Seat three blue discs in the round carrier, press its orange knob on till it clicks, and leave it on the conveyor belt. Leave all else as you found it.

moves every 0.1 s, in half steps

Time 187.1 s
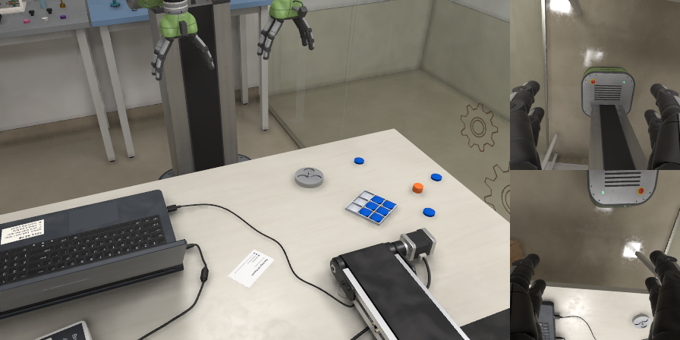C536 R449623540500600500590500544126t518426647i518574647m482574647r482426647e414588603 L520621567500600500410500456126t518574647i518426647m482426647r482574647e506586637

R500500502 L500500502
hold
hold
R498498500 L498498500
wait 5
L500500502500496500500t500499500i500501500m500501500r500499500
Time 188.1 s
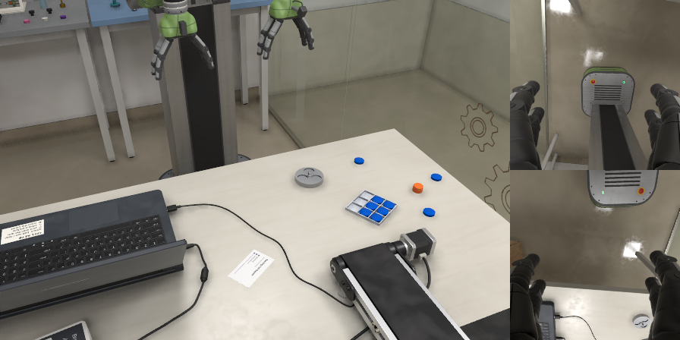C536 R448623540500600500590500544126t518426647i518574647m482574647r482426647e414588602 L520621566500600500410500456126t518574647i518426647m482426647r482574647e506586637

L505504503500478500500t500494500i500506500m500506500r500494500
L511506504502454501500t500488500i500512500m500512500r500488500
L519510504502430501500t500489500i500511500m500511500r500488500
R500500502 L523512503502412501500t500491500i500511500m500511500r500489500
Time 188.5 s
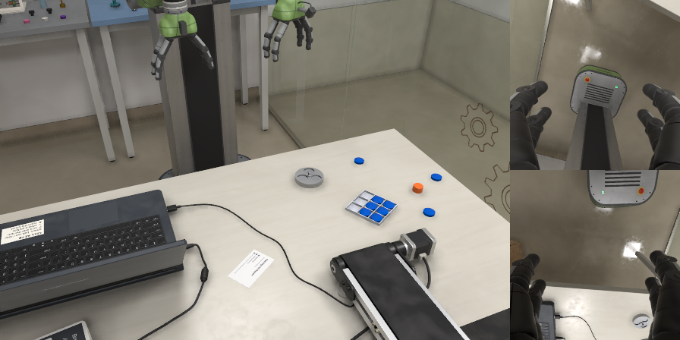C536 R448623540500600500590500544126t518426647i518574647m482574647r482426647e414588602 L522622567499600501429500430110t518563647i518437647m482437647r482563647e507587636

L526514504501404504500t500494500i500511500m500511500r500489500
L526514504501404504500t500495500i500510500m500510500r500491500
L524514505501404504500t500495500i500504500m500504500r500496500
L524514505501402504500t500494500i500503500m500503500r500497500
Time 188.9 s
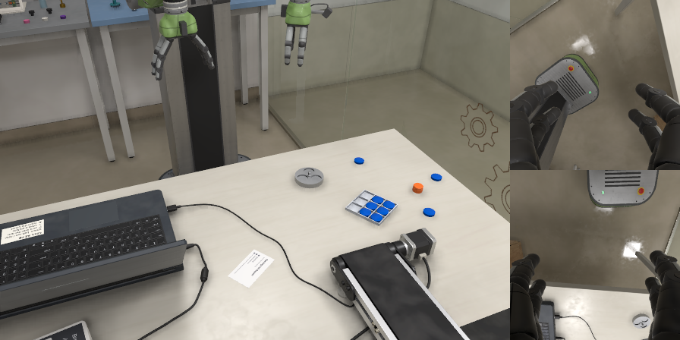C536 R449623540500600500590500544126t518426647i518574647m482574647r482426647e414588602 L527626567495600500493500400091t518555647i518448647m482448647r482552647e507590636

L526514504499402504500t500495501i500514500m500514500r500486500
L524514507499402504500t500502500i500501500m500501500r500499500e500516508
L524514507499402502500t500499500r500502500e497508513
L524514505497402503500t500499499e495506515
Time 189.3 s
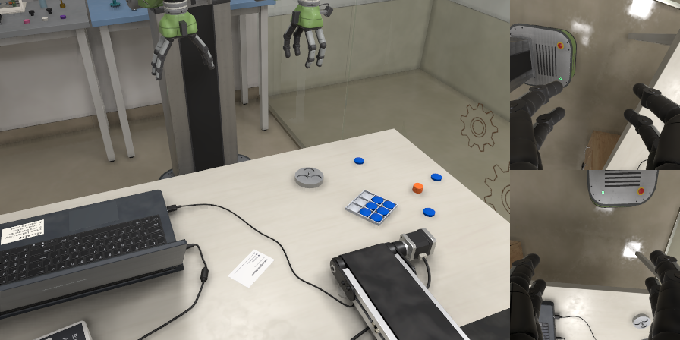C536 R449623540500600500590500544126t518426647i518574647m482574647r482426647e414588602 L533629568493600495562500421085t518553647i518452647m482452647r482548647e507593637

L524514505497402503500e493508516
L522514505496402501500
L522514505496402501500
L522512505496406501500
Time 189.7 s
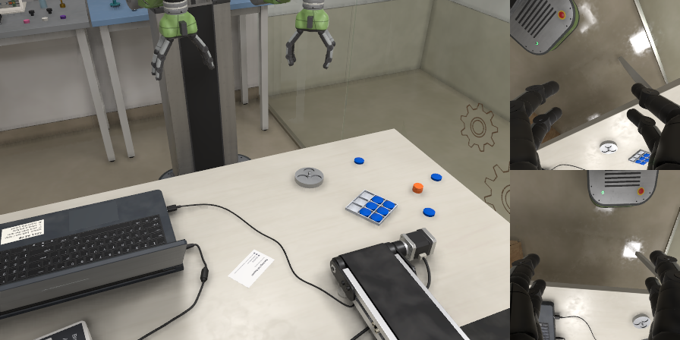C536 R449623540500600500590500544126t518426647i518574647m482574647r482426647e414588602 L538632569498599489599500483085t518551647i518449647m482449647r482550647e506598639

L519512504496420499500
L513510503496440499500
L507504503498468500500
L502500501500490500500
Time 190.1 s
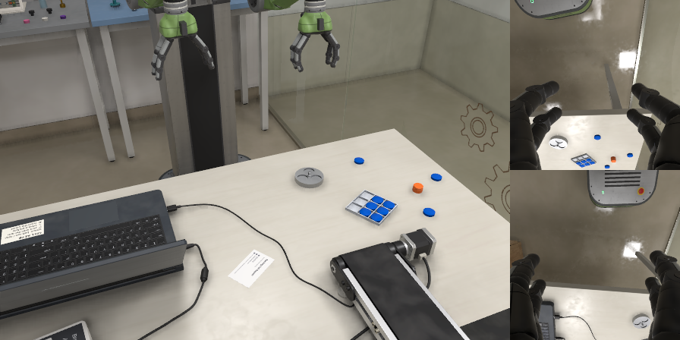C536 R449623540500600500590500544126t518426647i518574647m482574647r482426647e414588602 L541634569503599486596500528085t518551647i518449647m482449647r482550647e506603640

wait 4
L499498502
hold
L499498502
hold
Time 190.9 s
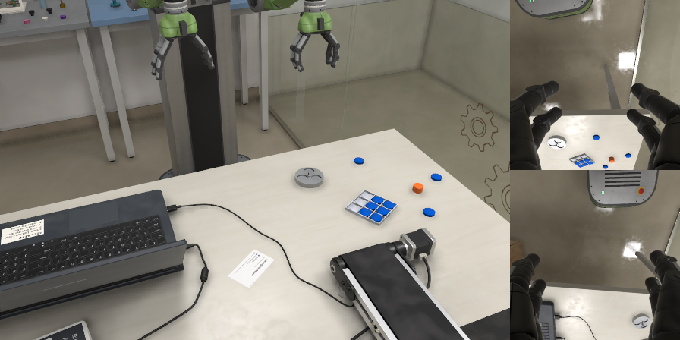C536 R449623540500600500590500544126t518426647i518574647m482574647r482426647e414588602 L541634569504599487596500528085t518551647i518449647m482449647r482550647e506603640

hold
hold
B505500497
B515499493
B526497488
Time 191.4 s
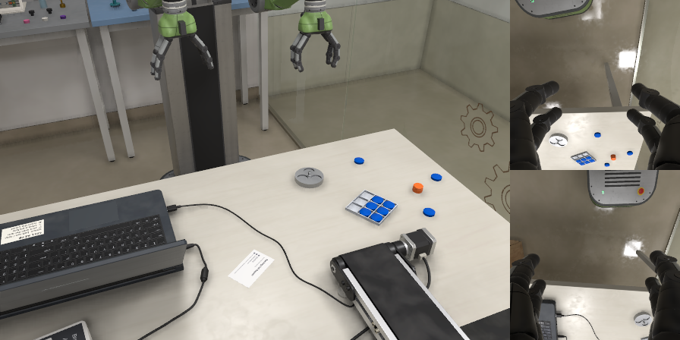C536 R448622537500600499590500543126t518426647i518574647m482574647r482426647e415588600 L542633566504599486596500527085t518551647i518449647m482449647r482550647e507603637

B536496484
B544495479
B550495476
B555494474
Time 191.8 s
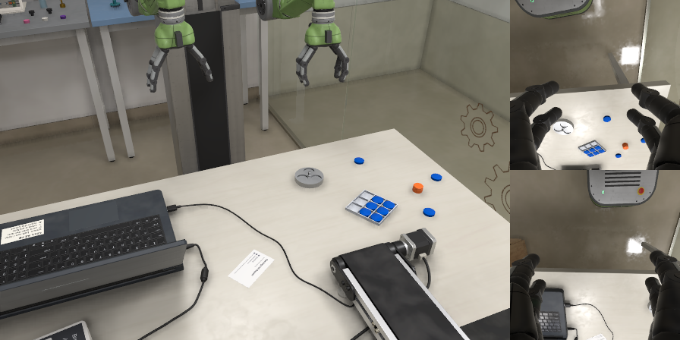C536 R449623518500600500593500537126t518426647i518574647m482574647r482426647e419588585 L544634540503599486598500520085t518551647i518449647m482449647r482550647e513603616

B557494474
B557494474
B555494474
B551494476
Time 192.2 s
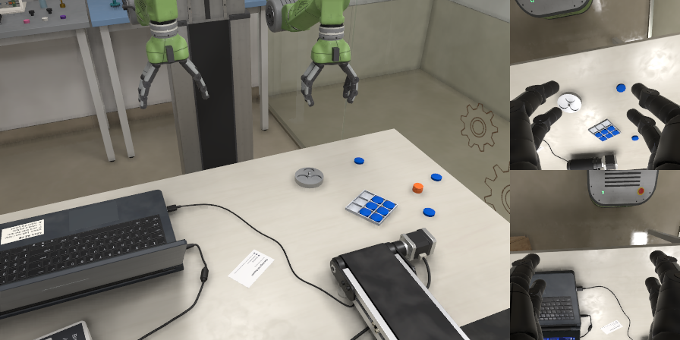C536 R448623495500600500596500530126t518426647i518574647m482574647r482426647e423588565 L544634510501599486599500512085t518551647i518449647m482449647r482550647e519603588

B544495479
B537496482
B528497486
B518498492
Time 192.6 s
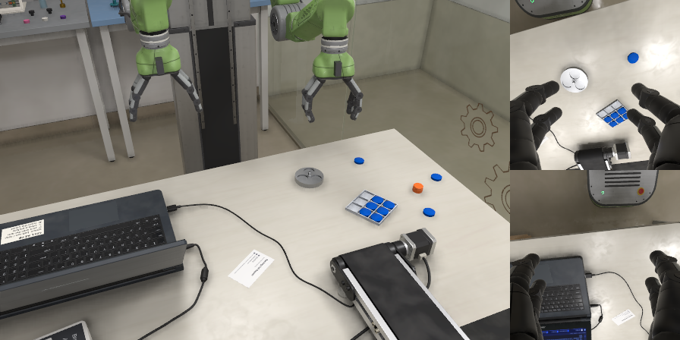C536 R445623481500600501597500525126t518426647i518574647m482574647r482426647e424588552 L542634491501599486600500508085t518551647i518449647m482449647r482550647e522603570

L499498506
hold
hold
hold
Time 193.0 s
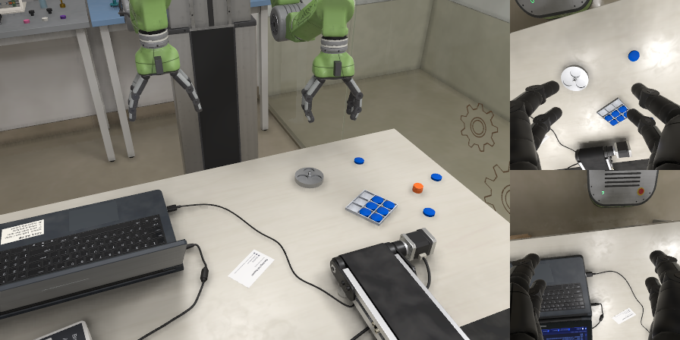C536 R445622482500600500597500525126t518426647i518574647m482574647r482426647e424588550 L542634492501599486600500507085t518551647i518449647m482449647r482550647e522603568

hold
hold
hold
hold
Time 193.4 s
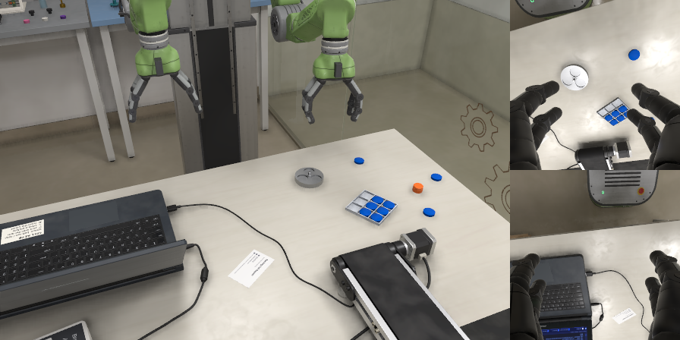C536 R445623481500600500597500525126t518426647i518574647m482574647r482426647e425588550 L542634491501599486600500507085t518551647i518449647m482449647r482550647e522603567

hold
hold
L511516504t500495500i500502500m500502500r500498500
L526534504500498500500t500489494i500508498m500508498r500492498
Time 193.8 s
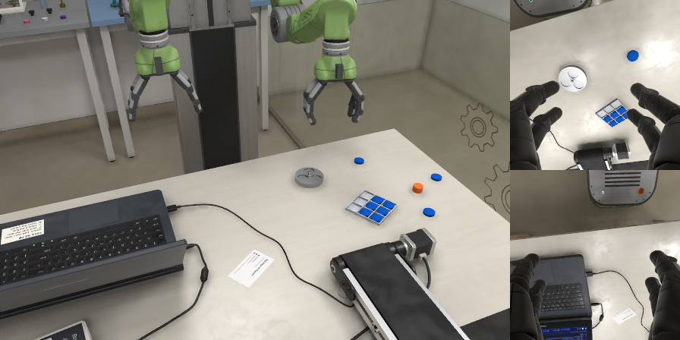C536 R445623481500600500597500525126t518426647i518574647m482574647r482426647e425588550 L544637491501599486600500508082t518548646i518450647m482450647r482549647e522604567

L538552505500496500500t500487490i500511493m500511493r500489493
L547564505500494500500t500492492i500512489m500512489r500488489
L551570506500492498500t500493491i500513486m500513486r500488486
L554574510498490499500t500491492i500511490m500511490r500489490
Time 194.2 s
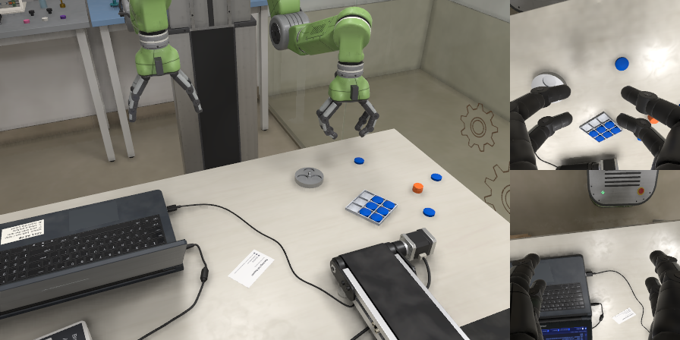C536 R445623481500600500597500525126t518426647i518574647m482574647r482426647e425588550 L554651492501599487599500512051t518534634i518468634m482468634r482533634e522609568

L554572510498492499500i500504495m500504495r500496495
L551566508500492498500i500503499m500503499r500497499
L543554506500494498500t500498501i500501499m500501499r500499499
L530540505498496499500t500500506i500511496m500511496r500489496
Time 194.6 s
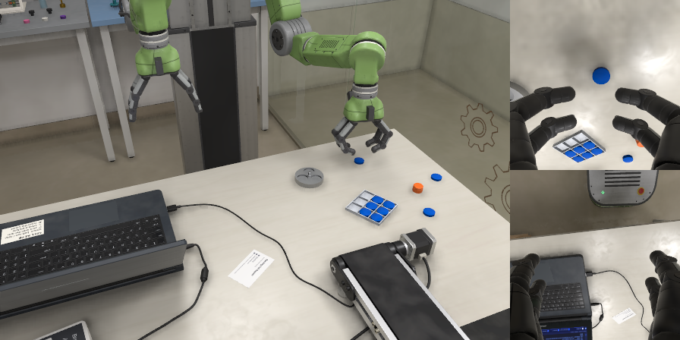C536 R446623481500600500597500525126t518426647i518574647m482574647r482426647e425588550 L564664493502599486599500517040t518528631i518472630m482472630r482528631e523612567

L515520505t500506505i500502500m500502500r500498500
L505504503500498498500t500499498
hold
Lt500496496
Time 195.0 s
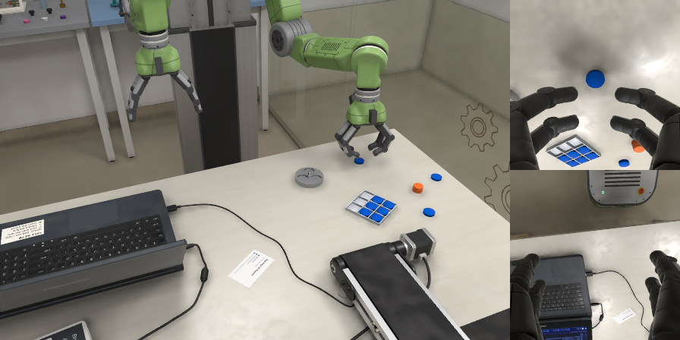C536 R445623481500600500597500525126t518426647i518574647m482574647r482426647e425588550 L566666494503599486598500518038t518528631i518474631m482474631r482526631e523613567

L500502500t500501499i500497500m500497500r500503500
L500524500
L500544500
L500540500
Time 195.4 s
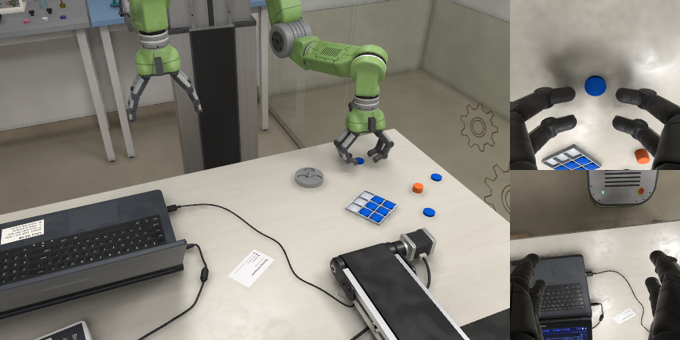C536 R445623481500600500597500525126t518426647i518574647m482574647r482426647e425588550 L566672494503599487598500518042t518529631i518471631m482471631r482529631e523614567

L500524500
L498512500
hold
hold
hold
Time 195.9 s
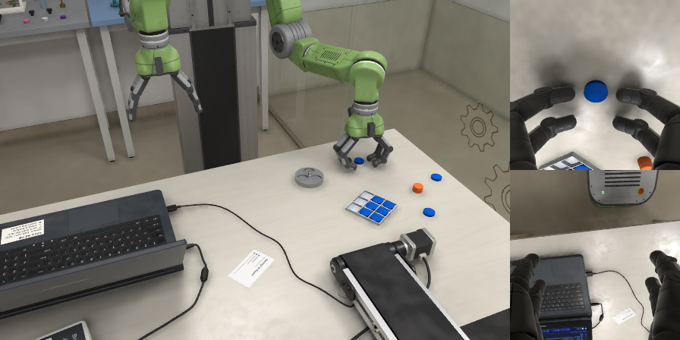C536 R445623481500600500597500525126t518426647i518574647m482574647r482426647e425588550 L566674493503599486598500518042t518529631i518471630m482471631r482529631e523614567

Lt500492500i500505500m500506500r500494500
Lt500487500i500511500m500511500r500489500
Lt500488500i500512500m500512500r500488500
Lt500492500i500512500m500512500r500488500
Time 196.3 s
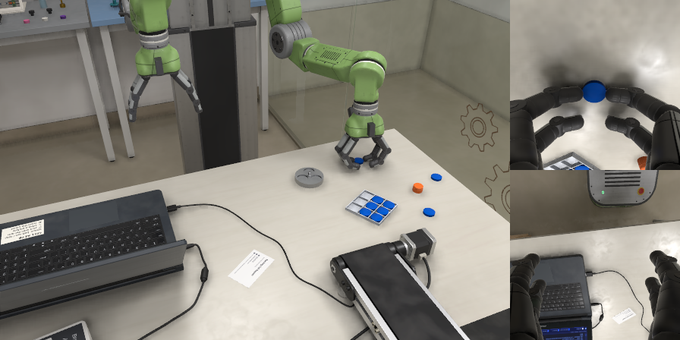C536 R445623481500600500597500525126t518426647i518574647m482574647r482426647e425588550 L566674493503599486598500518022t518518631i518480631m482482631r482519631e523615567

Lt500504500i500499500m500505500r500495500
Lt500506499i500502499m500501500r500499500
Lt500503498i500505497m500502498r500498498
Lt500496497i500511496m500507496r500492496
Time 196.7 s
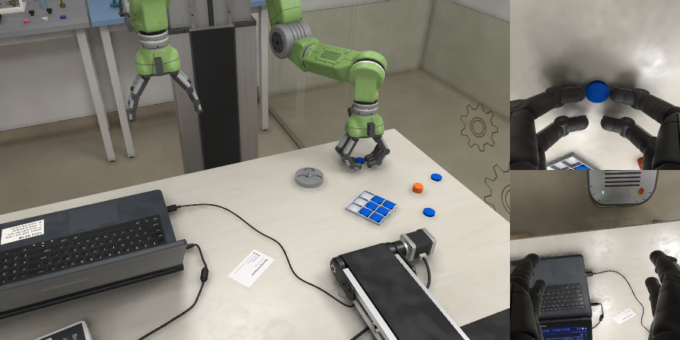C536 R445623481500600500597500525126t518426647i518574647m482574647r482426647e425588550 L566674493503599486598500518023t518522630i518483630m482486630r482514630e523615567

Lt500493498i500511496m500509496r500491496
Lt500494498
Lt500493498i500510497m500505499r500495499
Li500510496
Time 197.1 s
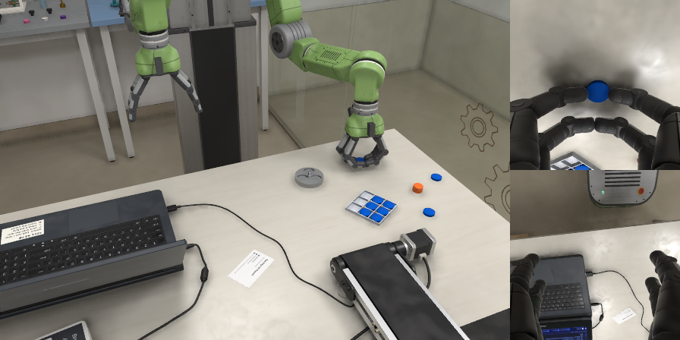C536 R445623481500600500597500525126t518426647i518574647m482574647r482426647e425588550 L566674493503599486598500518020t518521630i518485631m482493627r482507627e523614567

L500498502
L500498502
L500494502
L498492500t500496498i500507497m500499500r500501500
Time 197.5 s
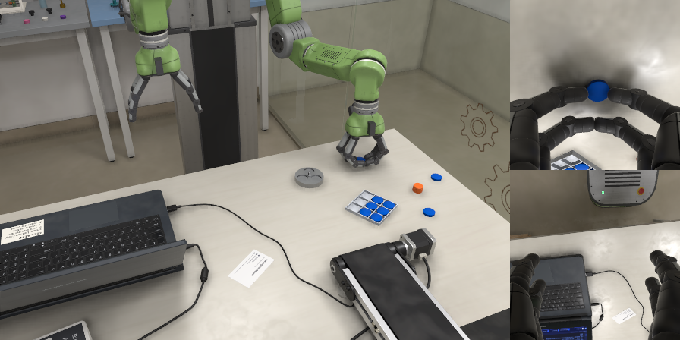C536 R445623481500600500597500525126t518426647i518574647m482574647r482426647e425588550 L566673494503599486598500518019t518520631i518485631m482493628r482506628e523614567

L498482500
L498464499498500500500t500495497i500508496m500501499r500500499
L486454493494502499500
L466450486491504498500t500493497i500509496m500503499r500497499
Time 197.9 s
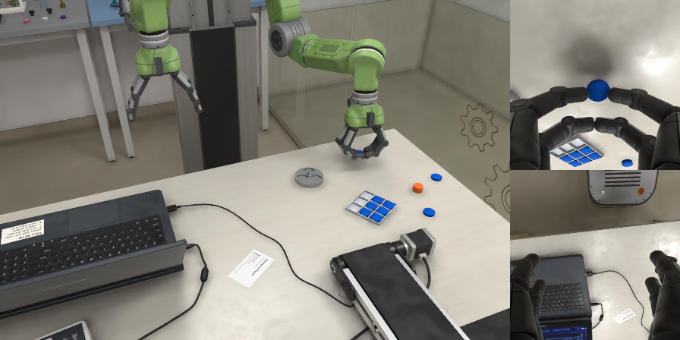C536 R446623481500600500597500525126t518426647i518574647m482574647r482426647e425588550 L564666492503599483598500518019t518521631i518485631m482493627r482507627e522614568

L445456476489504498500
L430470465487504499500
L421482461487504499500
L419488462485504499500
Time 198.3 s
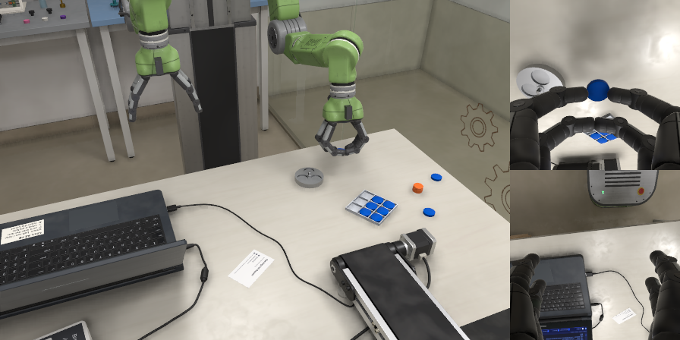C536 R445623481500600500597500525126t518426647i518574647m482574647r482426647e425588550 L548660485505597475599499515019t518520631i518485631m482493628r482506628e521613571

L421490461485504499500
L423492463487504499500
L433492469488502501500
L447494476490502500500
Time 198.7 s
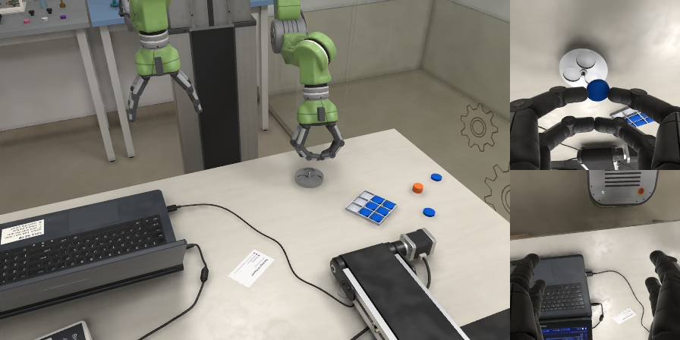C536 R445623481500600500597500525126t518426647i518574647m482574647r482426647e425588550 L533658477505594466599500513019t518520631i518485631m482493628r482506628e521614573

L468496485
L486496493496502501500
hold
hold
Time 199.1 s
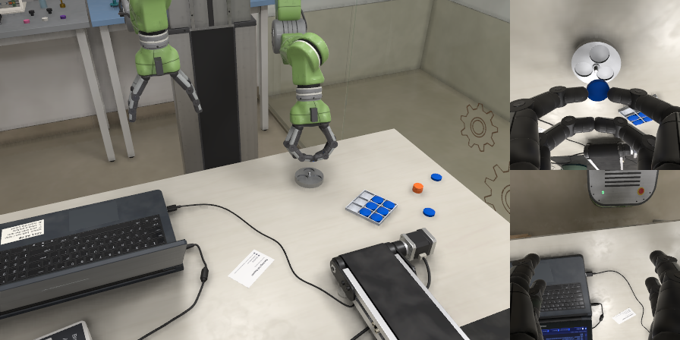C536 R445623481500600500597500525126t518426647i518574647m482574647r482426647e425588550 L530658475505593464599500512019t518520631i518485631m482493628r482506628e522614573

L500500502
L499506506
L499516515498500500500
L500528518492500500500
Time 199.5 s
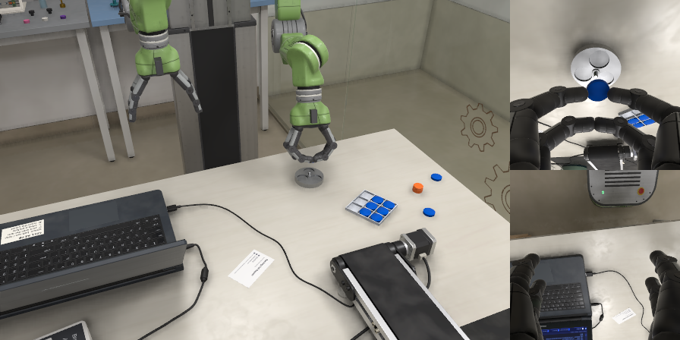C536 R445623481500600500597500525126t518426647i518574647m482574647r482426647e425588550 L530660477504593463599500512019t518520631i518485631m482493628r482506628e522614575

L500536518481500498500
L499532515481500496500
L499528513489500498500
L499520506
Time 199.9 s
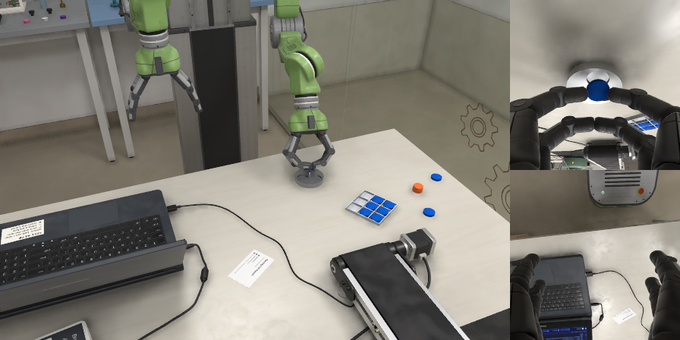C536 R445623481500600500597500525126t518426647i518574647m482574647r482426647e425588550 L530667479505589454599500512019t518520631i518485631m482493628r482506628e521615584

L499514502
L500508502
L499504506
L500502508
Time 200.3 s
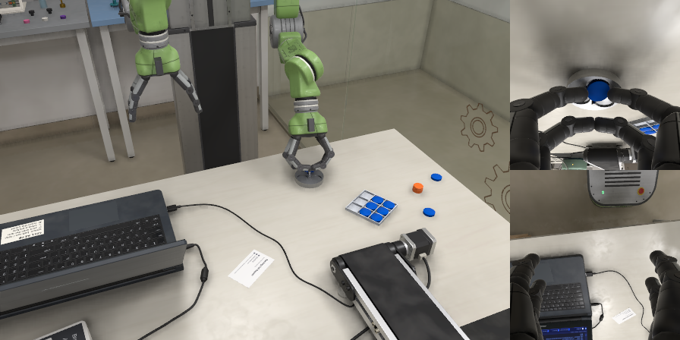C536 R445623481500600500597500525126t518426647i518574647m482574647r482426647e425588550 L530669480505589454599500512019t518520631i518485631m482493628r482506628e521615585

L499502506
L499504504510500500500
L500506500525500502500
L501508496534500504500
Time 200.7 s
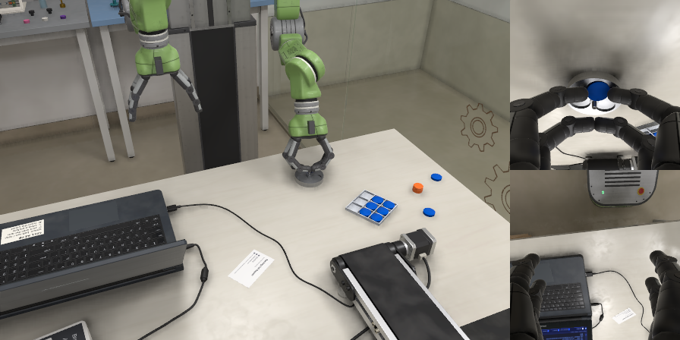C536 R445623481500600500597500525126t518426647i518574647m482574647r482426647e425588550 L530670481504593465599500512019t518520631i518485631m482493628r482506628e521615581

L501510496536500506500
L499508496530500505500
L500506498517500502500
hold
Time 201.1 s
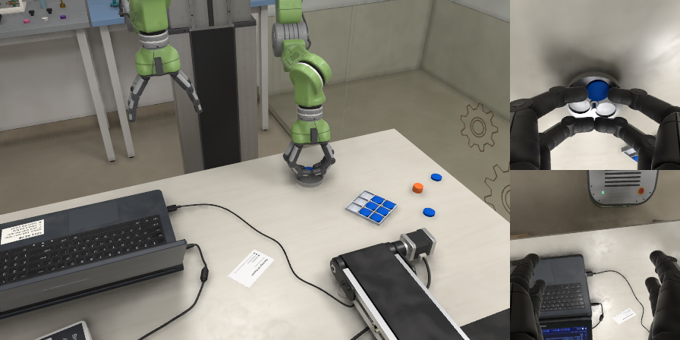C536 R445623481500600500597500525126t518426647i518574647m482574647r482426647e425588550 L530671480502598481599500512019t518520631i518485631m482493628r482506628e522615569

hold
L500498502i500510495
hold
L500500500
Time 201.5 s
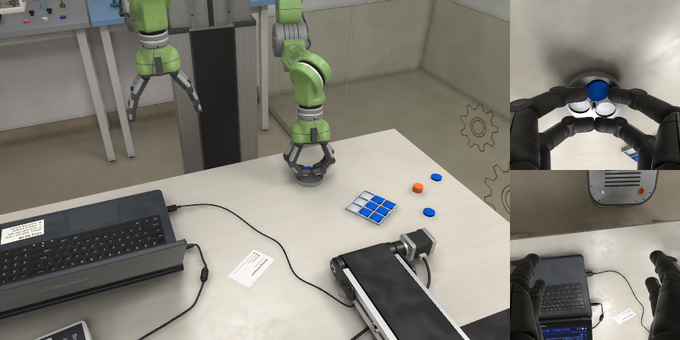C536 R445623481500600500597500525126t518426647i518574647m482574647r482426647e425588550 L530671480502598481599500512019t518520631i518485631m482493628r482506628e522615568

hold
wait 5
Lt500495497i500508496
Lt500498499i500503499m500501500r500499500
Lt500501500i500499500m500499500r500501500
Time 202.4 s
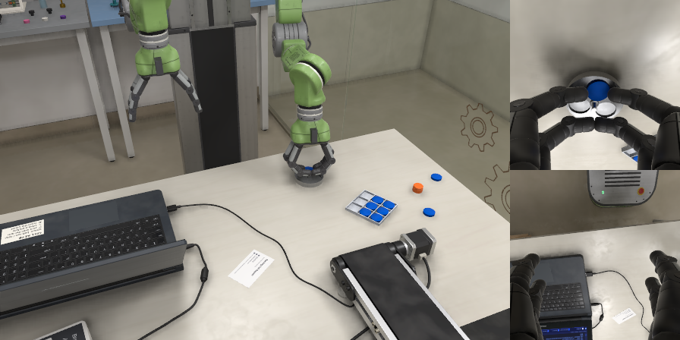C536 R445623481500600500597500525126t518426647i518574647m482574647r482426647e425588550 L530671480502598481599500512019t518520631i518485631m482493628r482507628e522615568

Lt500502500
Lt500502500i500498500m500498500r500502500
Lt500503500i500497500m500497500r500503500
L500498502t500506500i500494500m500492501r500508501
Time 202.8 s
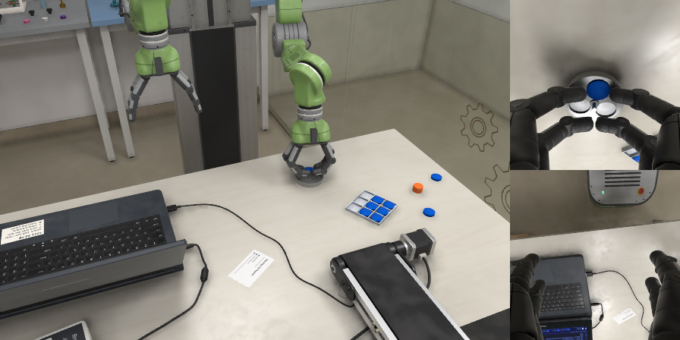C536 R445623481500600500597500525126t518426647i518574647m482574647r482426647e425588550 L530671480502598481599500512024t518523631i518482631m482490628r482509628e522615568

Lt500510502i500490500m500485502r500515502
Lt500506501i500493500m500486502r500514502
Lt500501500r500510501
hold
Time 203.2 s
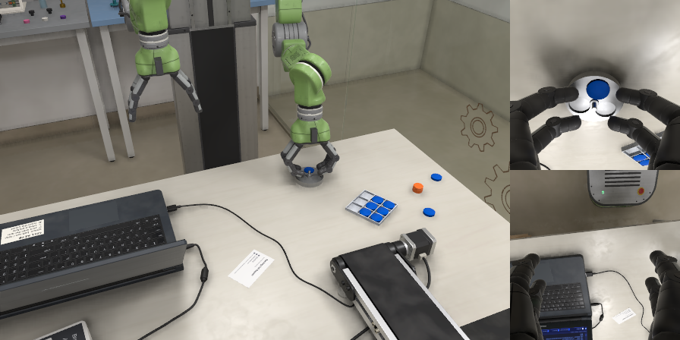C536 R445623481500600500597500525126t518426647i518574647m482574647r482426647e425588550 L530671480502598481599500512038t518529631i518475631m482476630r482524630e522615568

Lt500497499
Lm500499500
Lt500501499
Lt500498500i500501499
Li500500499
Lt500498500
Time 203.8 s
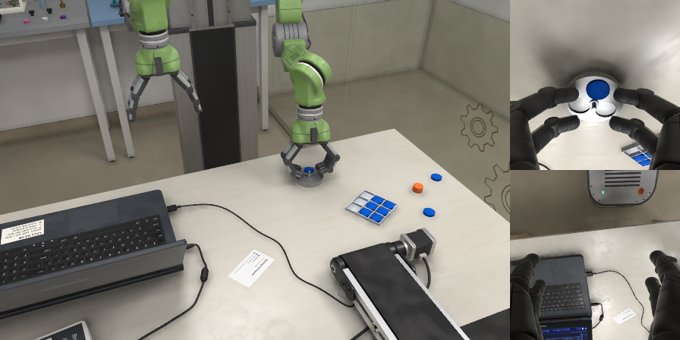C536 R445623481500600500597500525126t518426647i518574647m482574647r482426647e425588550 L530671480502598481599500512035t518526630i518475630m482475630r482525630e522615568

hold
hold
L502478500t500504500i500496500m500496500r500504500
L511458495
L538452485
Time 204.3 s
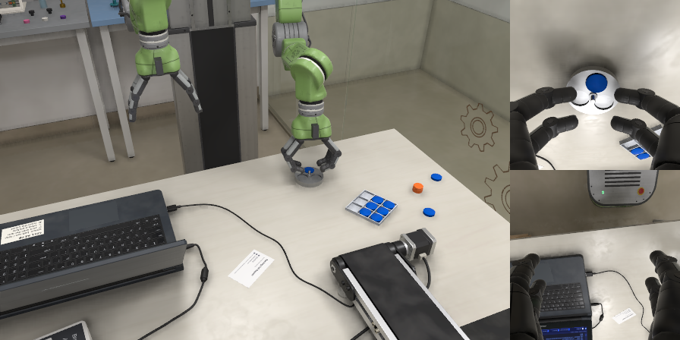C536 R445623481500600500597500525126t518426647i518574647m482574647r482426647e425588550 L531666480502598481599500512040t518528631i518472630m482472630r482527630e522615568

L563456471502500500500
L579464461
L586472457502500500500
L590478456
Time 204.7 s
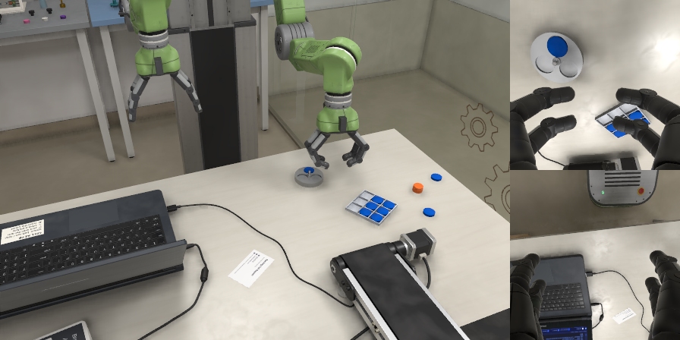C536 R445623481500600500597500525126t518426647i518574647m482574647r482426647e425588550 L547659472502598482599500512042t518529630i518471630m482471630r482529630e526612556

L592478456502500500500
L593478457
L591478458502498500500
L591478458
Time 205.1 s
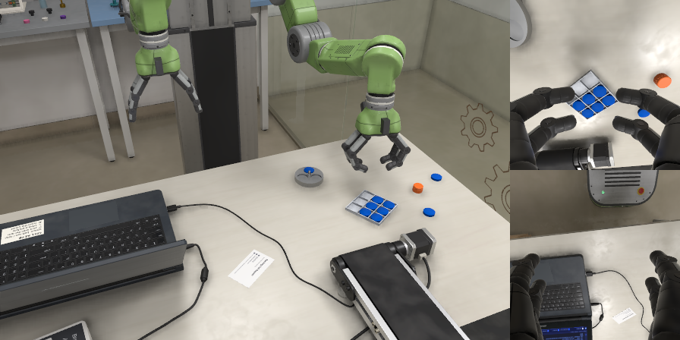C536 R445623481500600500597500525126t518426647i518574647m482574647r482426647e424588550 L567654462501599484599501512042t518529630i518471630m482471630r482529630e535607541

L589478458501500498500
L587478459
L581480462501500498500
L566482468
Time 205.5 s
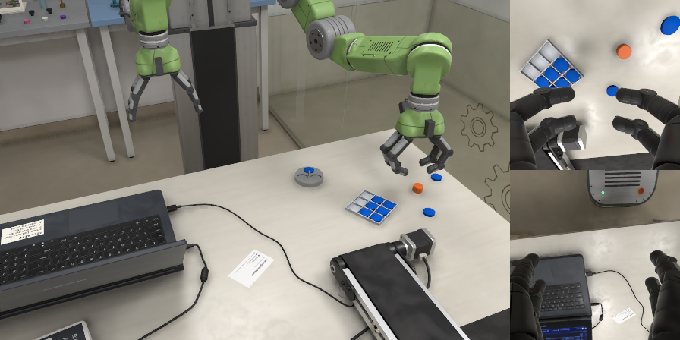C536 R446623481500600500597500525126t518426647i518574647m482574647r482426647e424588550 L586650453501599486599500512042t518529630i518471630m482471630r482529630e546599528

L550486476
L526492488
hold
hold
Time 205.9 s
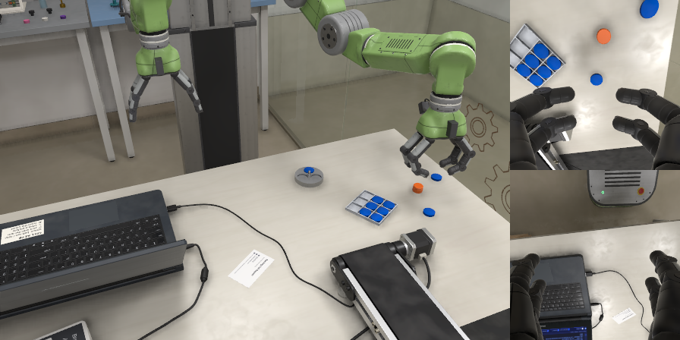C536 R446623481500600500597500525126t518426647i518574647m482574647r482426647e424588550 L593649449502599486599500512042t518529630i518471630m482471630r482529630e551595523

L497498503500500500500
hold
hold
hold
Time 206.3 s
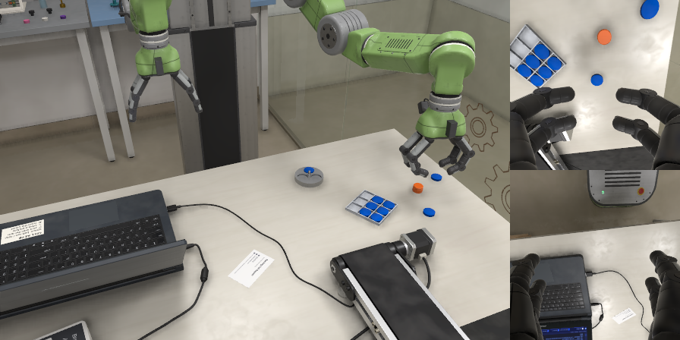C536 R446623481500600500597500525126t518426647i518574647m482574647r482426647e424588550 L593649450502599486599500512042t518529630i518471630m482471630r482529630e551595523

B500502500
B500503500
hold
hold
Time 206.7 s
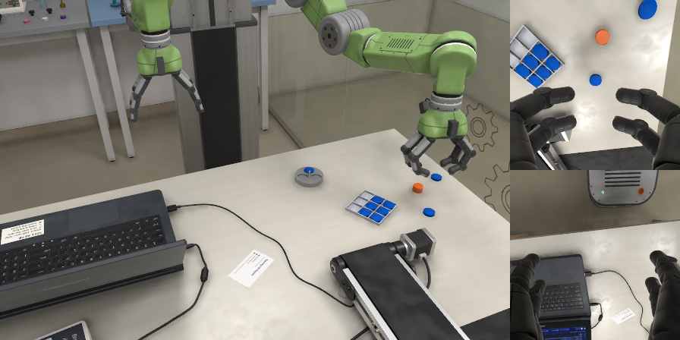C536 R447623481500600500597500525126t518426647i518574647m482574647r482426647e425588550 L594649450501599486599500512042t518529630i518471630m482471630r482529630e551595523

hold
hold
L501512494500496500500
L505530485500490500500
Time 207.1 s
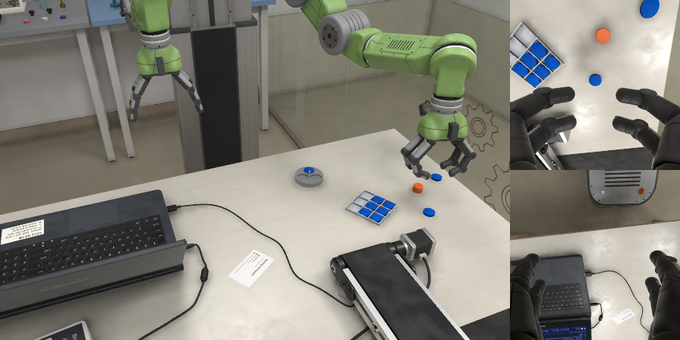C536 R446623481500600500597500525126t518426647i518574647m482574647r482426647e425588550 L594651449502599486599500514042t518529630i518471630m482471630r482529630e552595523

L506538480500480500500
L506536480500470498500
L506536480500466498500
L504536483498466499500
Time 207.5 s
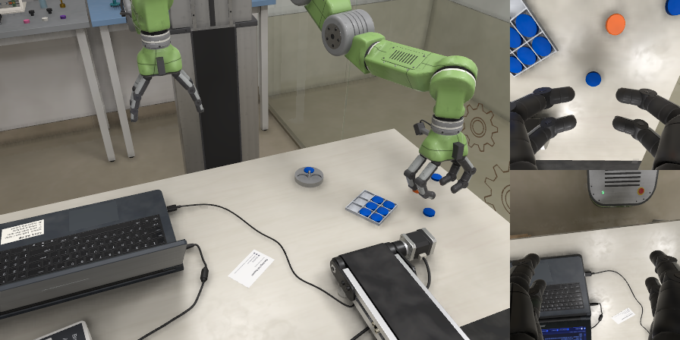C536 R446623481500600500597500525126t518426647i518574647m482574647r482426647e425588550 L596660444505599488594500535042t518529630i518471630m482471630r482529630e553594519

L504534483498468499500
L505532485500472500500
L502518489498482500500
hold
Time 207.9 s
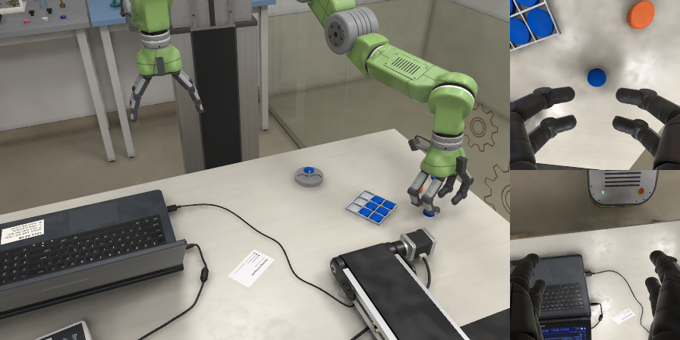C536 R446623481500600500597500525126t518426647i518574647m482574647r482426647e425588550 L596665441507599488586500551042t518529630i518471630m482471630r482529630e554591515

hold
hold
hold
hold
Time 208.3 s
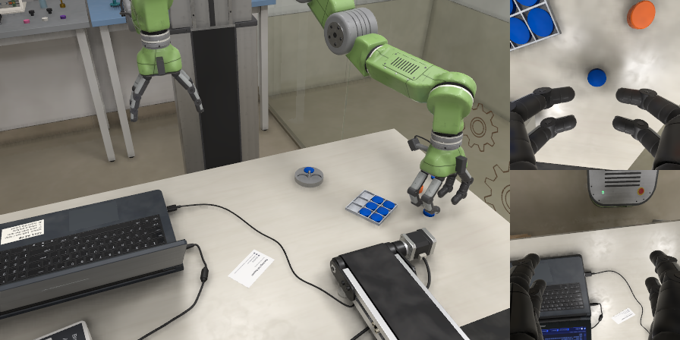C536 R446623481500600500597500525126t518426647i518574647m482574647r482426647e425588550 L596665441507599487586500551042t518529630i518471630m482471630r482529630e554592515

L500524502
L500548502
L500544502
L499524502
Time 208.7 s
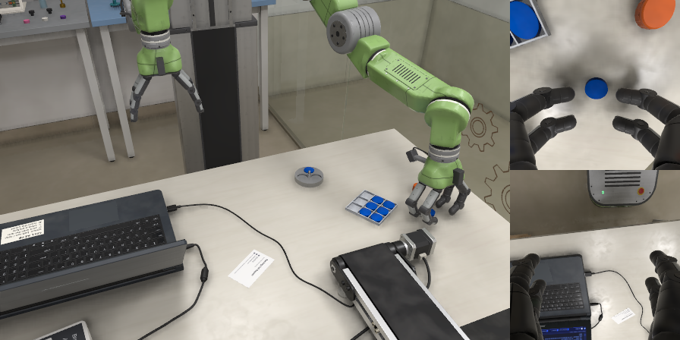C536 R446623481500600500597500525126t518426647i518574647m482574647r482426647e425588550 L597673441507599488586500550042t518529630i518471630m482471630r482529630e555591513

L499510504
hold
hold
hold
Lt500495500i500502500m500503500r500498500
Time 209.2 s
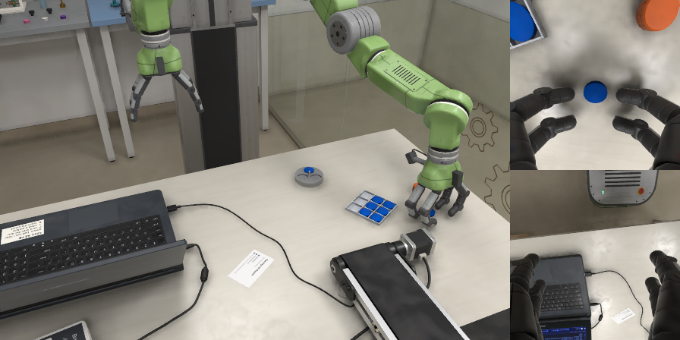C536 R446623481500600500597500525126t518426647i518574647m482574647r482426647e425588550 L597674441507599488586500550042t518529630i518471630m482471630r482529630e555591513

L498498500t500489500i500508500m500508500r500492500
Lt500487500i500512500m500512500r500488500
Li500512500m500512500r500488500
Lt500495500i500510500m500510500r500490500
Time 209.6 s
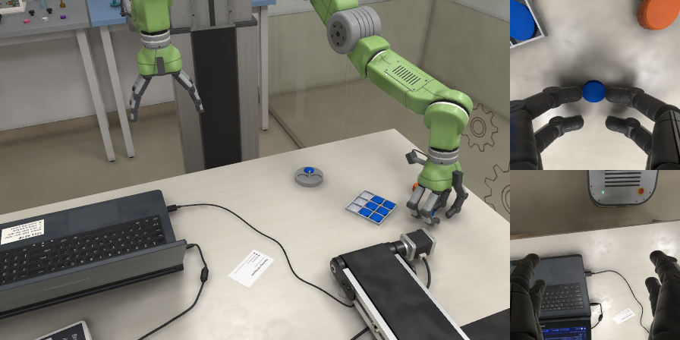C536 R446623481500600500597500525126t518426647i518574647m482574647r482426647e425588550 L597674441507599487586500550021t518517631i518480631m482482630r482519630e555591513

Lt500508500i500499500m500505500r500495500
Lt500505499i500503499m500500499r500500499
Lt500501498i500505497m500502498r500498498
Lt500495498i500509496m500506497r500494497
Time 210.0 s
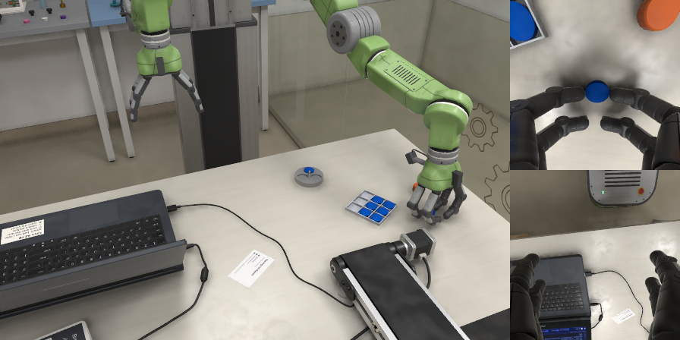C536 R446623481500600500597500525126t518426647i518574647m482574647r482426647e425588550 L597674441507599488586500550023t518522630i518483630m482486630r482514629e555591513

Lt500494499i500509497m500507498
L499496502t500495499i500507498r500495499
L499496502i500506498m500502500r500498500
L499496502
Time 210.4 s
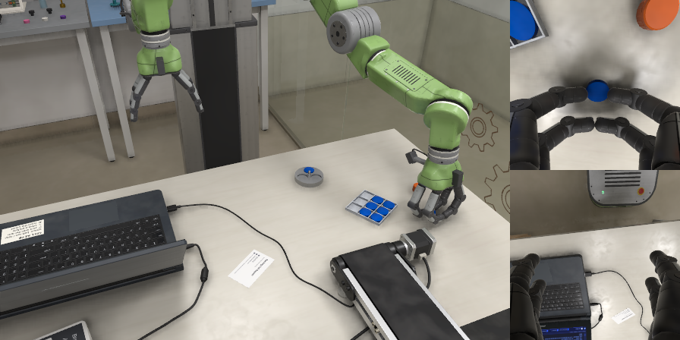C536 R446623481500600500597500525126t518426647i518574647m482574647r482426647e425588550 L597674441507599488586500550020t518520631i518484630m482492628r482508628e555591513

L499492502i500507497
L500486500
L498468500500500498500t500492497i500510496m500504499r500496499
L489452507500500498500t500491496i500511495m500505498r500495498
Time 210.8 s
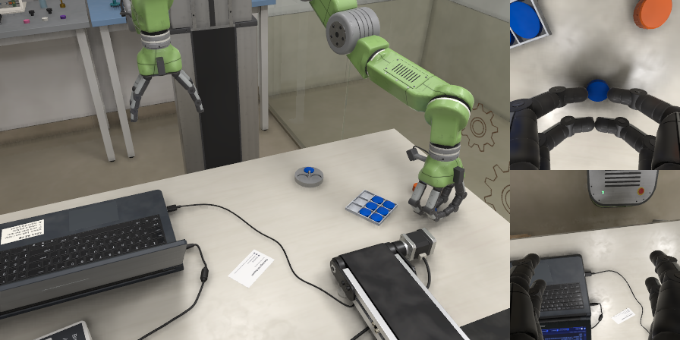C536 R446623481500600500597500525126t518426647i518574647m482574647r482426647e425588550 L597671441507599487586500551019t518520631i518485631m482493628r482507628e554592514

L466448520495500497500
L440454533493500497500
L418468544493498496500
L411482548493498496500
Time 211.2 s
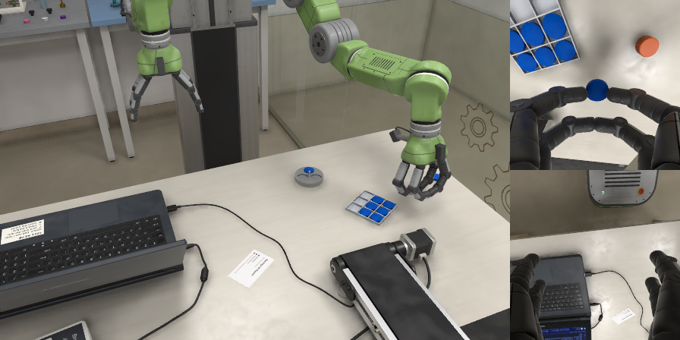C536 R446623481500600500597500525126t518426647i518574647m482574647r482426647e425588550 L586661447510598483586500551019t518519631i518484631m482494628r482506628e544603527

L407492551495500495500
L407494549495500497500
L407496549493498497500
L407496549493498496500
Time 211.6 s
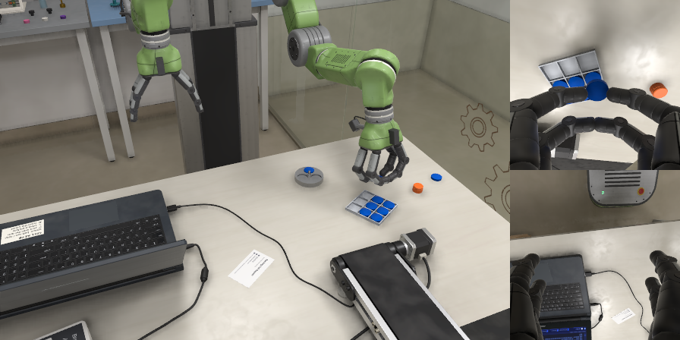C536 R446623481500600500597500525126t518426647i518574647m482574647r482426647e425588550 L566659457514597478585500552019t518519631i518484631m482494628r482506628e532611543

L407494551493500496500
L407494551493500496500t500492496i500511496m500503499r500497499
L409494548493498497500
L416496545493498497500
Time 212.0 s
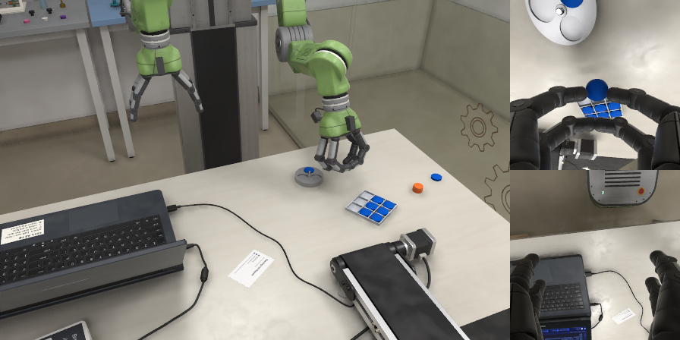C536 R446623481500600500597500525126t518426647i518574647m482574647r482426647e425588550 L547658468518594472585500553019t518519631i518484632m482494628r482506628e524615560

L431496537495500497500t500493496m500502499r500498499
L449498528496500499500t500494497i500510495r500499500
L473498517498500500500t500495497i500509495m500501500
L489500507i500508496m500500501
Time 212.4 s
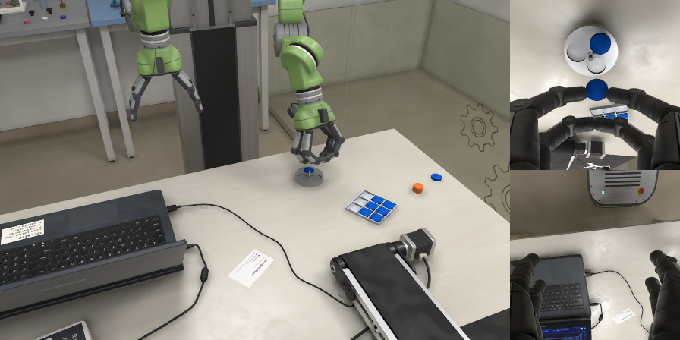C536 R446623481500600500597500525126t518426647i518574647m482574647r482426647e425588550 L536657474519593469585500553019t518519631i518484632m482494628r482507629e523615568

Lr500499500
Lr500501500
L502502500t500496498i500507497m500499500
L505510495498500499500r500501500
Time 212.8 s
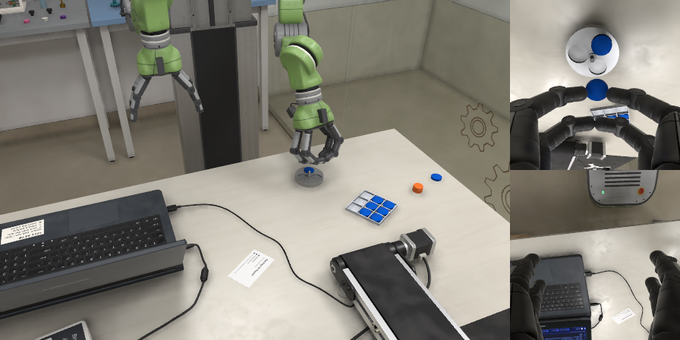C536 R446623481500600500597500525126t518426647i518574647m482574647r482426647e425588550 L535658474519593470585500553019t518519631i518484632m482493629r482508629e523615568

L506522492495500497500
L503530497488500493500i500508496m500501499r500499500
L501534504483500490500t500495497r500498499
L497528507486500493500i500509495m500502499
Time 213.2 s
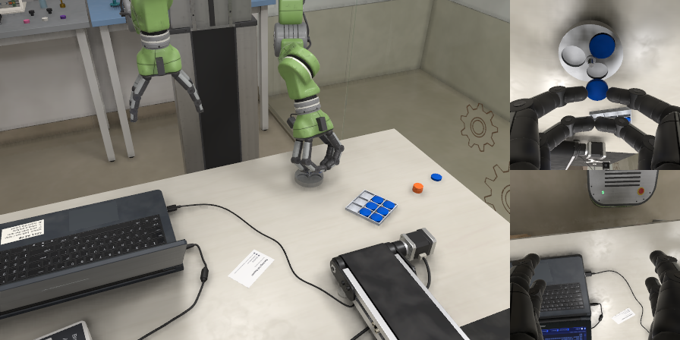C536 R446623481500600500597500525126t518426647i518574647m482574647r482426647e425588550 L536664472524590463585500553019t518519631i518484632m482493629r482508629e523616572

L497522507
L497516505r500498499
L499512502t500494497m500502499
L499506502
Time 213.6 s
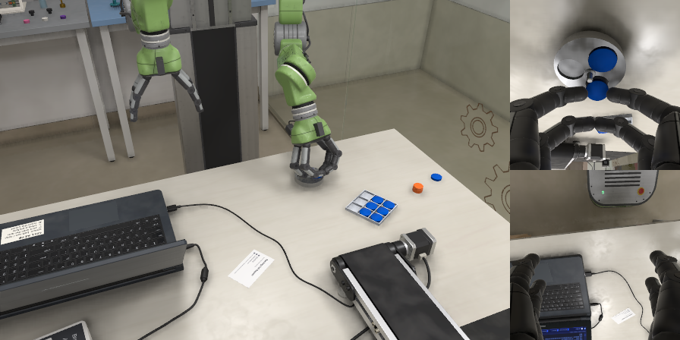C536 R446623481500600500597500525126t518426647i518574647m482574647r482426647e425588550 L536668473525589461585500553019t518519631i518484632m482493629r482507629e523617575

L497502505
L496502507
L497502507504500501500
L500504502514500509500
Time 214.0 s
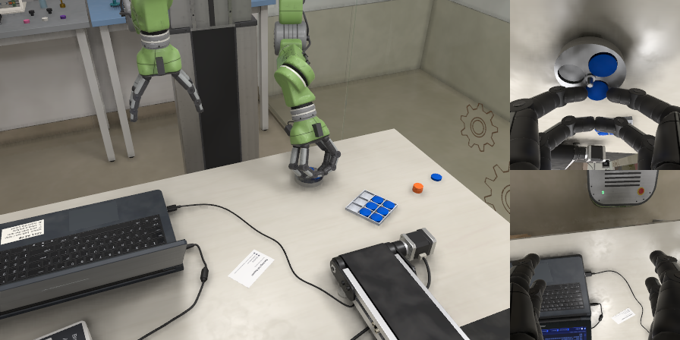C536 R446623481500600500597500525126t518426647i518574647m482574647r482426647e425588550 L535668474524589462585500553019t518519631i518484632m482493629r482507629e523617575

L501508498525500517500
L503510497531500519500
L503508497531500517500t500495498m500501500r500499500
L501504498519500512500
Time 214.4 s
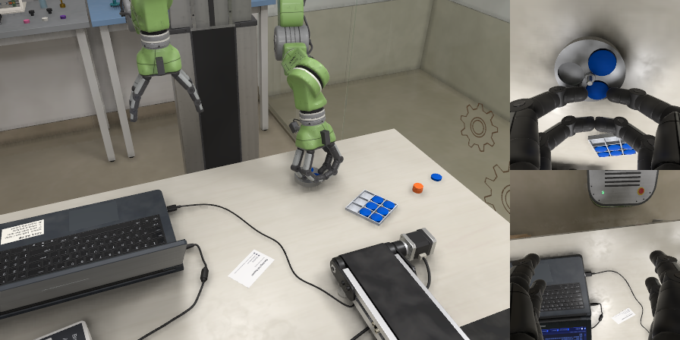C536 R446623481500600500597500525126t518426647i518574647m482574647r482426647e425588550 L536670474512597481585500553019t518519631i518484632m482493629r482507629e523616563

L500502500
Lt500494497m500501499
hold
Lt500496498i500506497
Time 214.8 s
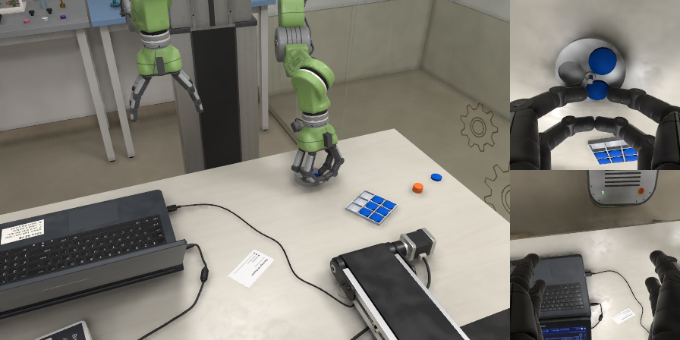C536 R446623481500600500597500525126t518426647i518574647m482574647r482426647e425588550 L536671474510598484585500553019t518519632i518484632m482493629r482507629e523616561

L500502502500500500500t500499499i500502499m500501500r500499500
L500500502502500501500t500501500i500499500m500499500r500501500
Lt500502500m500498500r500502500
L500498500t500502500i500497500m500498500r500503500
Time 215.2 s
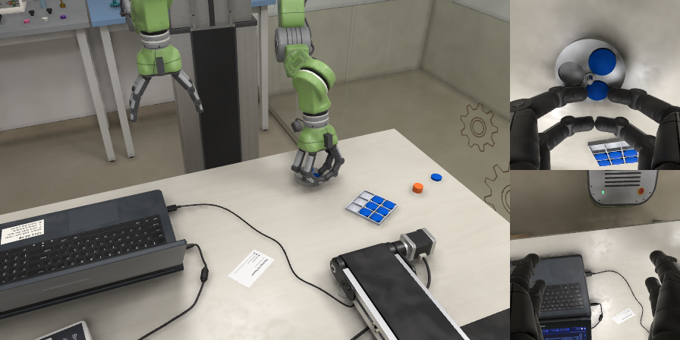C536 R446623481500600500597500525126t518426647i518574647m482574647r482426647e425588550 L536671474510598485585500553020t518520631i518484631m482492629r482508629e523616560

L500494500500500500500t500503500i500496500m500497500r500503500
L502486501500502500500t500505500i500494500m500492500r500508500
L511468502500506500500t500509501i500490500m500484501r500515501
L527454502500514500500t500509500i500490499m500483501r500517501
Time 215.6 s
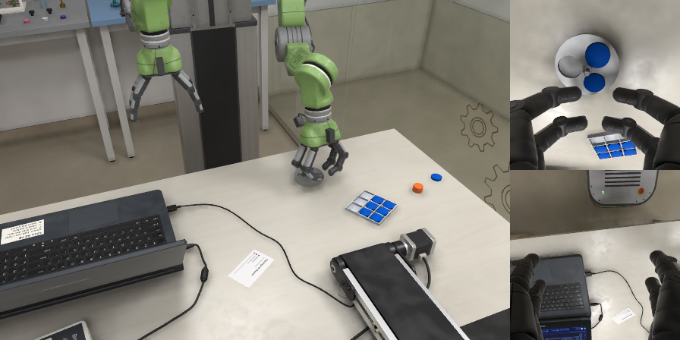C536 R446623481500600500597500525126t518426647i518574647m482574647r482426647e425588550 L537666474509598485587500550036t518528632i518476631m482481630r482519630e524615560

L562460502502528500500t500504500m500487501
L597478504502538501500
L615490501502544501500t500498500i500499500
L618498503502546500500t500499499
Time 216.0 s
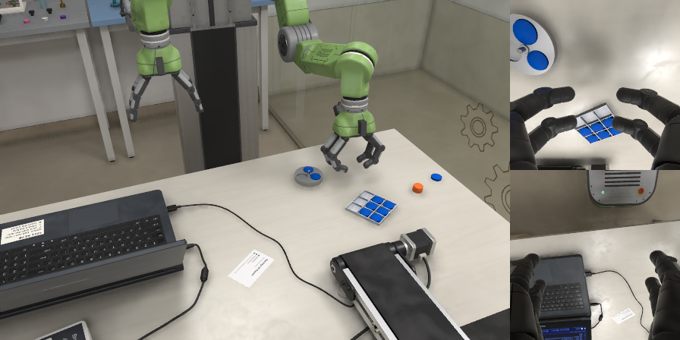C536 R446623481500600500597500525126t518426647i518574647m482574647r482426647e425588550 L558662474503599484597501523043t518530631i518471631m482472630r482528630e527613555

L620498502501546498500t500499499
L619498500501546498500
L617498501501546498500
L618498503501546498500
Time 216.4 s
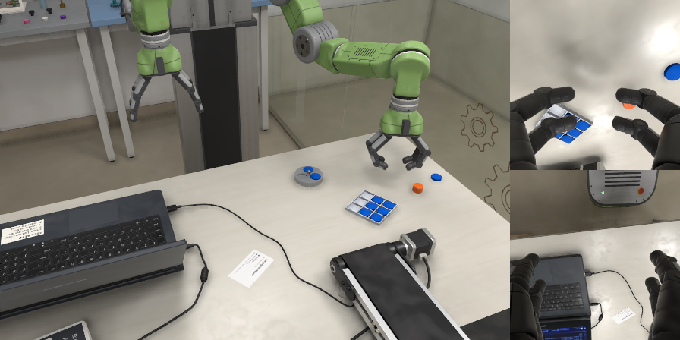C536 R446623481500600500597500525126t518426647i518574647m482574647r482426647e425588550 L583662474498599485599501489042t518529630i518471631m482472630r482528630e538610546

L616500503500546498500
L612504502500544498500
L589512502501536498500
L564516501501526498500
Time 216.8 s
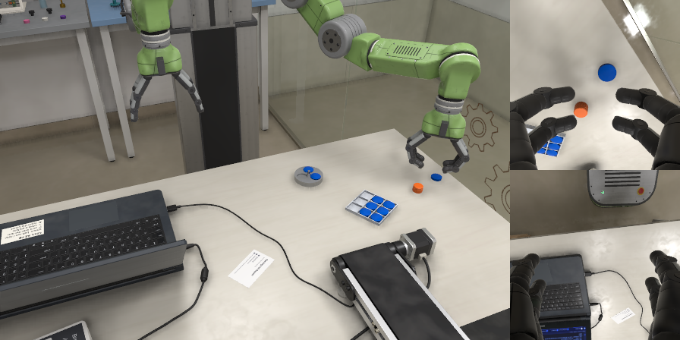C536 R446623481500600500597500525126t518426647i518574647m482574647r482426647e425588550 L605664474493599487592501460042t518529630i518471631m482472630r482528630e553603537

L533512500499514496500
hold
L499498502500500498500
L496496501
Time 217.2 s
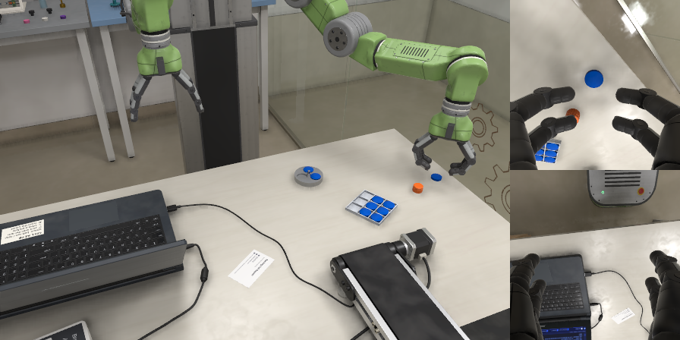C536 R446623481500600500597500525126t518426647i518574647m482574647r482426647e425588550 L608665474494599487590500457042t518529630i518471631m482472630r482528630e557601536

hold
hold
hold
L498524500
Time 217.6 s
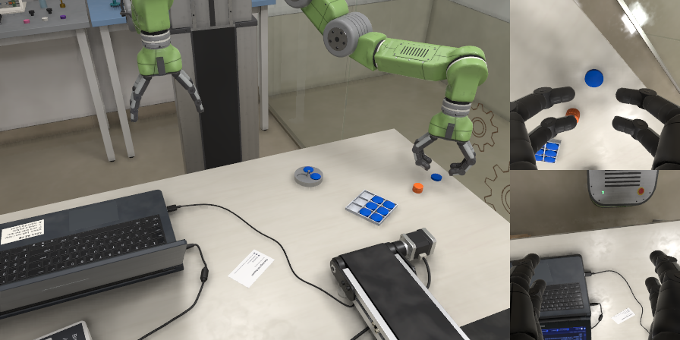C536 R446623481500600500597500525126t518426647i518574647m482574647r482426647e425588550 L608666474494599487590500457042t518529630i518471631m482472630r482528630e556601536

L496548501
L494544501
L496526501
L498510500
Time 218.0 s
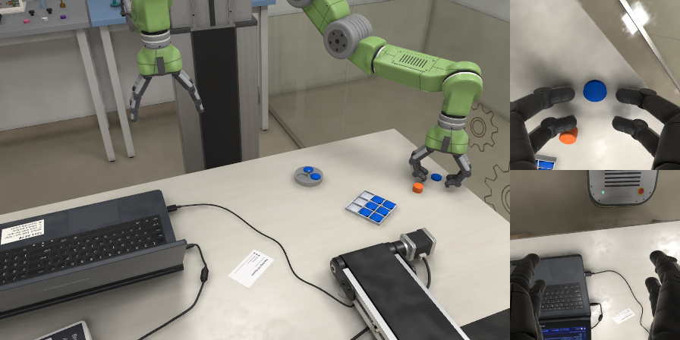C536 R446623481500600500597500525126t518426647i518574647m482574647r482426647e425588550 L607674474493599487590500457042t518529630i518471631m482471630r482528630e557602535

hold
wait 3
Lt500497500i500503500m500502500r500498500
Lt500491500i500508500m500508500r500492500
Lt500488500i500512500m500512500r500488500
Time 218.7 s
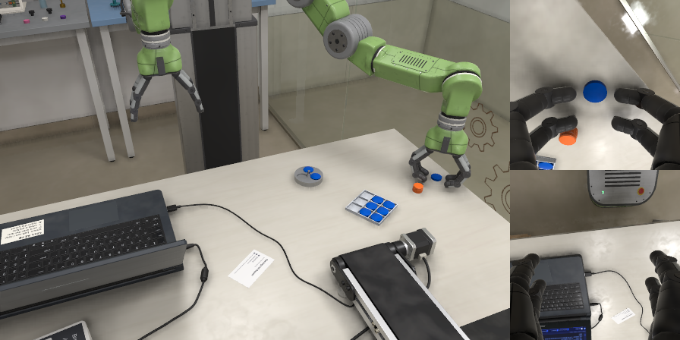C536 R446623481500600500597500525126t518426647i518574647m482574647r482426647e425588550 L608674474494599487590500457036t518526631i518474631m482474630r482526630e557602536

Lt500490500i500512500m500512500r500488500
Lt500494500i500507500m500507500r500493500
Lt500507500i500500499m500505500r500495500
Lt500505499i500504498m500501500r500499500
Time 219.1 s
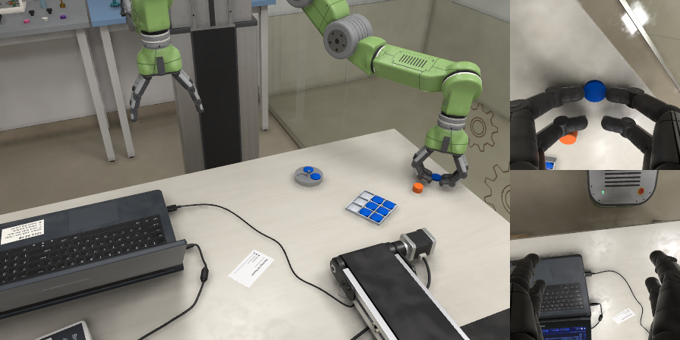C536 R446623481500600500597500525126t518426647i518574647m482574647r482426647e425588550 L608674474494599487590500457022t518519631i518481632m482485630r482515630e557602536

Lt500502498i500506497m500503498r500497498
Lt500495498i500509497m500506497r500494497
Lt500494498i500508497m500507497r500493497
Lt500495499i500506498m500504499r500496499
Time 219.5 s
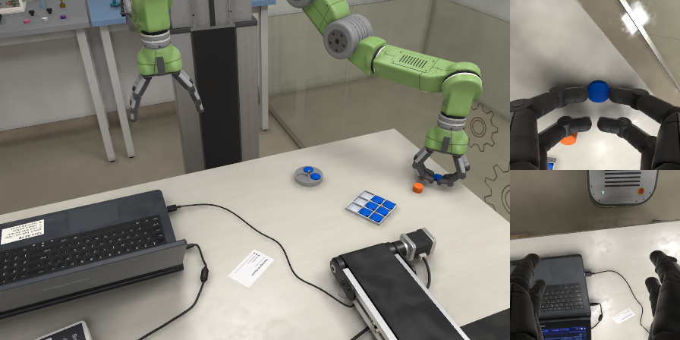C536 R446623481500600500597500525126t518426647i518574647m482574647r482426647e425588550 L608674474494599487590500457020t518521630i518485630m482490628r482510628e557602535

L499498502i500506498
L499496502i500507497m500501500r500499500
L499494502t500493498i500510497m500504500r500497500
L498486500500498500500t500492497i500511496m500505499r500495499
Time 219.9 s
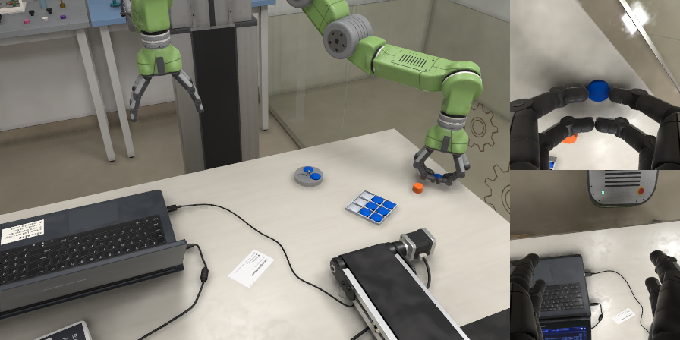C536 R446623481500600500597500525126t518426647i518574647m482574647r482426647e425588550 L608673474494599487590500457019t518521631i518485630m482493628r482507628e556602536

L494466501500488500500
L486446503498476500500t500492496i500512494
L464446504496460501500
L441460504494448501500
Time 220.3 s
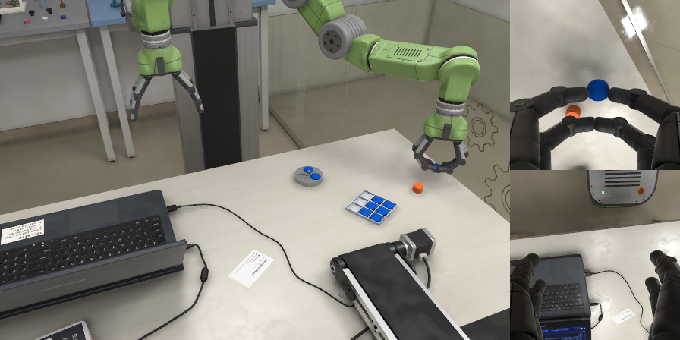C536 R446623481500600500597500525126t518426647i518574647m482574647r482426647e425588550 L604664474496599484596500473019t518520631i518485632m482494628r482506628e552604539

L427476505494442501500
L421486504494440501500t500492497i500511495m500502499r500498499
L421492504494440501500t500493497
L421494504492442500500i500510495
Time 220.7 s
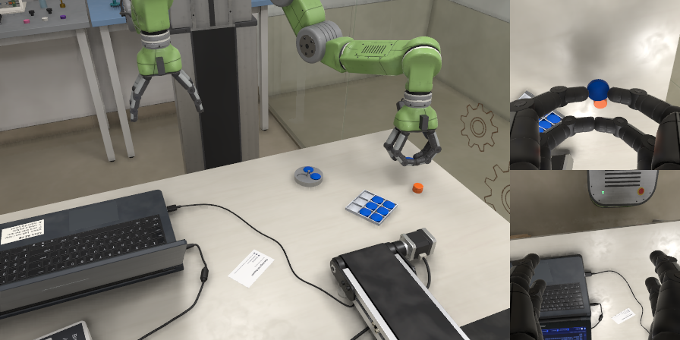C536 R446623481500600500597500525126t518426647i518574647m482574647r482426647e425588550 L588661475504598480599499517019t518520632i518485632m482494628r482506628e539610548

L421496506494442499500m500501500r500499500
L419496507494442499500t500494497i500509496
L421496504493440497500i500508496m500501500r500499500
L421496504495440497500t500495497m500499500r500501500
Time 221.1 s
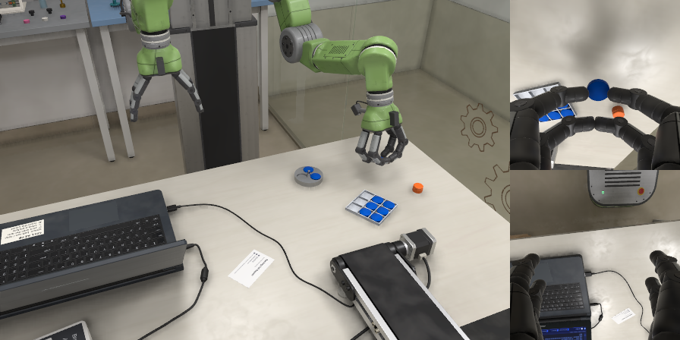C536 R446623481500600500597500525126t518426647i518574647m482574647r482426647e425588550 L572660476516597479582499558019t518520632i518485632m482493629r482507629e528614557

L421496504495442497500i500507496
L423496504495442497500
L423496506497440497500i500508496m500501500r500499500
L423496504497440495500t500494497i500510495m500502499r500498499
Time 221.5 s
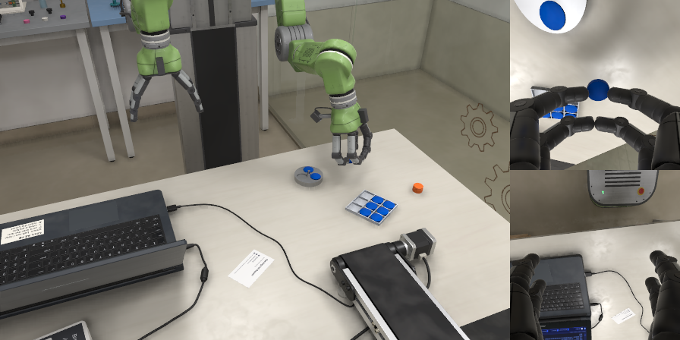C536 R446623481500600500597500525126t518426647i518574647m482574647r482426647e425588550 L555659477527595486549499587019t518520632i518485632m482492629r482508629e524615560

L422494502497442495500t500493496m500503498r500497498
L423494504499442496500t500493497
L427496503499444496500m500502499r500498499
L437496503499452496500
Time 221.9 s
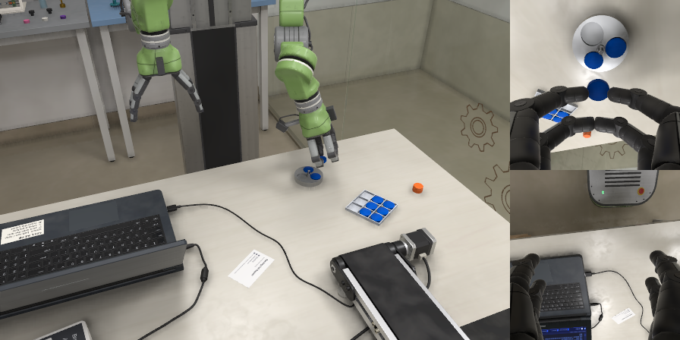C536 R446623481500600500597500525126t518426647i518574647m482574647r482426647e425588550 L539658478535594497508500600019t518520632i518485632m482493628r482507628e522614555

L464498502500472498500
L488498503
Lt500494497i500509495m500501500r500499500
L500498502500500502500
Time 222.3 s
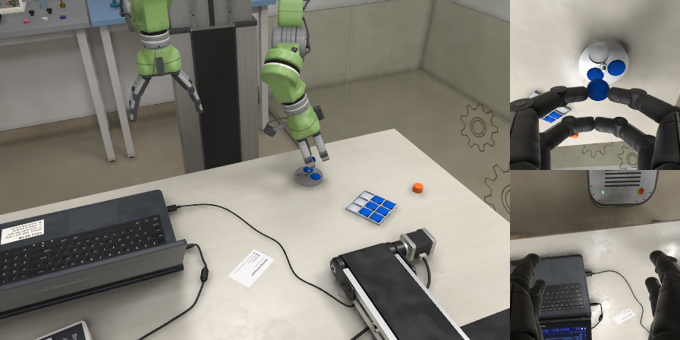C536 R446623481500600500597500525126t518426647i518574647m482574647r482426647e425588550 L534658478536593501496500600019t518520632i518485632m482493628r482507628e521613553

hold
Lm500501500r500499500
L498502500t500495497i500508496
L492512502500500498500m500500499r500500499
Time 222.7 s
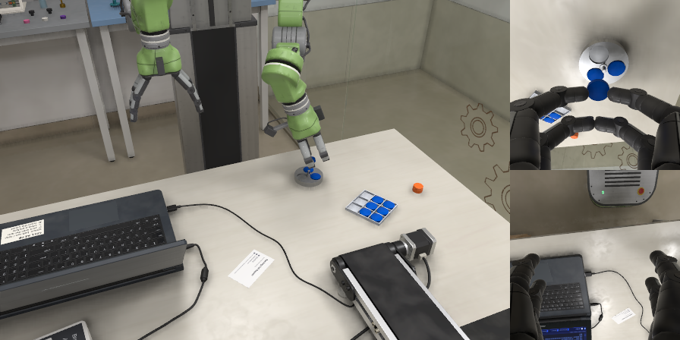C536 R446623481500600500597500525126t518426647i518574647m482574647r482426647e425588550 L534658478536593502495500600019t518520632i518485632m482493629r482507629e521613552

L484522502501500494500
L482528502501500485500r500501500
L484532502501500477500t500494497i500509495m500501499r500499499
L488530501t500493497i500511494m500503499r500497499
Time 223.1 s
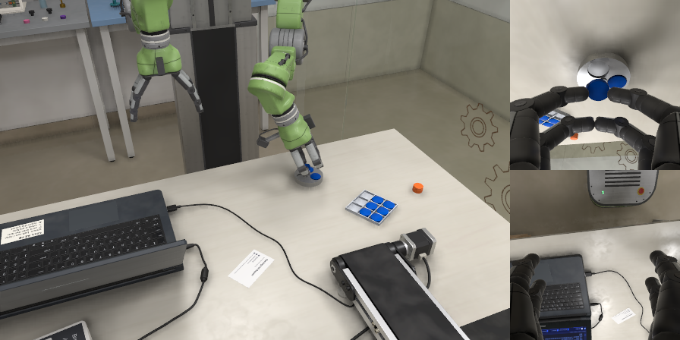C536 R446623481500600500597500525126t518426647i518574647m482574647r482426647e425588550 L531664478545589503495500600019t518520632i518485632m482493628r482508628e519614552

L494522501t500493496r500496498
L499516502m500503499
L499510502
L499506502m500502499r500498499
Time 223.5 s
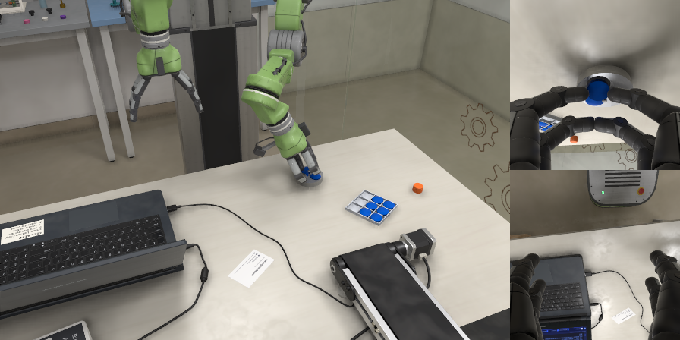C536 R446623481500600500597500525126t518426647i518574647m482574647r482426647e425588550 L530668478547588503495500600019t518520632i518485632m482494628r482506628e519615551

L496502501t500493497
L494502501i500510495r500499500
L494502501499500504500t500494497m500501500
L499504502500500516500i500509495
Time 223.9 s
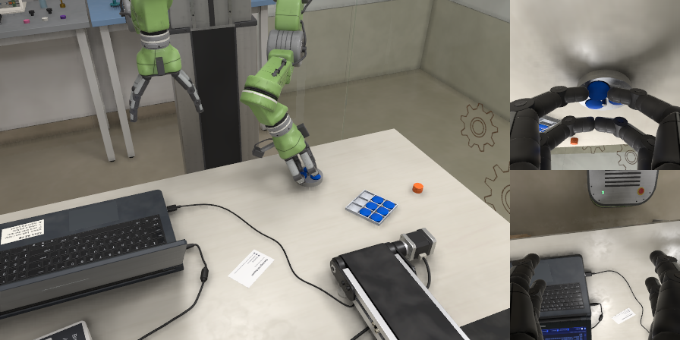C536 R446623481500600500597500525126t518426647i518574647m482574647r482426647e425588550 L529669478546589502495500600019t518520632i518485632m482493628r482507628e519615551

L503506503499500529500r500499500
L505508503498500535500m500501500
L506508501498500535500i500508496m500500499r500500499
L504506501497500521500t500495498m500499500r500500499
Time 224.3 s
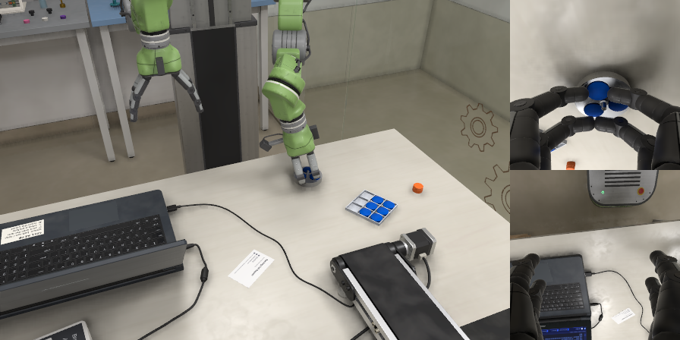C536 R446623481500600500597500525126t518426647i518574647m482574647r482426647e425588550 L529670478523597502495499600019t518520632i518485632m482493629r482507629e521616553

L502504501497500507500m500500499
Lt500494497i500510495m500502499r500498499
Lt500493496i500512493m500504498r500496498
L500500500500500500500t500492496m500504498
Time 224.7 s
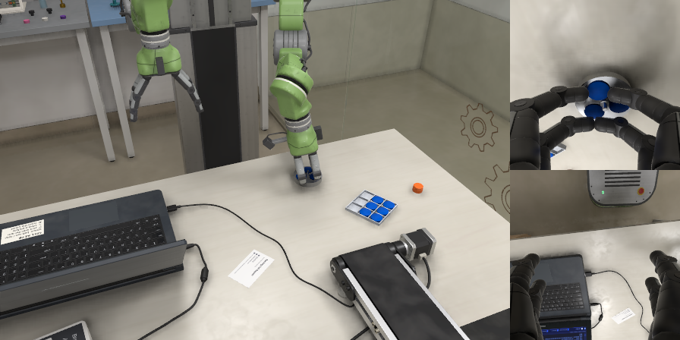C536 R446623481500600500597500525126t518426647i518574647m482574647r482426647e425588550 L529671478520598501495500600019t518520631i518485632m482493628r482507628e522616554

hold
hold
hold
L500498502500500500500
hold
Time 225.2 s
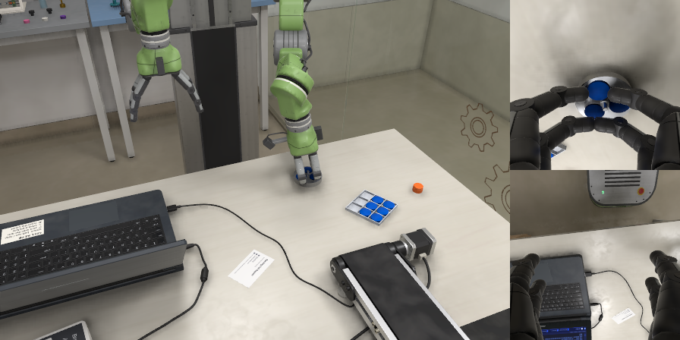C536 R446623481500600500597500525126t518426647i518574647m482574647r482426647e425588550 L529670478519598501495500600019t518521632i518486632m482494628r482506628e522616554

hold
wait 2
L499500502t500496498i500506497m500502499r500498499
L499502504t500501500i500501500m500499500r500501500
Li500499500
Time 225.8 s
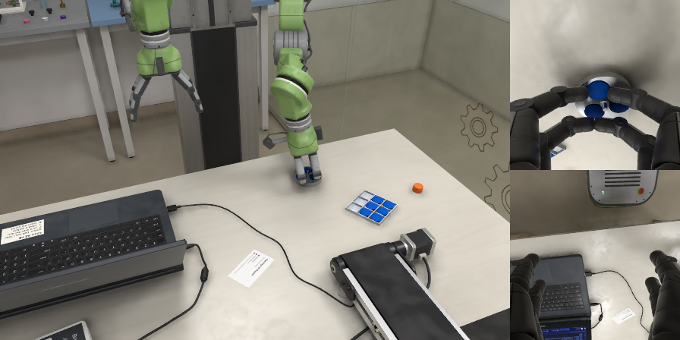C536 R446623481500600500597500525126t518426647i518574647m482574647r482426647e425588550 L529671478519598501495500600019t518521631i518485632m482493628r482507628e522616554

L500500502500500502500t500502500i500498500m500498500r500502500
L500494502t500503500i500497500m500498500r500502500
L502486501500502500500t500505500i500495500m500496500r500504500
L514468499500508500500t500507500i500491499m500487501r500514501
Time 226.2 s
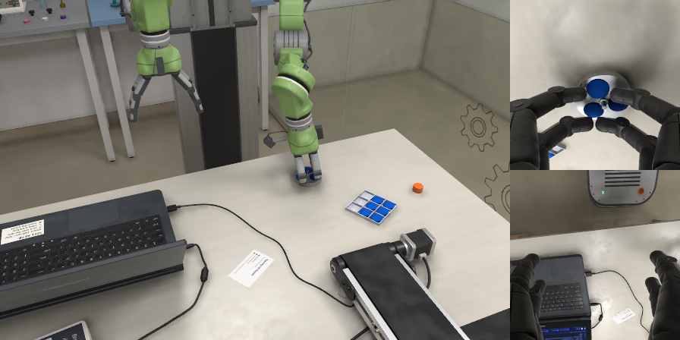C536 R446623481500600500597500525126t518426647i518574647m482574647r482426647e425588550 L529669478519598501496500600025t518524631i518483632m482491628r482509628e522616554

L535452494499518502500t500510500i500488499m500481502r500519502
L572460485499534504500t500505501
L608478479501548504500t500501500r500509501
L624494475503554503500t500498500r500504501
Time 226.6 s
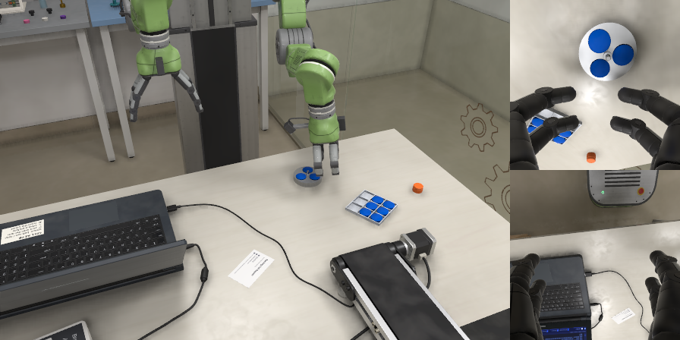C536 R446623481500600500597500525126t518426647i518574647m482574647r482426647e425588550 L544662475515599497520500598044t518531632i518471631m482473630r482527630e525614552

L627498472501554504500t500498499
L629498471501554504500
L629498473501556504500
L627500474502554501500
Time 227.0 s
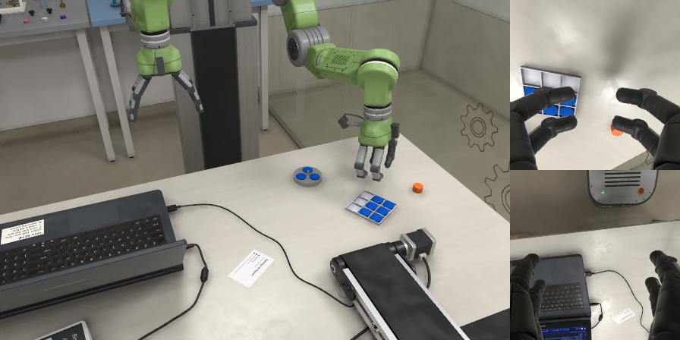C536 R446623481500600500597500525126t518426647i518574647m482574647r482426647e425588550 L572662468509599493557500582042t518529631i518471631m482472630r482528631e535611542

L621502473502552501500
L602508478502544501500
L576512484500534500500
L541508492500520498500
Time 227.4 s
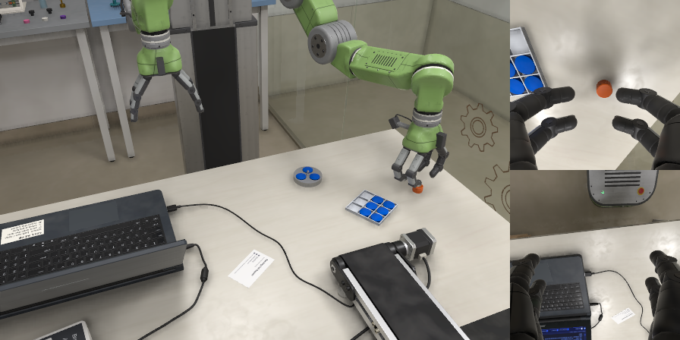C536 R446623481500600500597500525126t518426647i518574647m482574647r482426647e425588550 L593664463505600493581500559042t518529631i518471631m482472630r482528631e547604532

hold
hold
hold
hold
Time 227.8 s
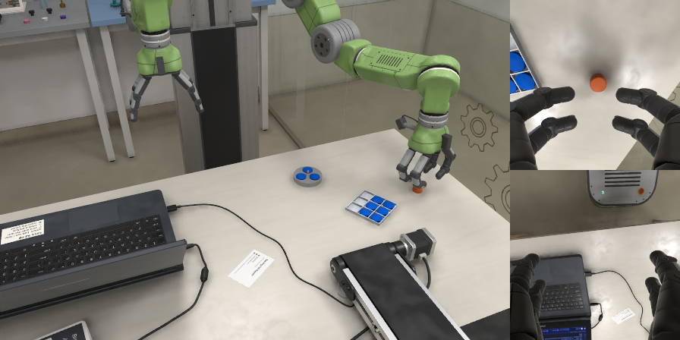C536 R446623482500600500597500525126t518426647i518574647m482574647r482426647e425588550 L595664463505600493582500557042t518529631i518471631m482472630r482528631e548604531

hold
L498500500
L498500499
hold
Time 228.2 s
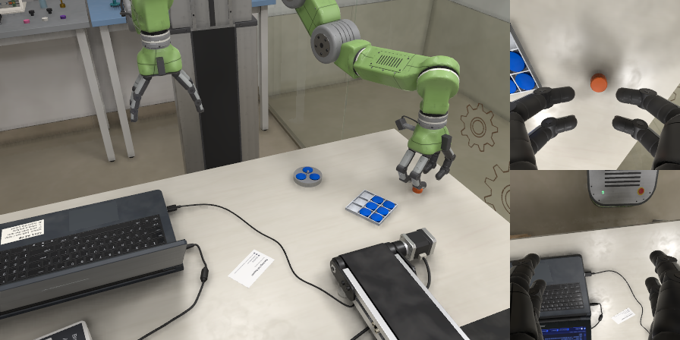C536 R446623481500600500597500525126t518426647i518574647m482574647r482426647e425588550 L595665463505600493582500557042t518529631i518471631m482472630r482528631e548604531

hold
hold
L506526501
L512552499
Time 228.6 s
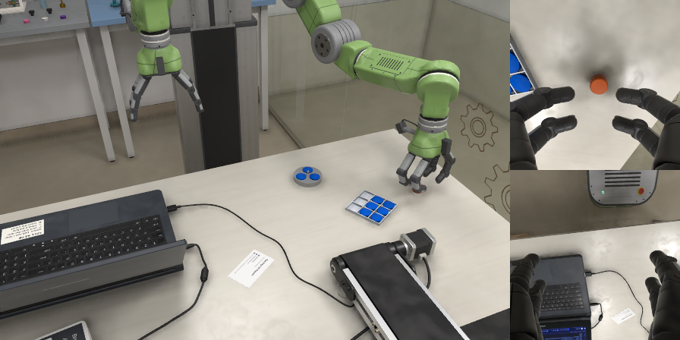C536 R446623481500600500597500525126t518426647i518574647m482574647r482426647e425588550 L596669462505600493582500557042t518529631i518471631m482472630r482528631e549604531

L508548500
L504528501
L500512502
hold
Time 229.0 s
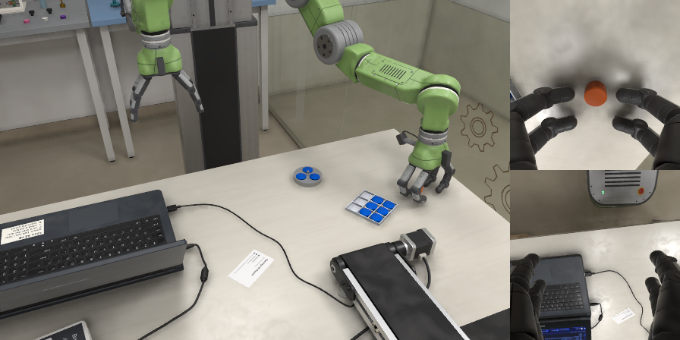C536 R446623481500600500597500525126t518426647i518574647m482574647r482426647e425588550 L597674462505600493582500557042t518529631i518471631m482472630r482528631e550604530

hold
hold
hold
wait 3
L499496502
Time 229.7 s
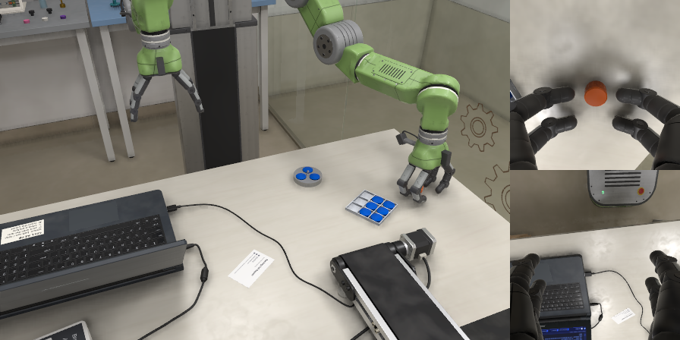C536 R446623481500600500597500525126t518426647i518574647m482574647r482426647e425588550 L597674462505600493582500557042t518529631i518471631m482472630r482528631e550604530

hold
L500498502
hold
Lt500493500i500506500m500505501r500494500
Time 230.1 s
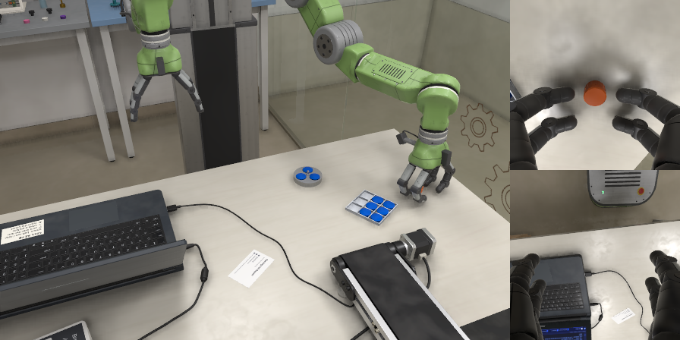C536 R446623481500600500597500525126t518426647i518574647m482574647r482426647e425588550 L597674462505600493582500557042t518529631i518471631m482472630r482528631e550604530

L498500500t500488500i500511500m500511501r500489500
Lt500488500i500512500m500512500r500488500
L499500502t500492500i500512500m500512500r500488500
Lt500495500i500505500m500506500r500495500
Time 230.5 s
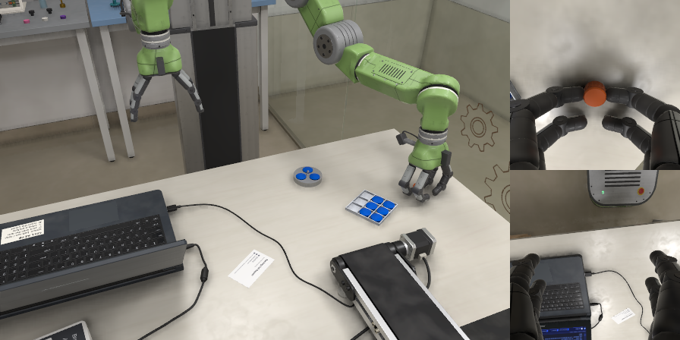C536 R446623481500600500597500525126t518426647i518574647m482574647r482426647e425588550 L597674462505600493582500557018t518517631i518482631m482485631r482515631e550604530

Lt500508500i500500499m500505500r500495500
L499498502t500499496i500513493m500510494r500490494
Lt500489491i500523485m500520485r500480485
L500492500t500478486i500531478m500527478r500472478
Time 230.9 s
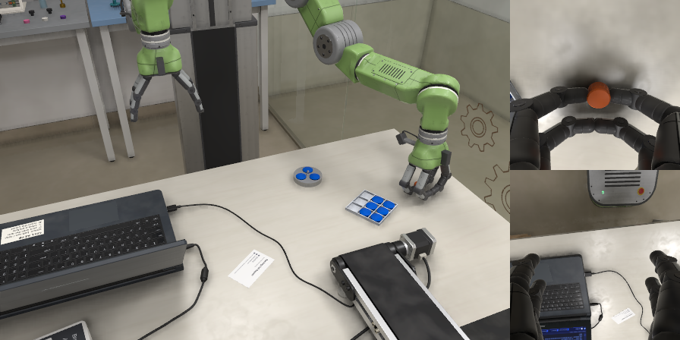C536 R446623481500600500597500525126t518426647i518574647m482574647r482426647e425588550 L597674462505600493582500557017t518519629i518486629m482494626r482506626e550604530

L498488500t500479488i500528480m500522484r500478484
L494472501t500479488i500530479m500522485r500478485
L488448503t500480488i500529479m500521486r500479486
L463440507t500483490i500527482m500518488r500482488
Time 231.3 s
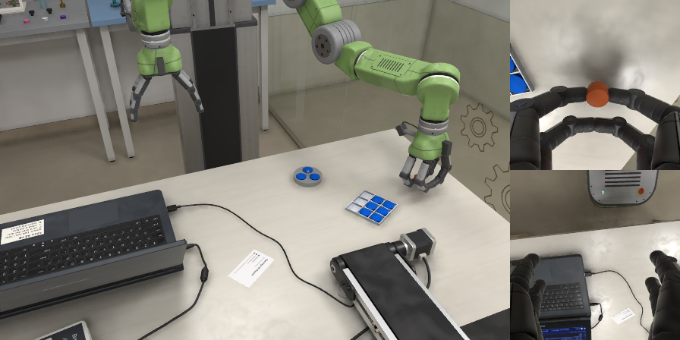C536 R446623481500600500597500525126t518426647i518574647m482574647r482426647e425588550 L595666462506600492582500557016t518518630i518486631m482495628r482505627e549604531

L421452513t500486491i500523485m500515490r500486490
L389472518t500489494i500519489m500511493r500490494
L374486522t500491495i500516491m500508495r500493495
L371496520t500492496i500514493m500506497r500495497
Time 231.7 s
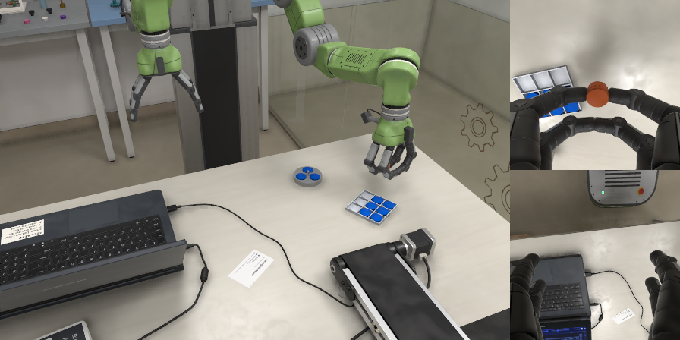C536 R446623481500600500597500525126t518426647i518574647m482574647r482426647e425588550 L572661466506599492582499557016t518518630i518486631m482495628r482505628e537609539

L371500520t500493497i500512494m500504498r500496498
L373500520
L376498521500502502500t500493497
L387498519
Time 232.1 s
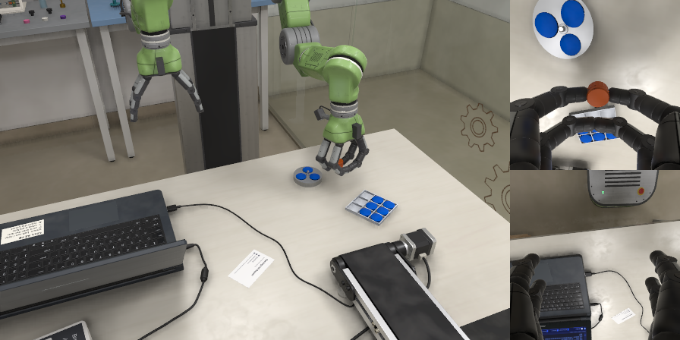C536 R446623481500600500597500525126t518426647i518574647m482574647r482426647e425588550 L545661470506599492583499556017t518519631i518486631m482494628r482506628e527612549

L407500516
L437500511
L471500507
hold
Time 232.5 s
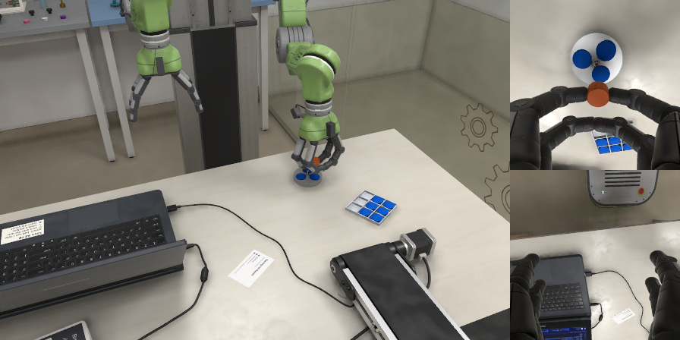C536 R446623481500600500597500525126t518426647i518574647m482574647r482426647e425588550 L534661472506600492583499556017t518519631i518486631m482494628r482506628e524613552

hold
L500500502500500502500
L497504507
L489512515
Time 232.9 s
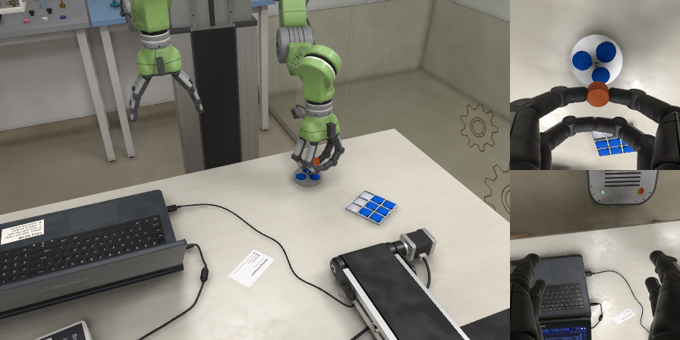C536 R446623481500600500597500525126t518426647i518574647m482574647r482426647e425588550 L534661473505600493583500556017t518519631i518486631m482494628r482506628e524613552

L484522520
L486532520
L489530515
L496518507
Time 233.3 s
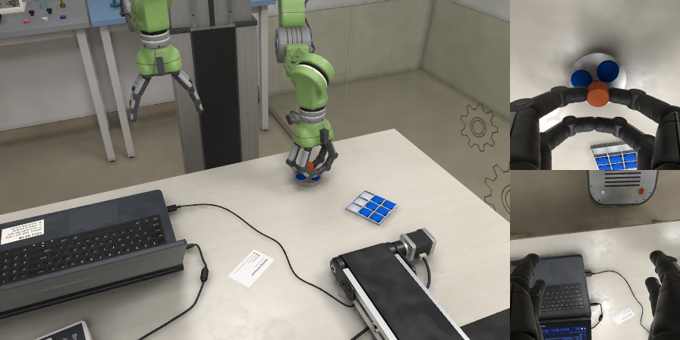C536 R446623481500600500597500525126t518426647i518574647m482574647r482426647e425588550 L531668476505600493583500556017t518519631i518486631m482494628r482506628e524615557

L499510502500500502500
L500508502
L500506502500500500500
L500506502
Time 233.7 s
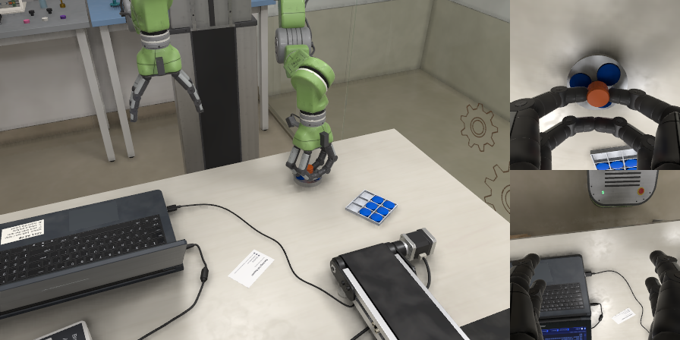C536 R446623481500600500597500525126t518426647i518574647m482574647r482426647e425588550 L531669476504600493583500556017t518519631i518486631m482494628r482506628e524615557

hold
hold
hold
L500506502t500487493i500520487m500512492r500488492
L499512502t500481488i500528479m500520484r500480485
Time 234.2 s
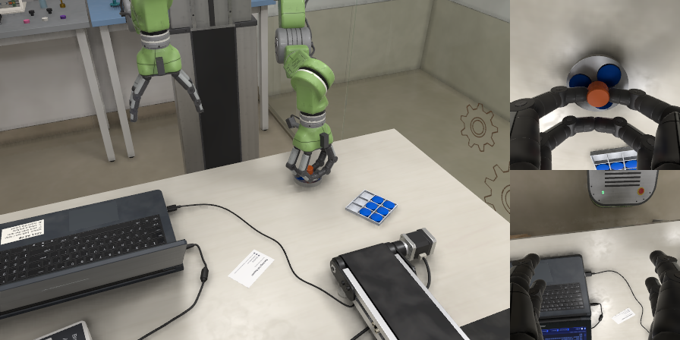C536 R446623481500600500597500525126t518426647i518574647m482574647r482426647e425588550 L531670476505600493583500556016t518519631i518486631m482494628r482506628e524615557

L499512502t500479486i500531475m500523481r500477482
L500514502
L500518502t501479487
L500518502t502479488i500530477
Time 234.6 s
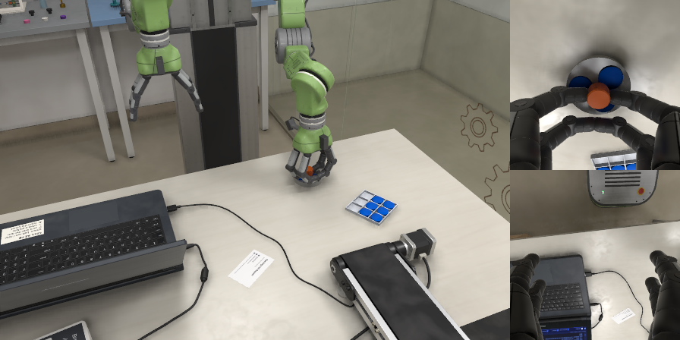C536 R446623482500600500597500525126t518426647i518574647m482574647r482426647e425588550 L531671476504600493583500556017t517520630i518486629m482494628r482505628e524615557

L500518502t501478487i500530478
hold
hold
hold
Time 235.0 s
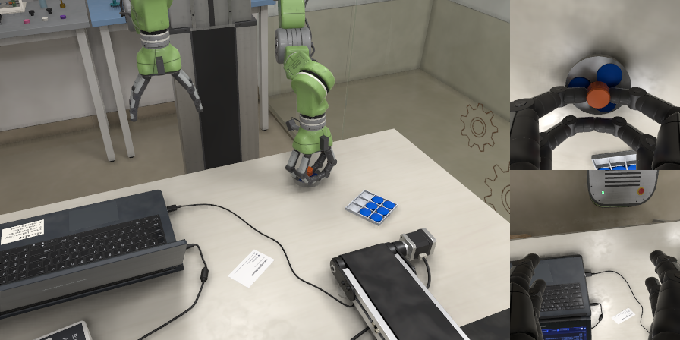C536 R446623482500600500597500525126t518426647i518574647m482574647r482426647e425588550 L531671476504600493583501556016t519518628i518486629m482494628r482505628e524616557

L501506504
L500498502
L500490500
L500482500
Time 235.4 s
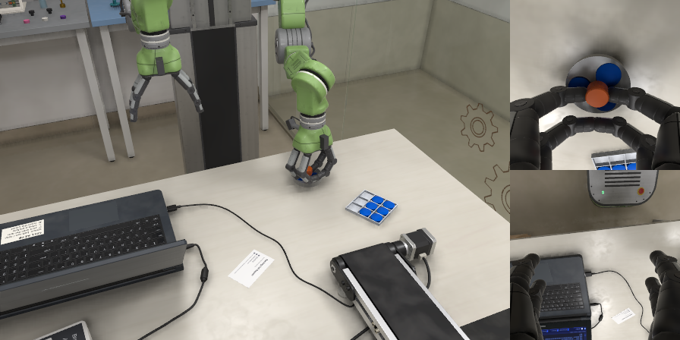C536 R446623481500600500597500525126t518426647i518574647m482574647r482426647e425588550 L531670476504600493583501556016t520517629i518485631m482494628r482505628e524615557

L500466502t499482489i500530478m500521483r500479484
L502446500t499486492i500526482m500517488r500484488
L507426494
L515414484t499483490i500528479m500519485r500481485
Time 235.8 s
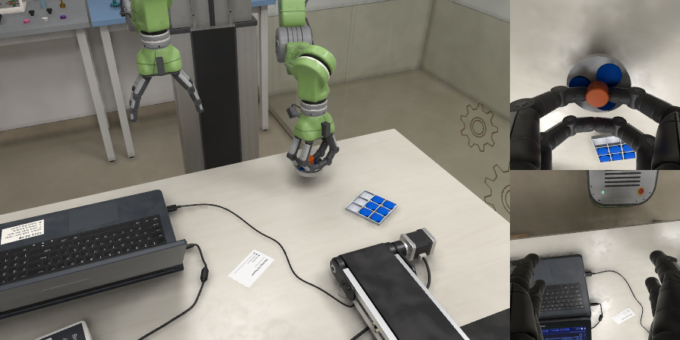C536 R446623481500600500597500525126t518426647i518574647m482574647r482426647e425588550 L532660475505600493583500556016t519518630i518486631m482494628r482505628e524613555

L532426462t499480488i500530477m500522483r500479483
L549450439t499479487i500531475m500523481r500478482
L563472426
L568488422
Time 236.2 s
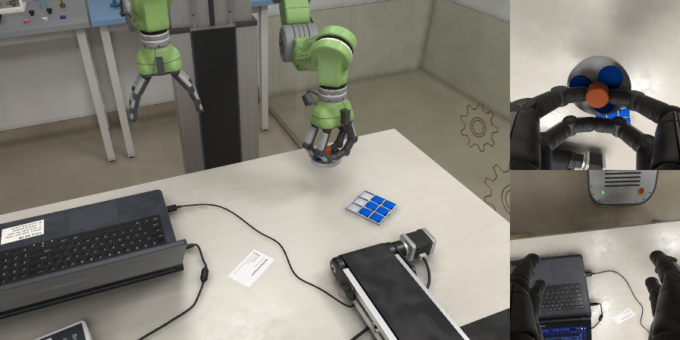C536 R446623481500600500597500525126t518426647i518574647m482574647r482426647e425588550 L541649463504600493583500556015t517518630i518486631m482494628r482505628e527608540

L568496422
L566496425
L566496425
L566496423
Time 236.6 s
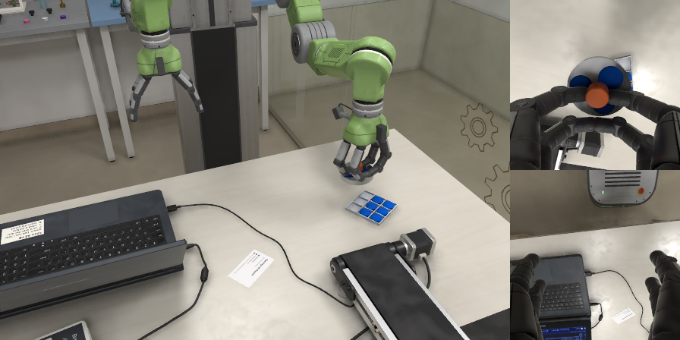C536 R446623481500600500597500525126t518426647i518574647m482574647r482426647e425588550 L556649446504600494583500556015t517518630i518486631m482494628r482505628e534601523

L566496423
L561498428
L550502443
L535504459
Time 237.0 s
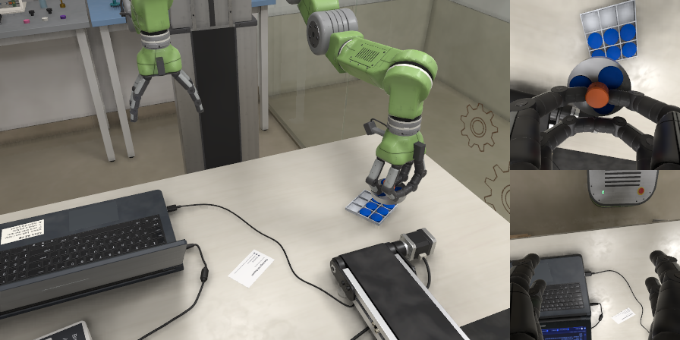C536 R446623481500600500597500525126t518426647i518574647m482574647r482426647e425588550 L569649431504600495583500556015t517518630i518486631m482494628r482505628e542589508

L518502479
Li499531475
L499498502i498531475
Lt502480487i498531475
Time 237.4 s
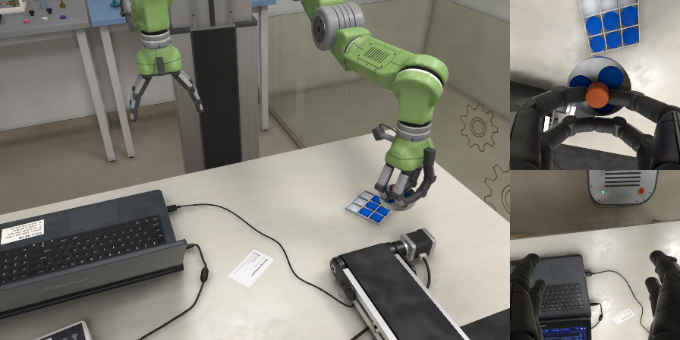C536 R446623481500600500597500525126t518426647i518574647m482574647r482426647e425588550 L571650428504600494583500556015t517518630i518486631m482494628r482505628e544586505

Li498531475
Li498531475
Lt499480488i498531475
Li498531475
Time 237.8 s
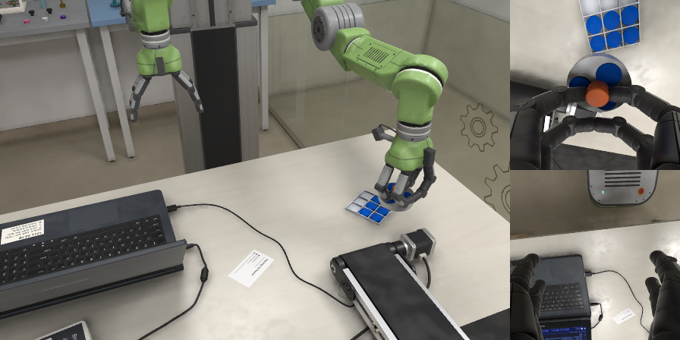C536 R446623481500600500597500525126t518426647i518574647m482574647r482426647e425588550 L571650428505600493583500556015t520518630i518486631m482494628r482505628e544586505

Li498531475
Li498531474
Li498531474
Lt500480487i498531474 B503499499
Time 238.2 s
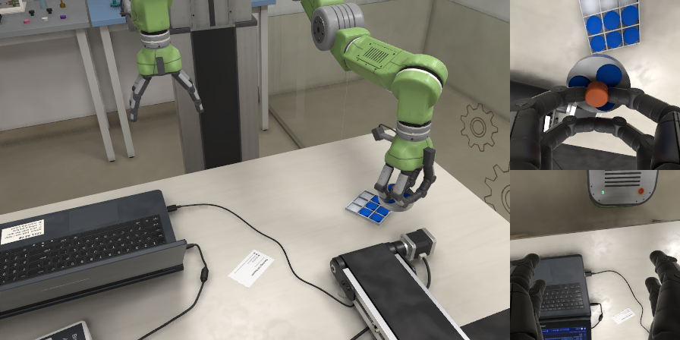C536 R446623481500600500597500525126t518426647i518574647m482574647r482426647e425588550 L571650428505600493583500556015t519517630i518486631m482494628r482505628e544586506

Li498531474 B511498497
Li498532474 B522495494
Li498531474 B532492491
Li498531474 B540490488
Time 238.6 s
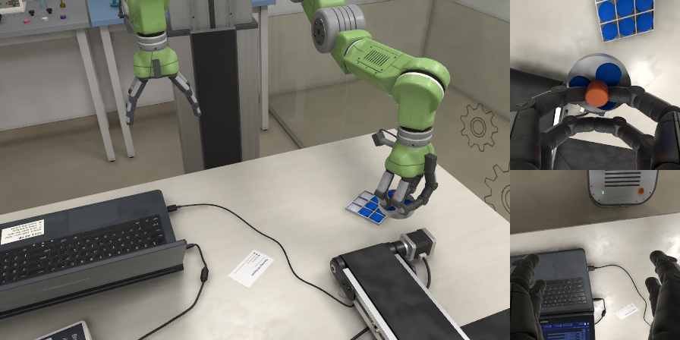C536 R445622474500600500597500523126t518426647i518574647m482574647r482426647e425588542 L569649419504600492584501555015t520517630i518486631m482494628r482505628e543586496

Li498531474 B546489486
Lt498480488i498531474 B549488486
Li498531474 B549488486
Lt499480488i498531474 B544489487
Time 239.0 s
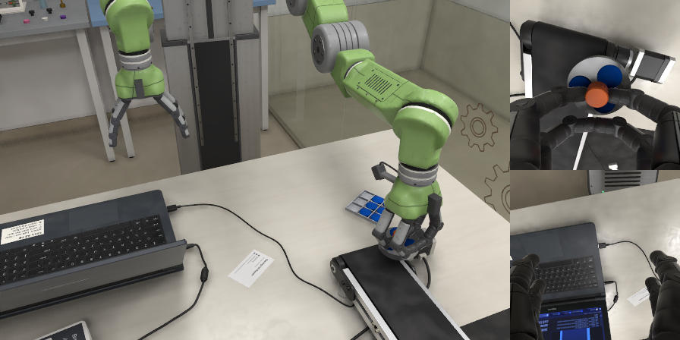C536 R441623453500600500598500519126t518426647i518574647m482574647r482426647e424588523 L562650392504600493586500551015t517517630i518486631m482494628r482505628e540586471

Lt501480487i498531474 B537491489
Li498531474 B529493491
Li498531474 B519495494
Li498531473
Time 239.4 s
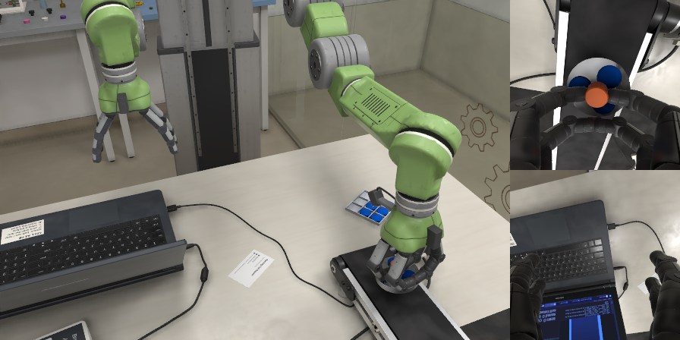C536 R437623440500600501599500516126t518426647i518574647m482574647r482426647e422588512 L557650376504600493587500549015t518517630i518486631m482494628r482505628e537587457

Li498532473
Li498531474
Li497531473
Li497532473
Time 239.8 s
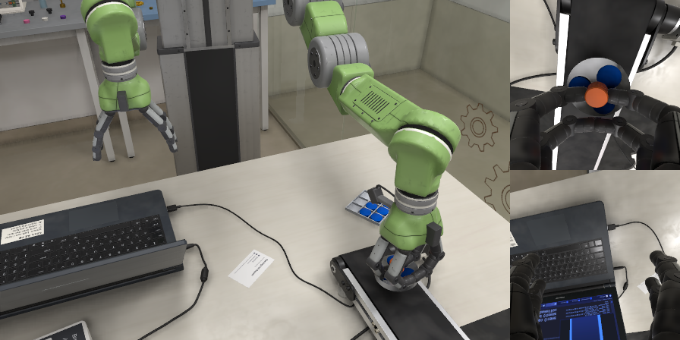C536 R437622442500600500599500516126t518426647i518574647m482574647r482426647e422588511 L557649377504600492587500549015t518517630i518486631m482494628r482505628e537586456

Li497532473
Li497532473
Li497532473
Li497532473
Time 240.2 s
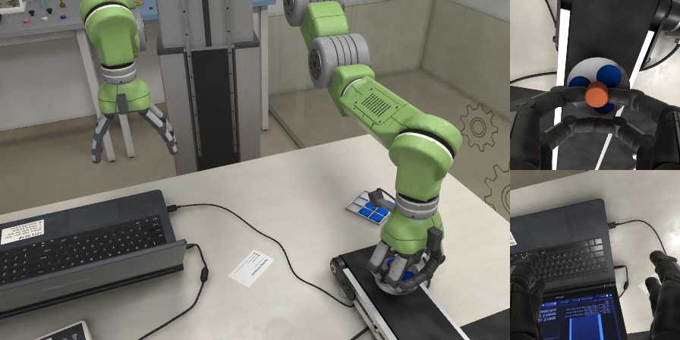C536 R437623440500600500599500516126t518426647i518574647m482574647r482426647e422588511 L557650376504600493587500549015t518517630i518486631m482494628r482505628e537586456

L499496504i497532473
Li497532473
Li497532473
L500500502i497532473
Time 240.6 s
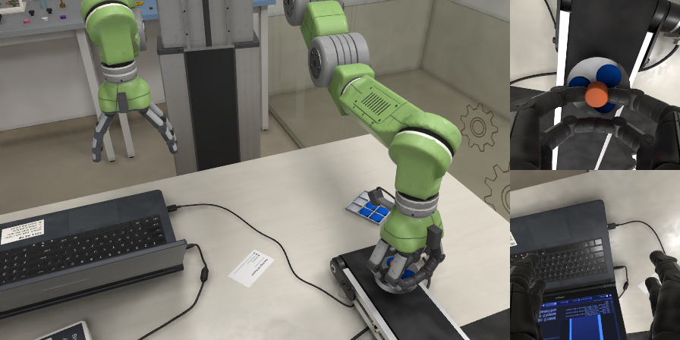C536 R437623441500600500599500516126t518426647i518574647m482574647r482426647e422588511 L557650376504600493587500549015t518517630i518486631m482494628r482505628e537586456

L501510506i497532473
L502522508i497532473
L502530508i497532473
L501530506i497532473
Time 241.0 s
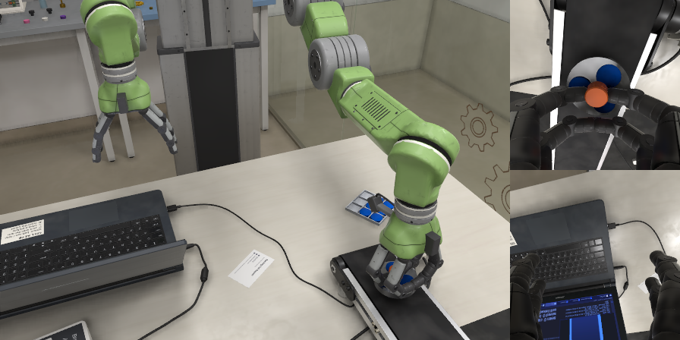C536 R437623441500600500599500516126t518426647i518574647m482574647r482426647e422588511 L558654377504600493587500549015t518517630i518486631m482494628r482505628e537587457

L499522504i497532473
L500512502i496532473
Li496531474
Li496531474
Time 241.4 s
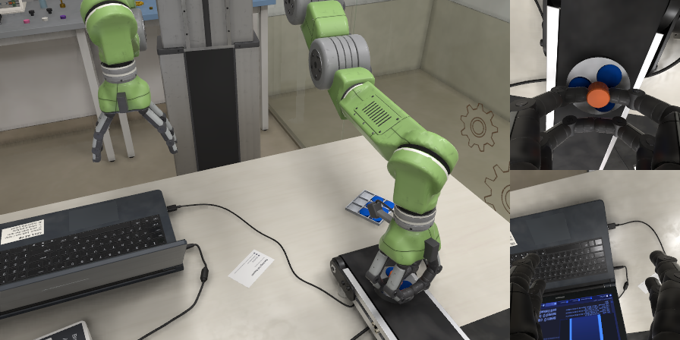C536 R437623441500600500599500516126t518426647i518574647m482574647r482426647e422588511 L558657377504600493587501549016t518518631i518486630m482494628r482505628e537587456

Li496531475
Li496531475
Li496531475
Li496531475
Li496531475
Li496531475
Li496531475
Li496531475
Lt500481488i498529478m500521483r500479484
Lt500491495i498515492m500511493r500490493
Lt500501500i500501500m500501500r500499500
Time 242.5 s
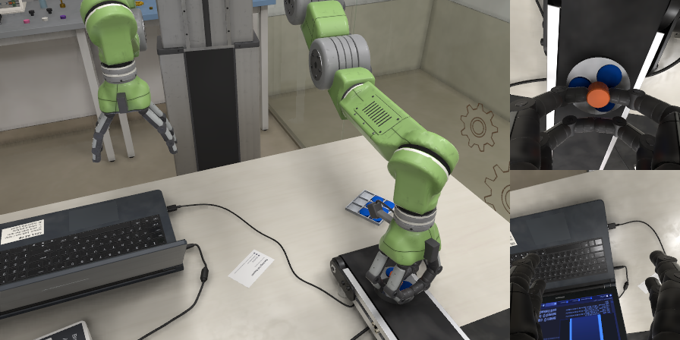C536 R437623441500600500599500516126t518426647i518574647m482574647r482426647e422588511 L558657377503600492587501549016t518519631i518486630m482494628r482505628e537587456

L499504504i500499500m500499500r500501500
L499502504t500501500i500498500m500498500r500501500
L497500505t500502499i500498500m500498499r500502499
Lt500504500i500497501m500497500r500503500
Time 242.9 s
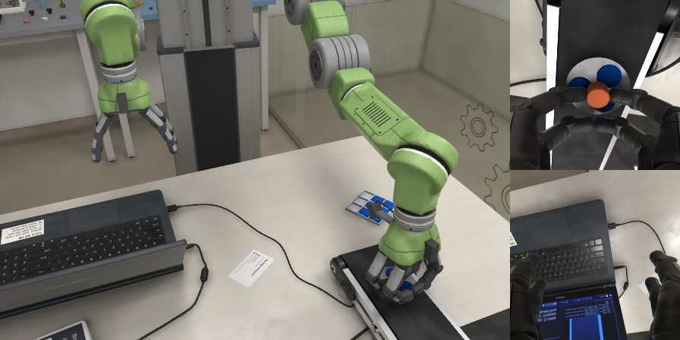C536 R437623441500600500599500516126t518426647i518574647m482574647r482426647e422588511 L558657377504600493587500549020t518521631i518484630m482492628r482507628e537587456

L499496504t500508500i500490500m500487501r500514501
L499492504t500512500i500483500m500481502r500520502
L500476502t500508500i500483500m500483502r500517502
L499458502t500501500i500493500
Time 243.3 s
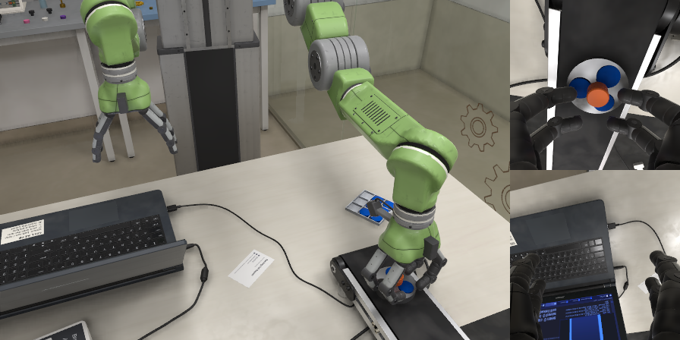C536 R437623441500600500599500516126t518426647i518574647m482574647r482426647e422588511 L558655377504600493587500549046t518532630i518470630m482476630r482524630e537587457

L495446522t500497500i500501500r500505501
L489444548i500503500m500498500
L482456570
L477470584
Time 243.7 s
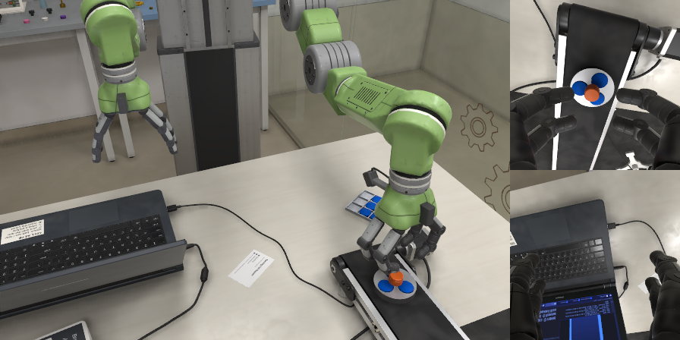C536 R437623440500600500599500516126t518426647i518574647m482574647r482426647e422588511 L556644386504600492587500549043t518529630i518471630m482471631r482529631e535594465

L479482577
L484490561
L490496537
L495500515
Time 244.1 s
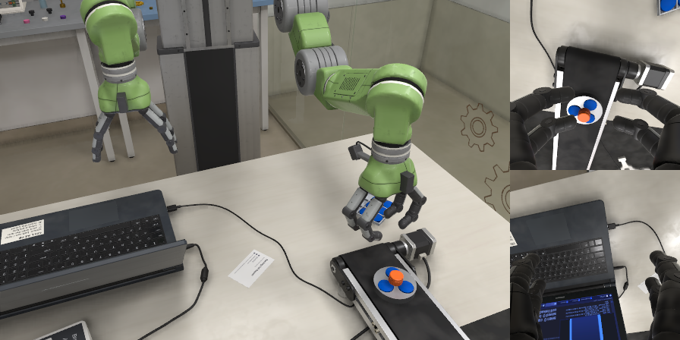C536 R437623441500600500599500516126t518426647i518574647m482574647r482426647e422588511 L552642399504600492587500549042t518529630i518471630m482471631r482529631e532600476

hold
hold
hold
hold
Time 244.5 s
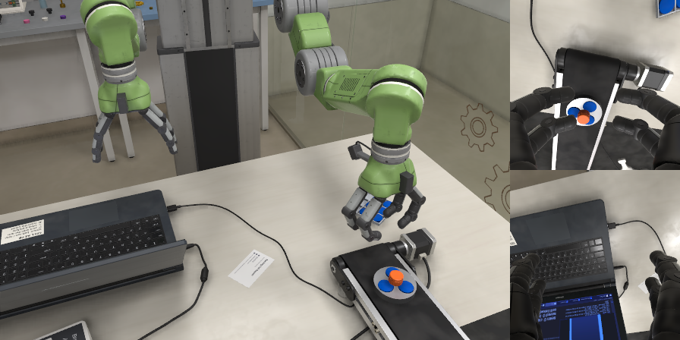C536 R437623440500600500599500516126t518426647i518574647m482574647r482426647e422588511 L552642399504600493587500549042t518529630i518471630m482471631r482529631e532600476

hold
hold
hold
hold
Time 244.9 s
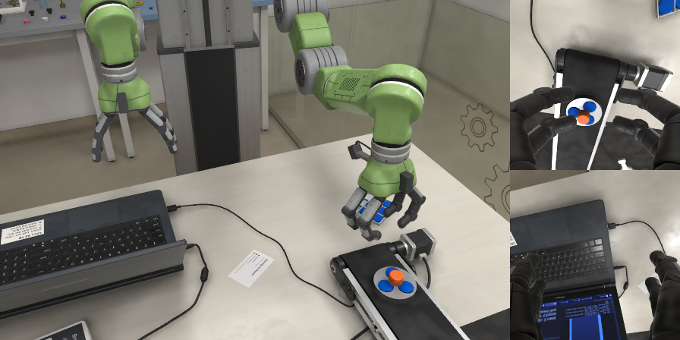C536 R437623441500600500599500516126t518426647i518574647m482574647r482426647e422588511 L552642399504600493587500549042t518529630i518471630m482471631r482529631e532600476

hold
hold
hold
hold
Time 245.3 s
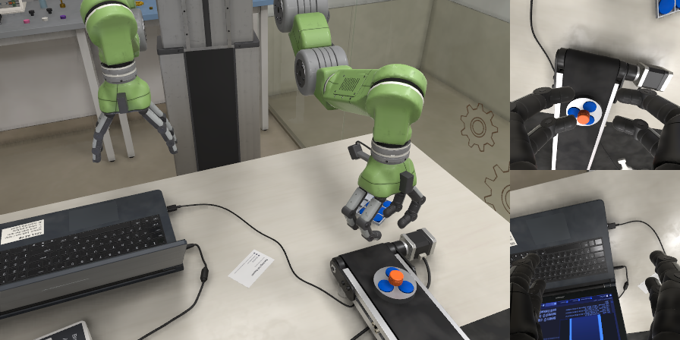C536 R437623441500600500599500516126t518426647i518574647m482574647r482426647e422588511 L552642399504600493587500549042t518529630i518471630m482471631r482529631e532600476

done
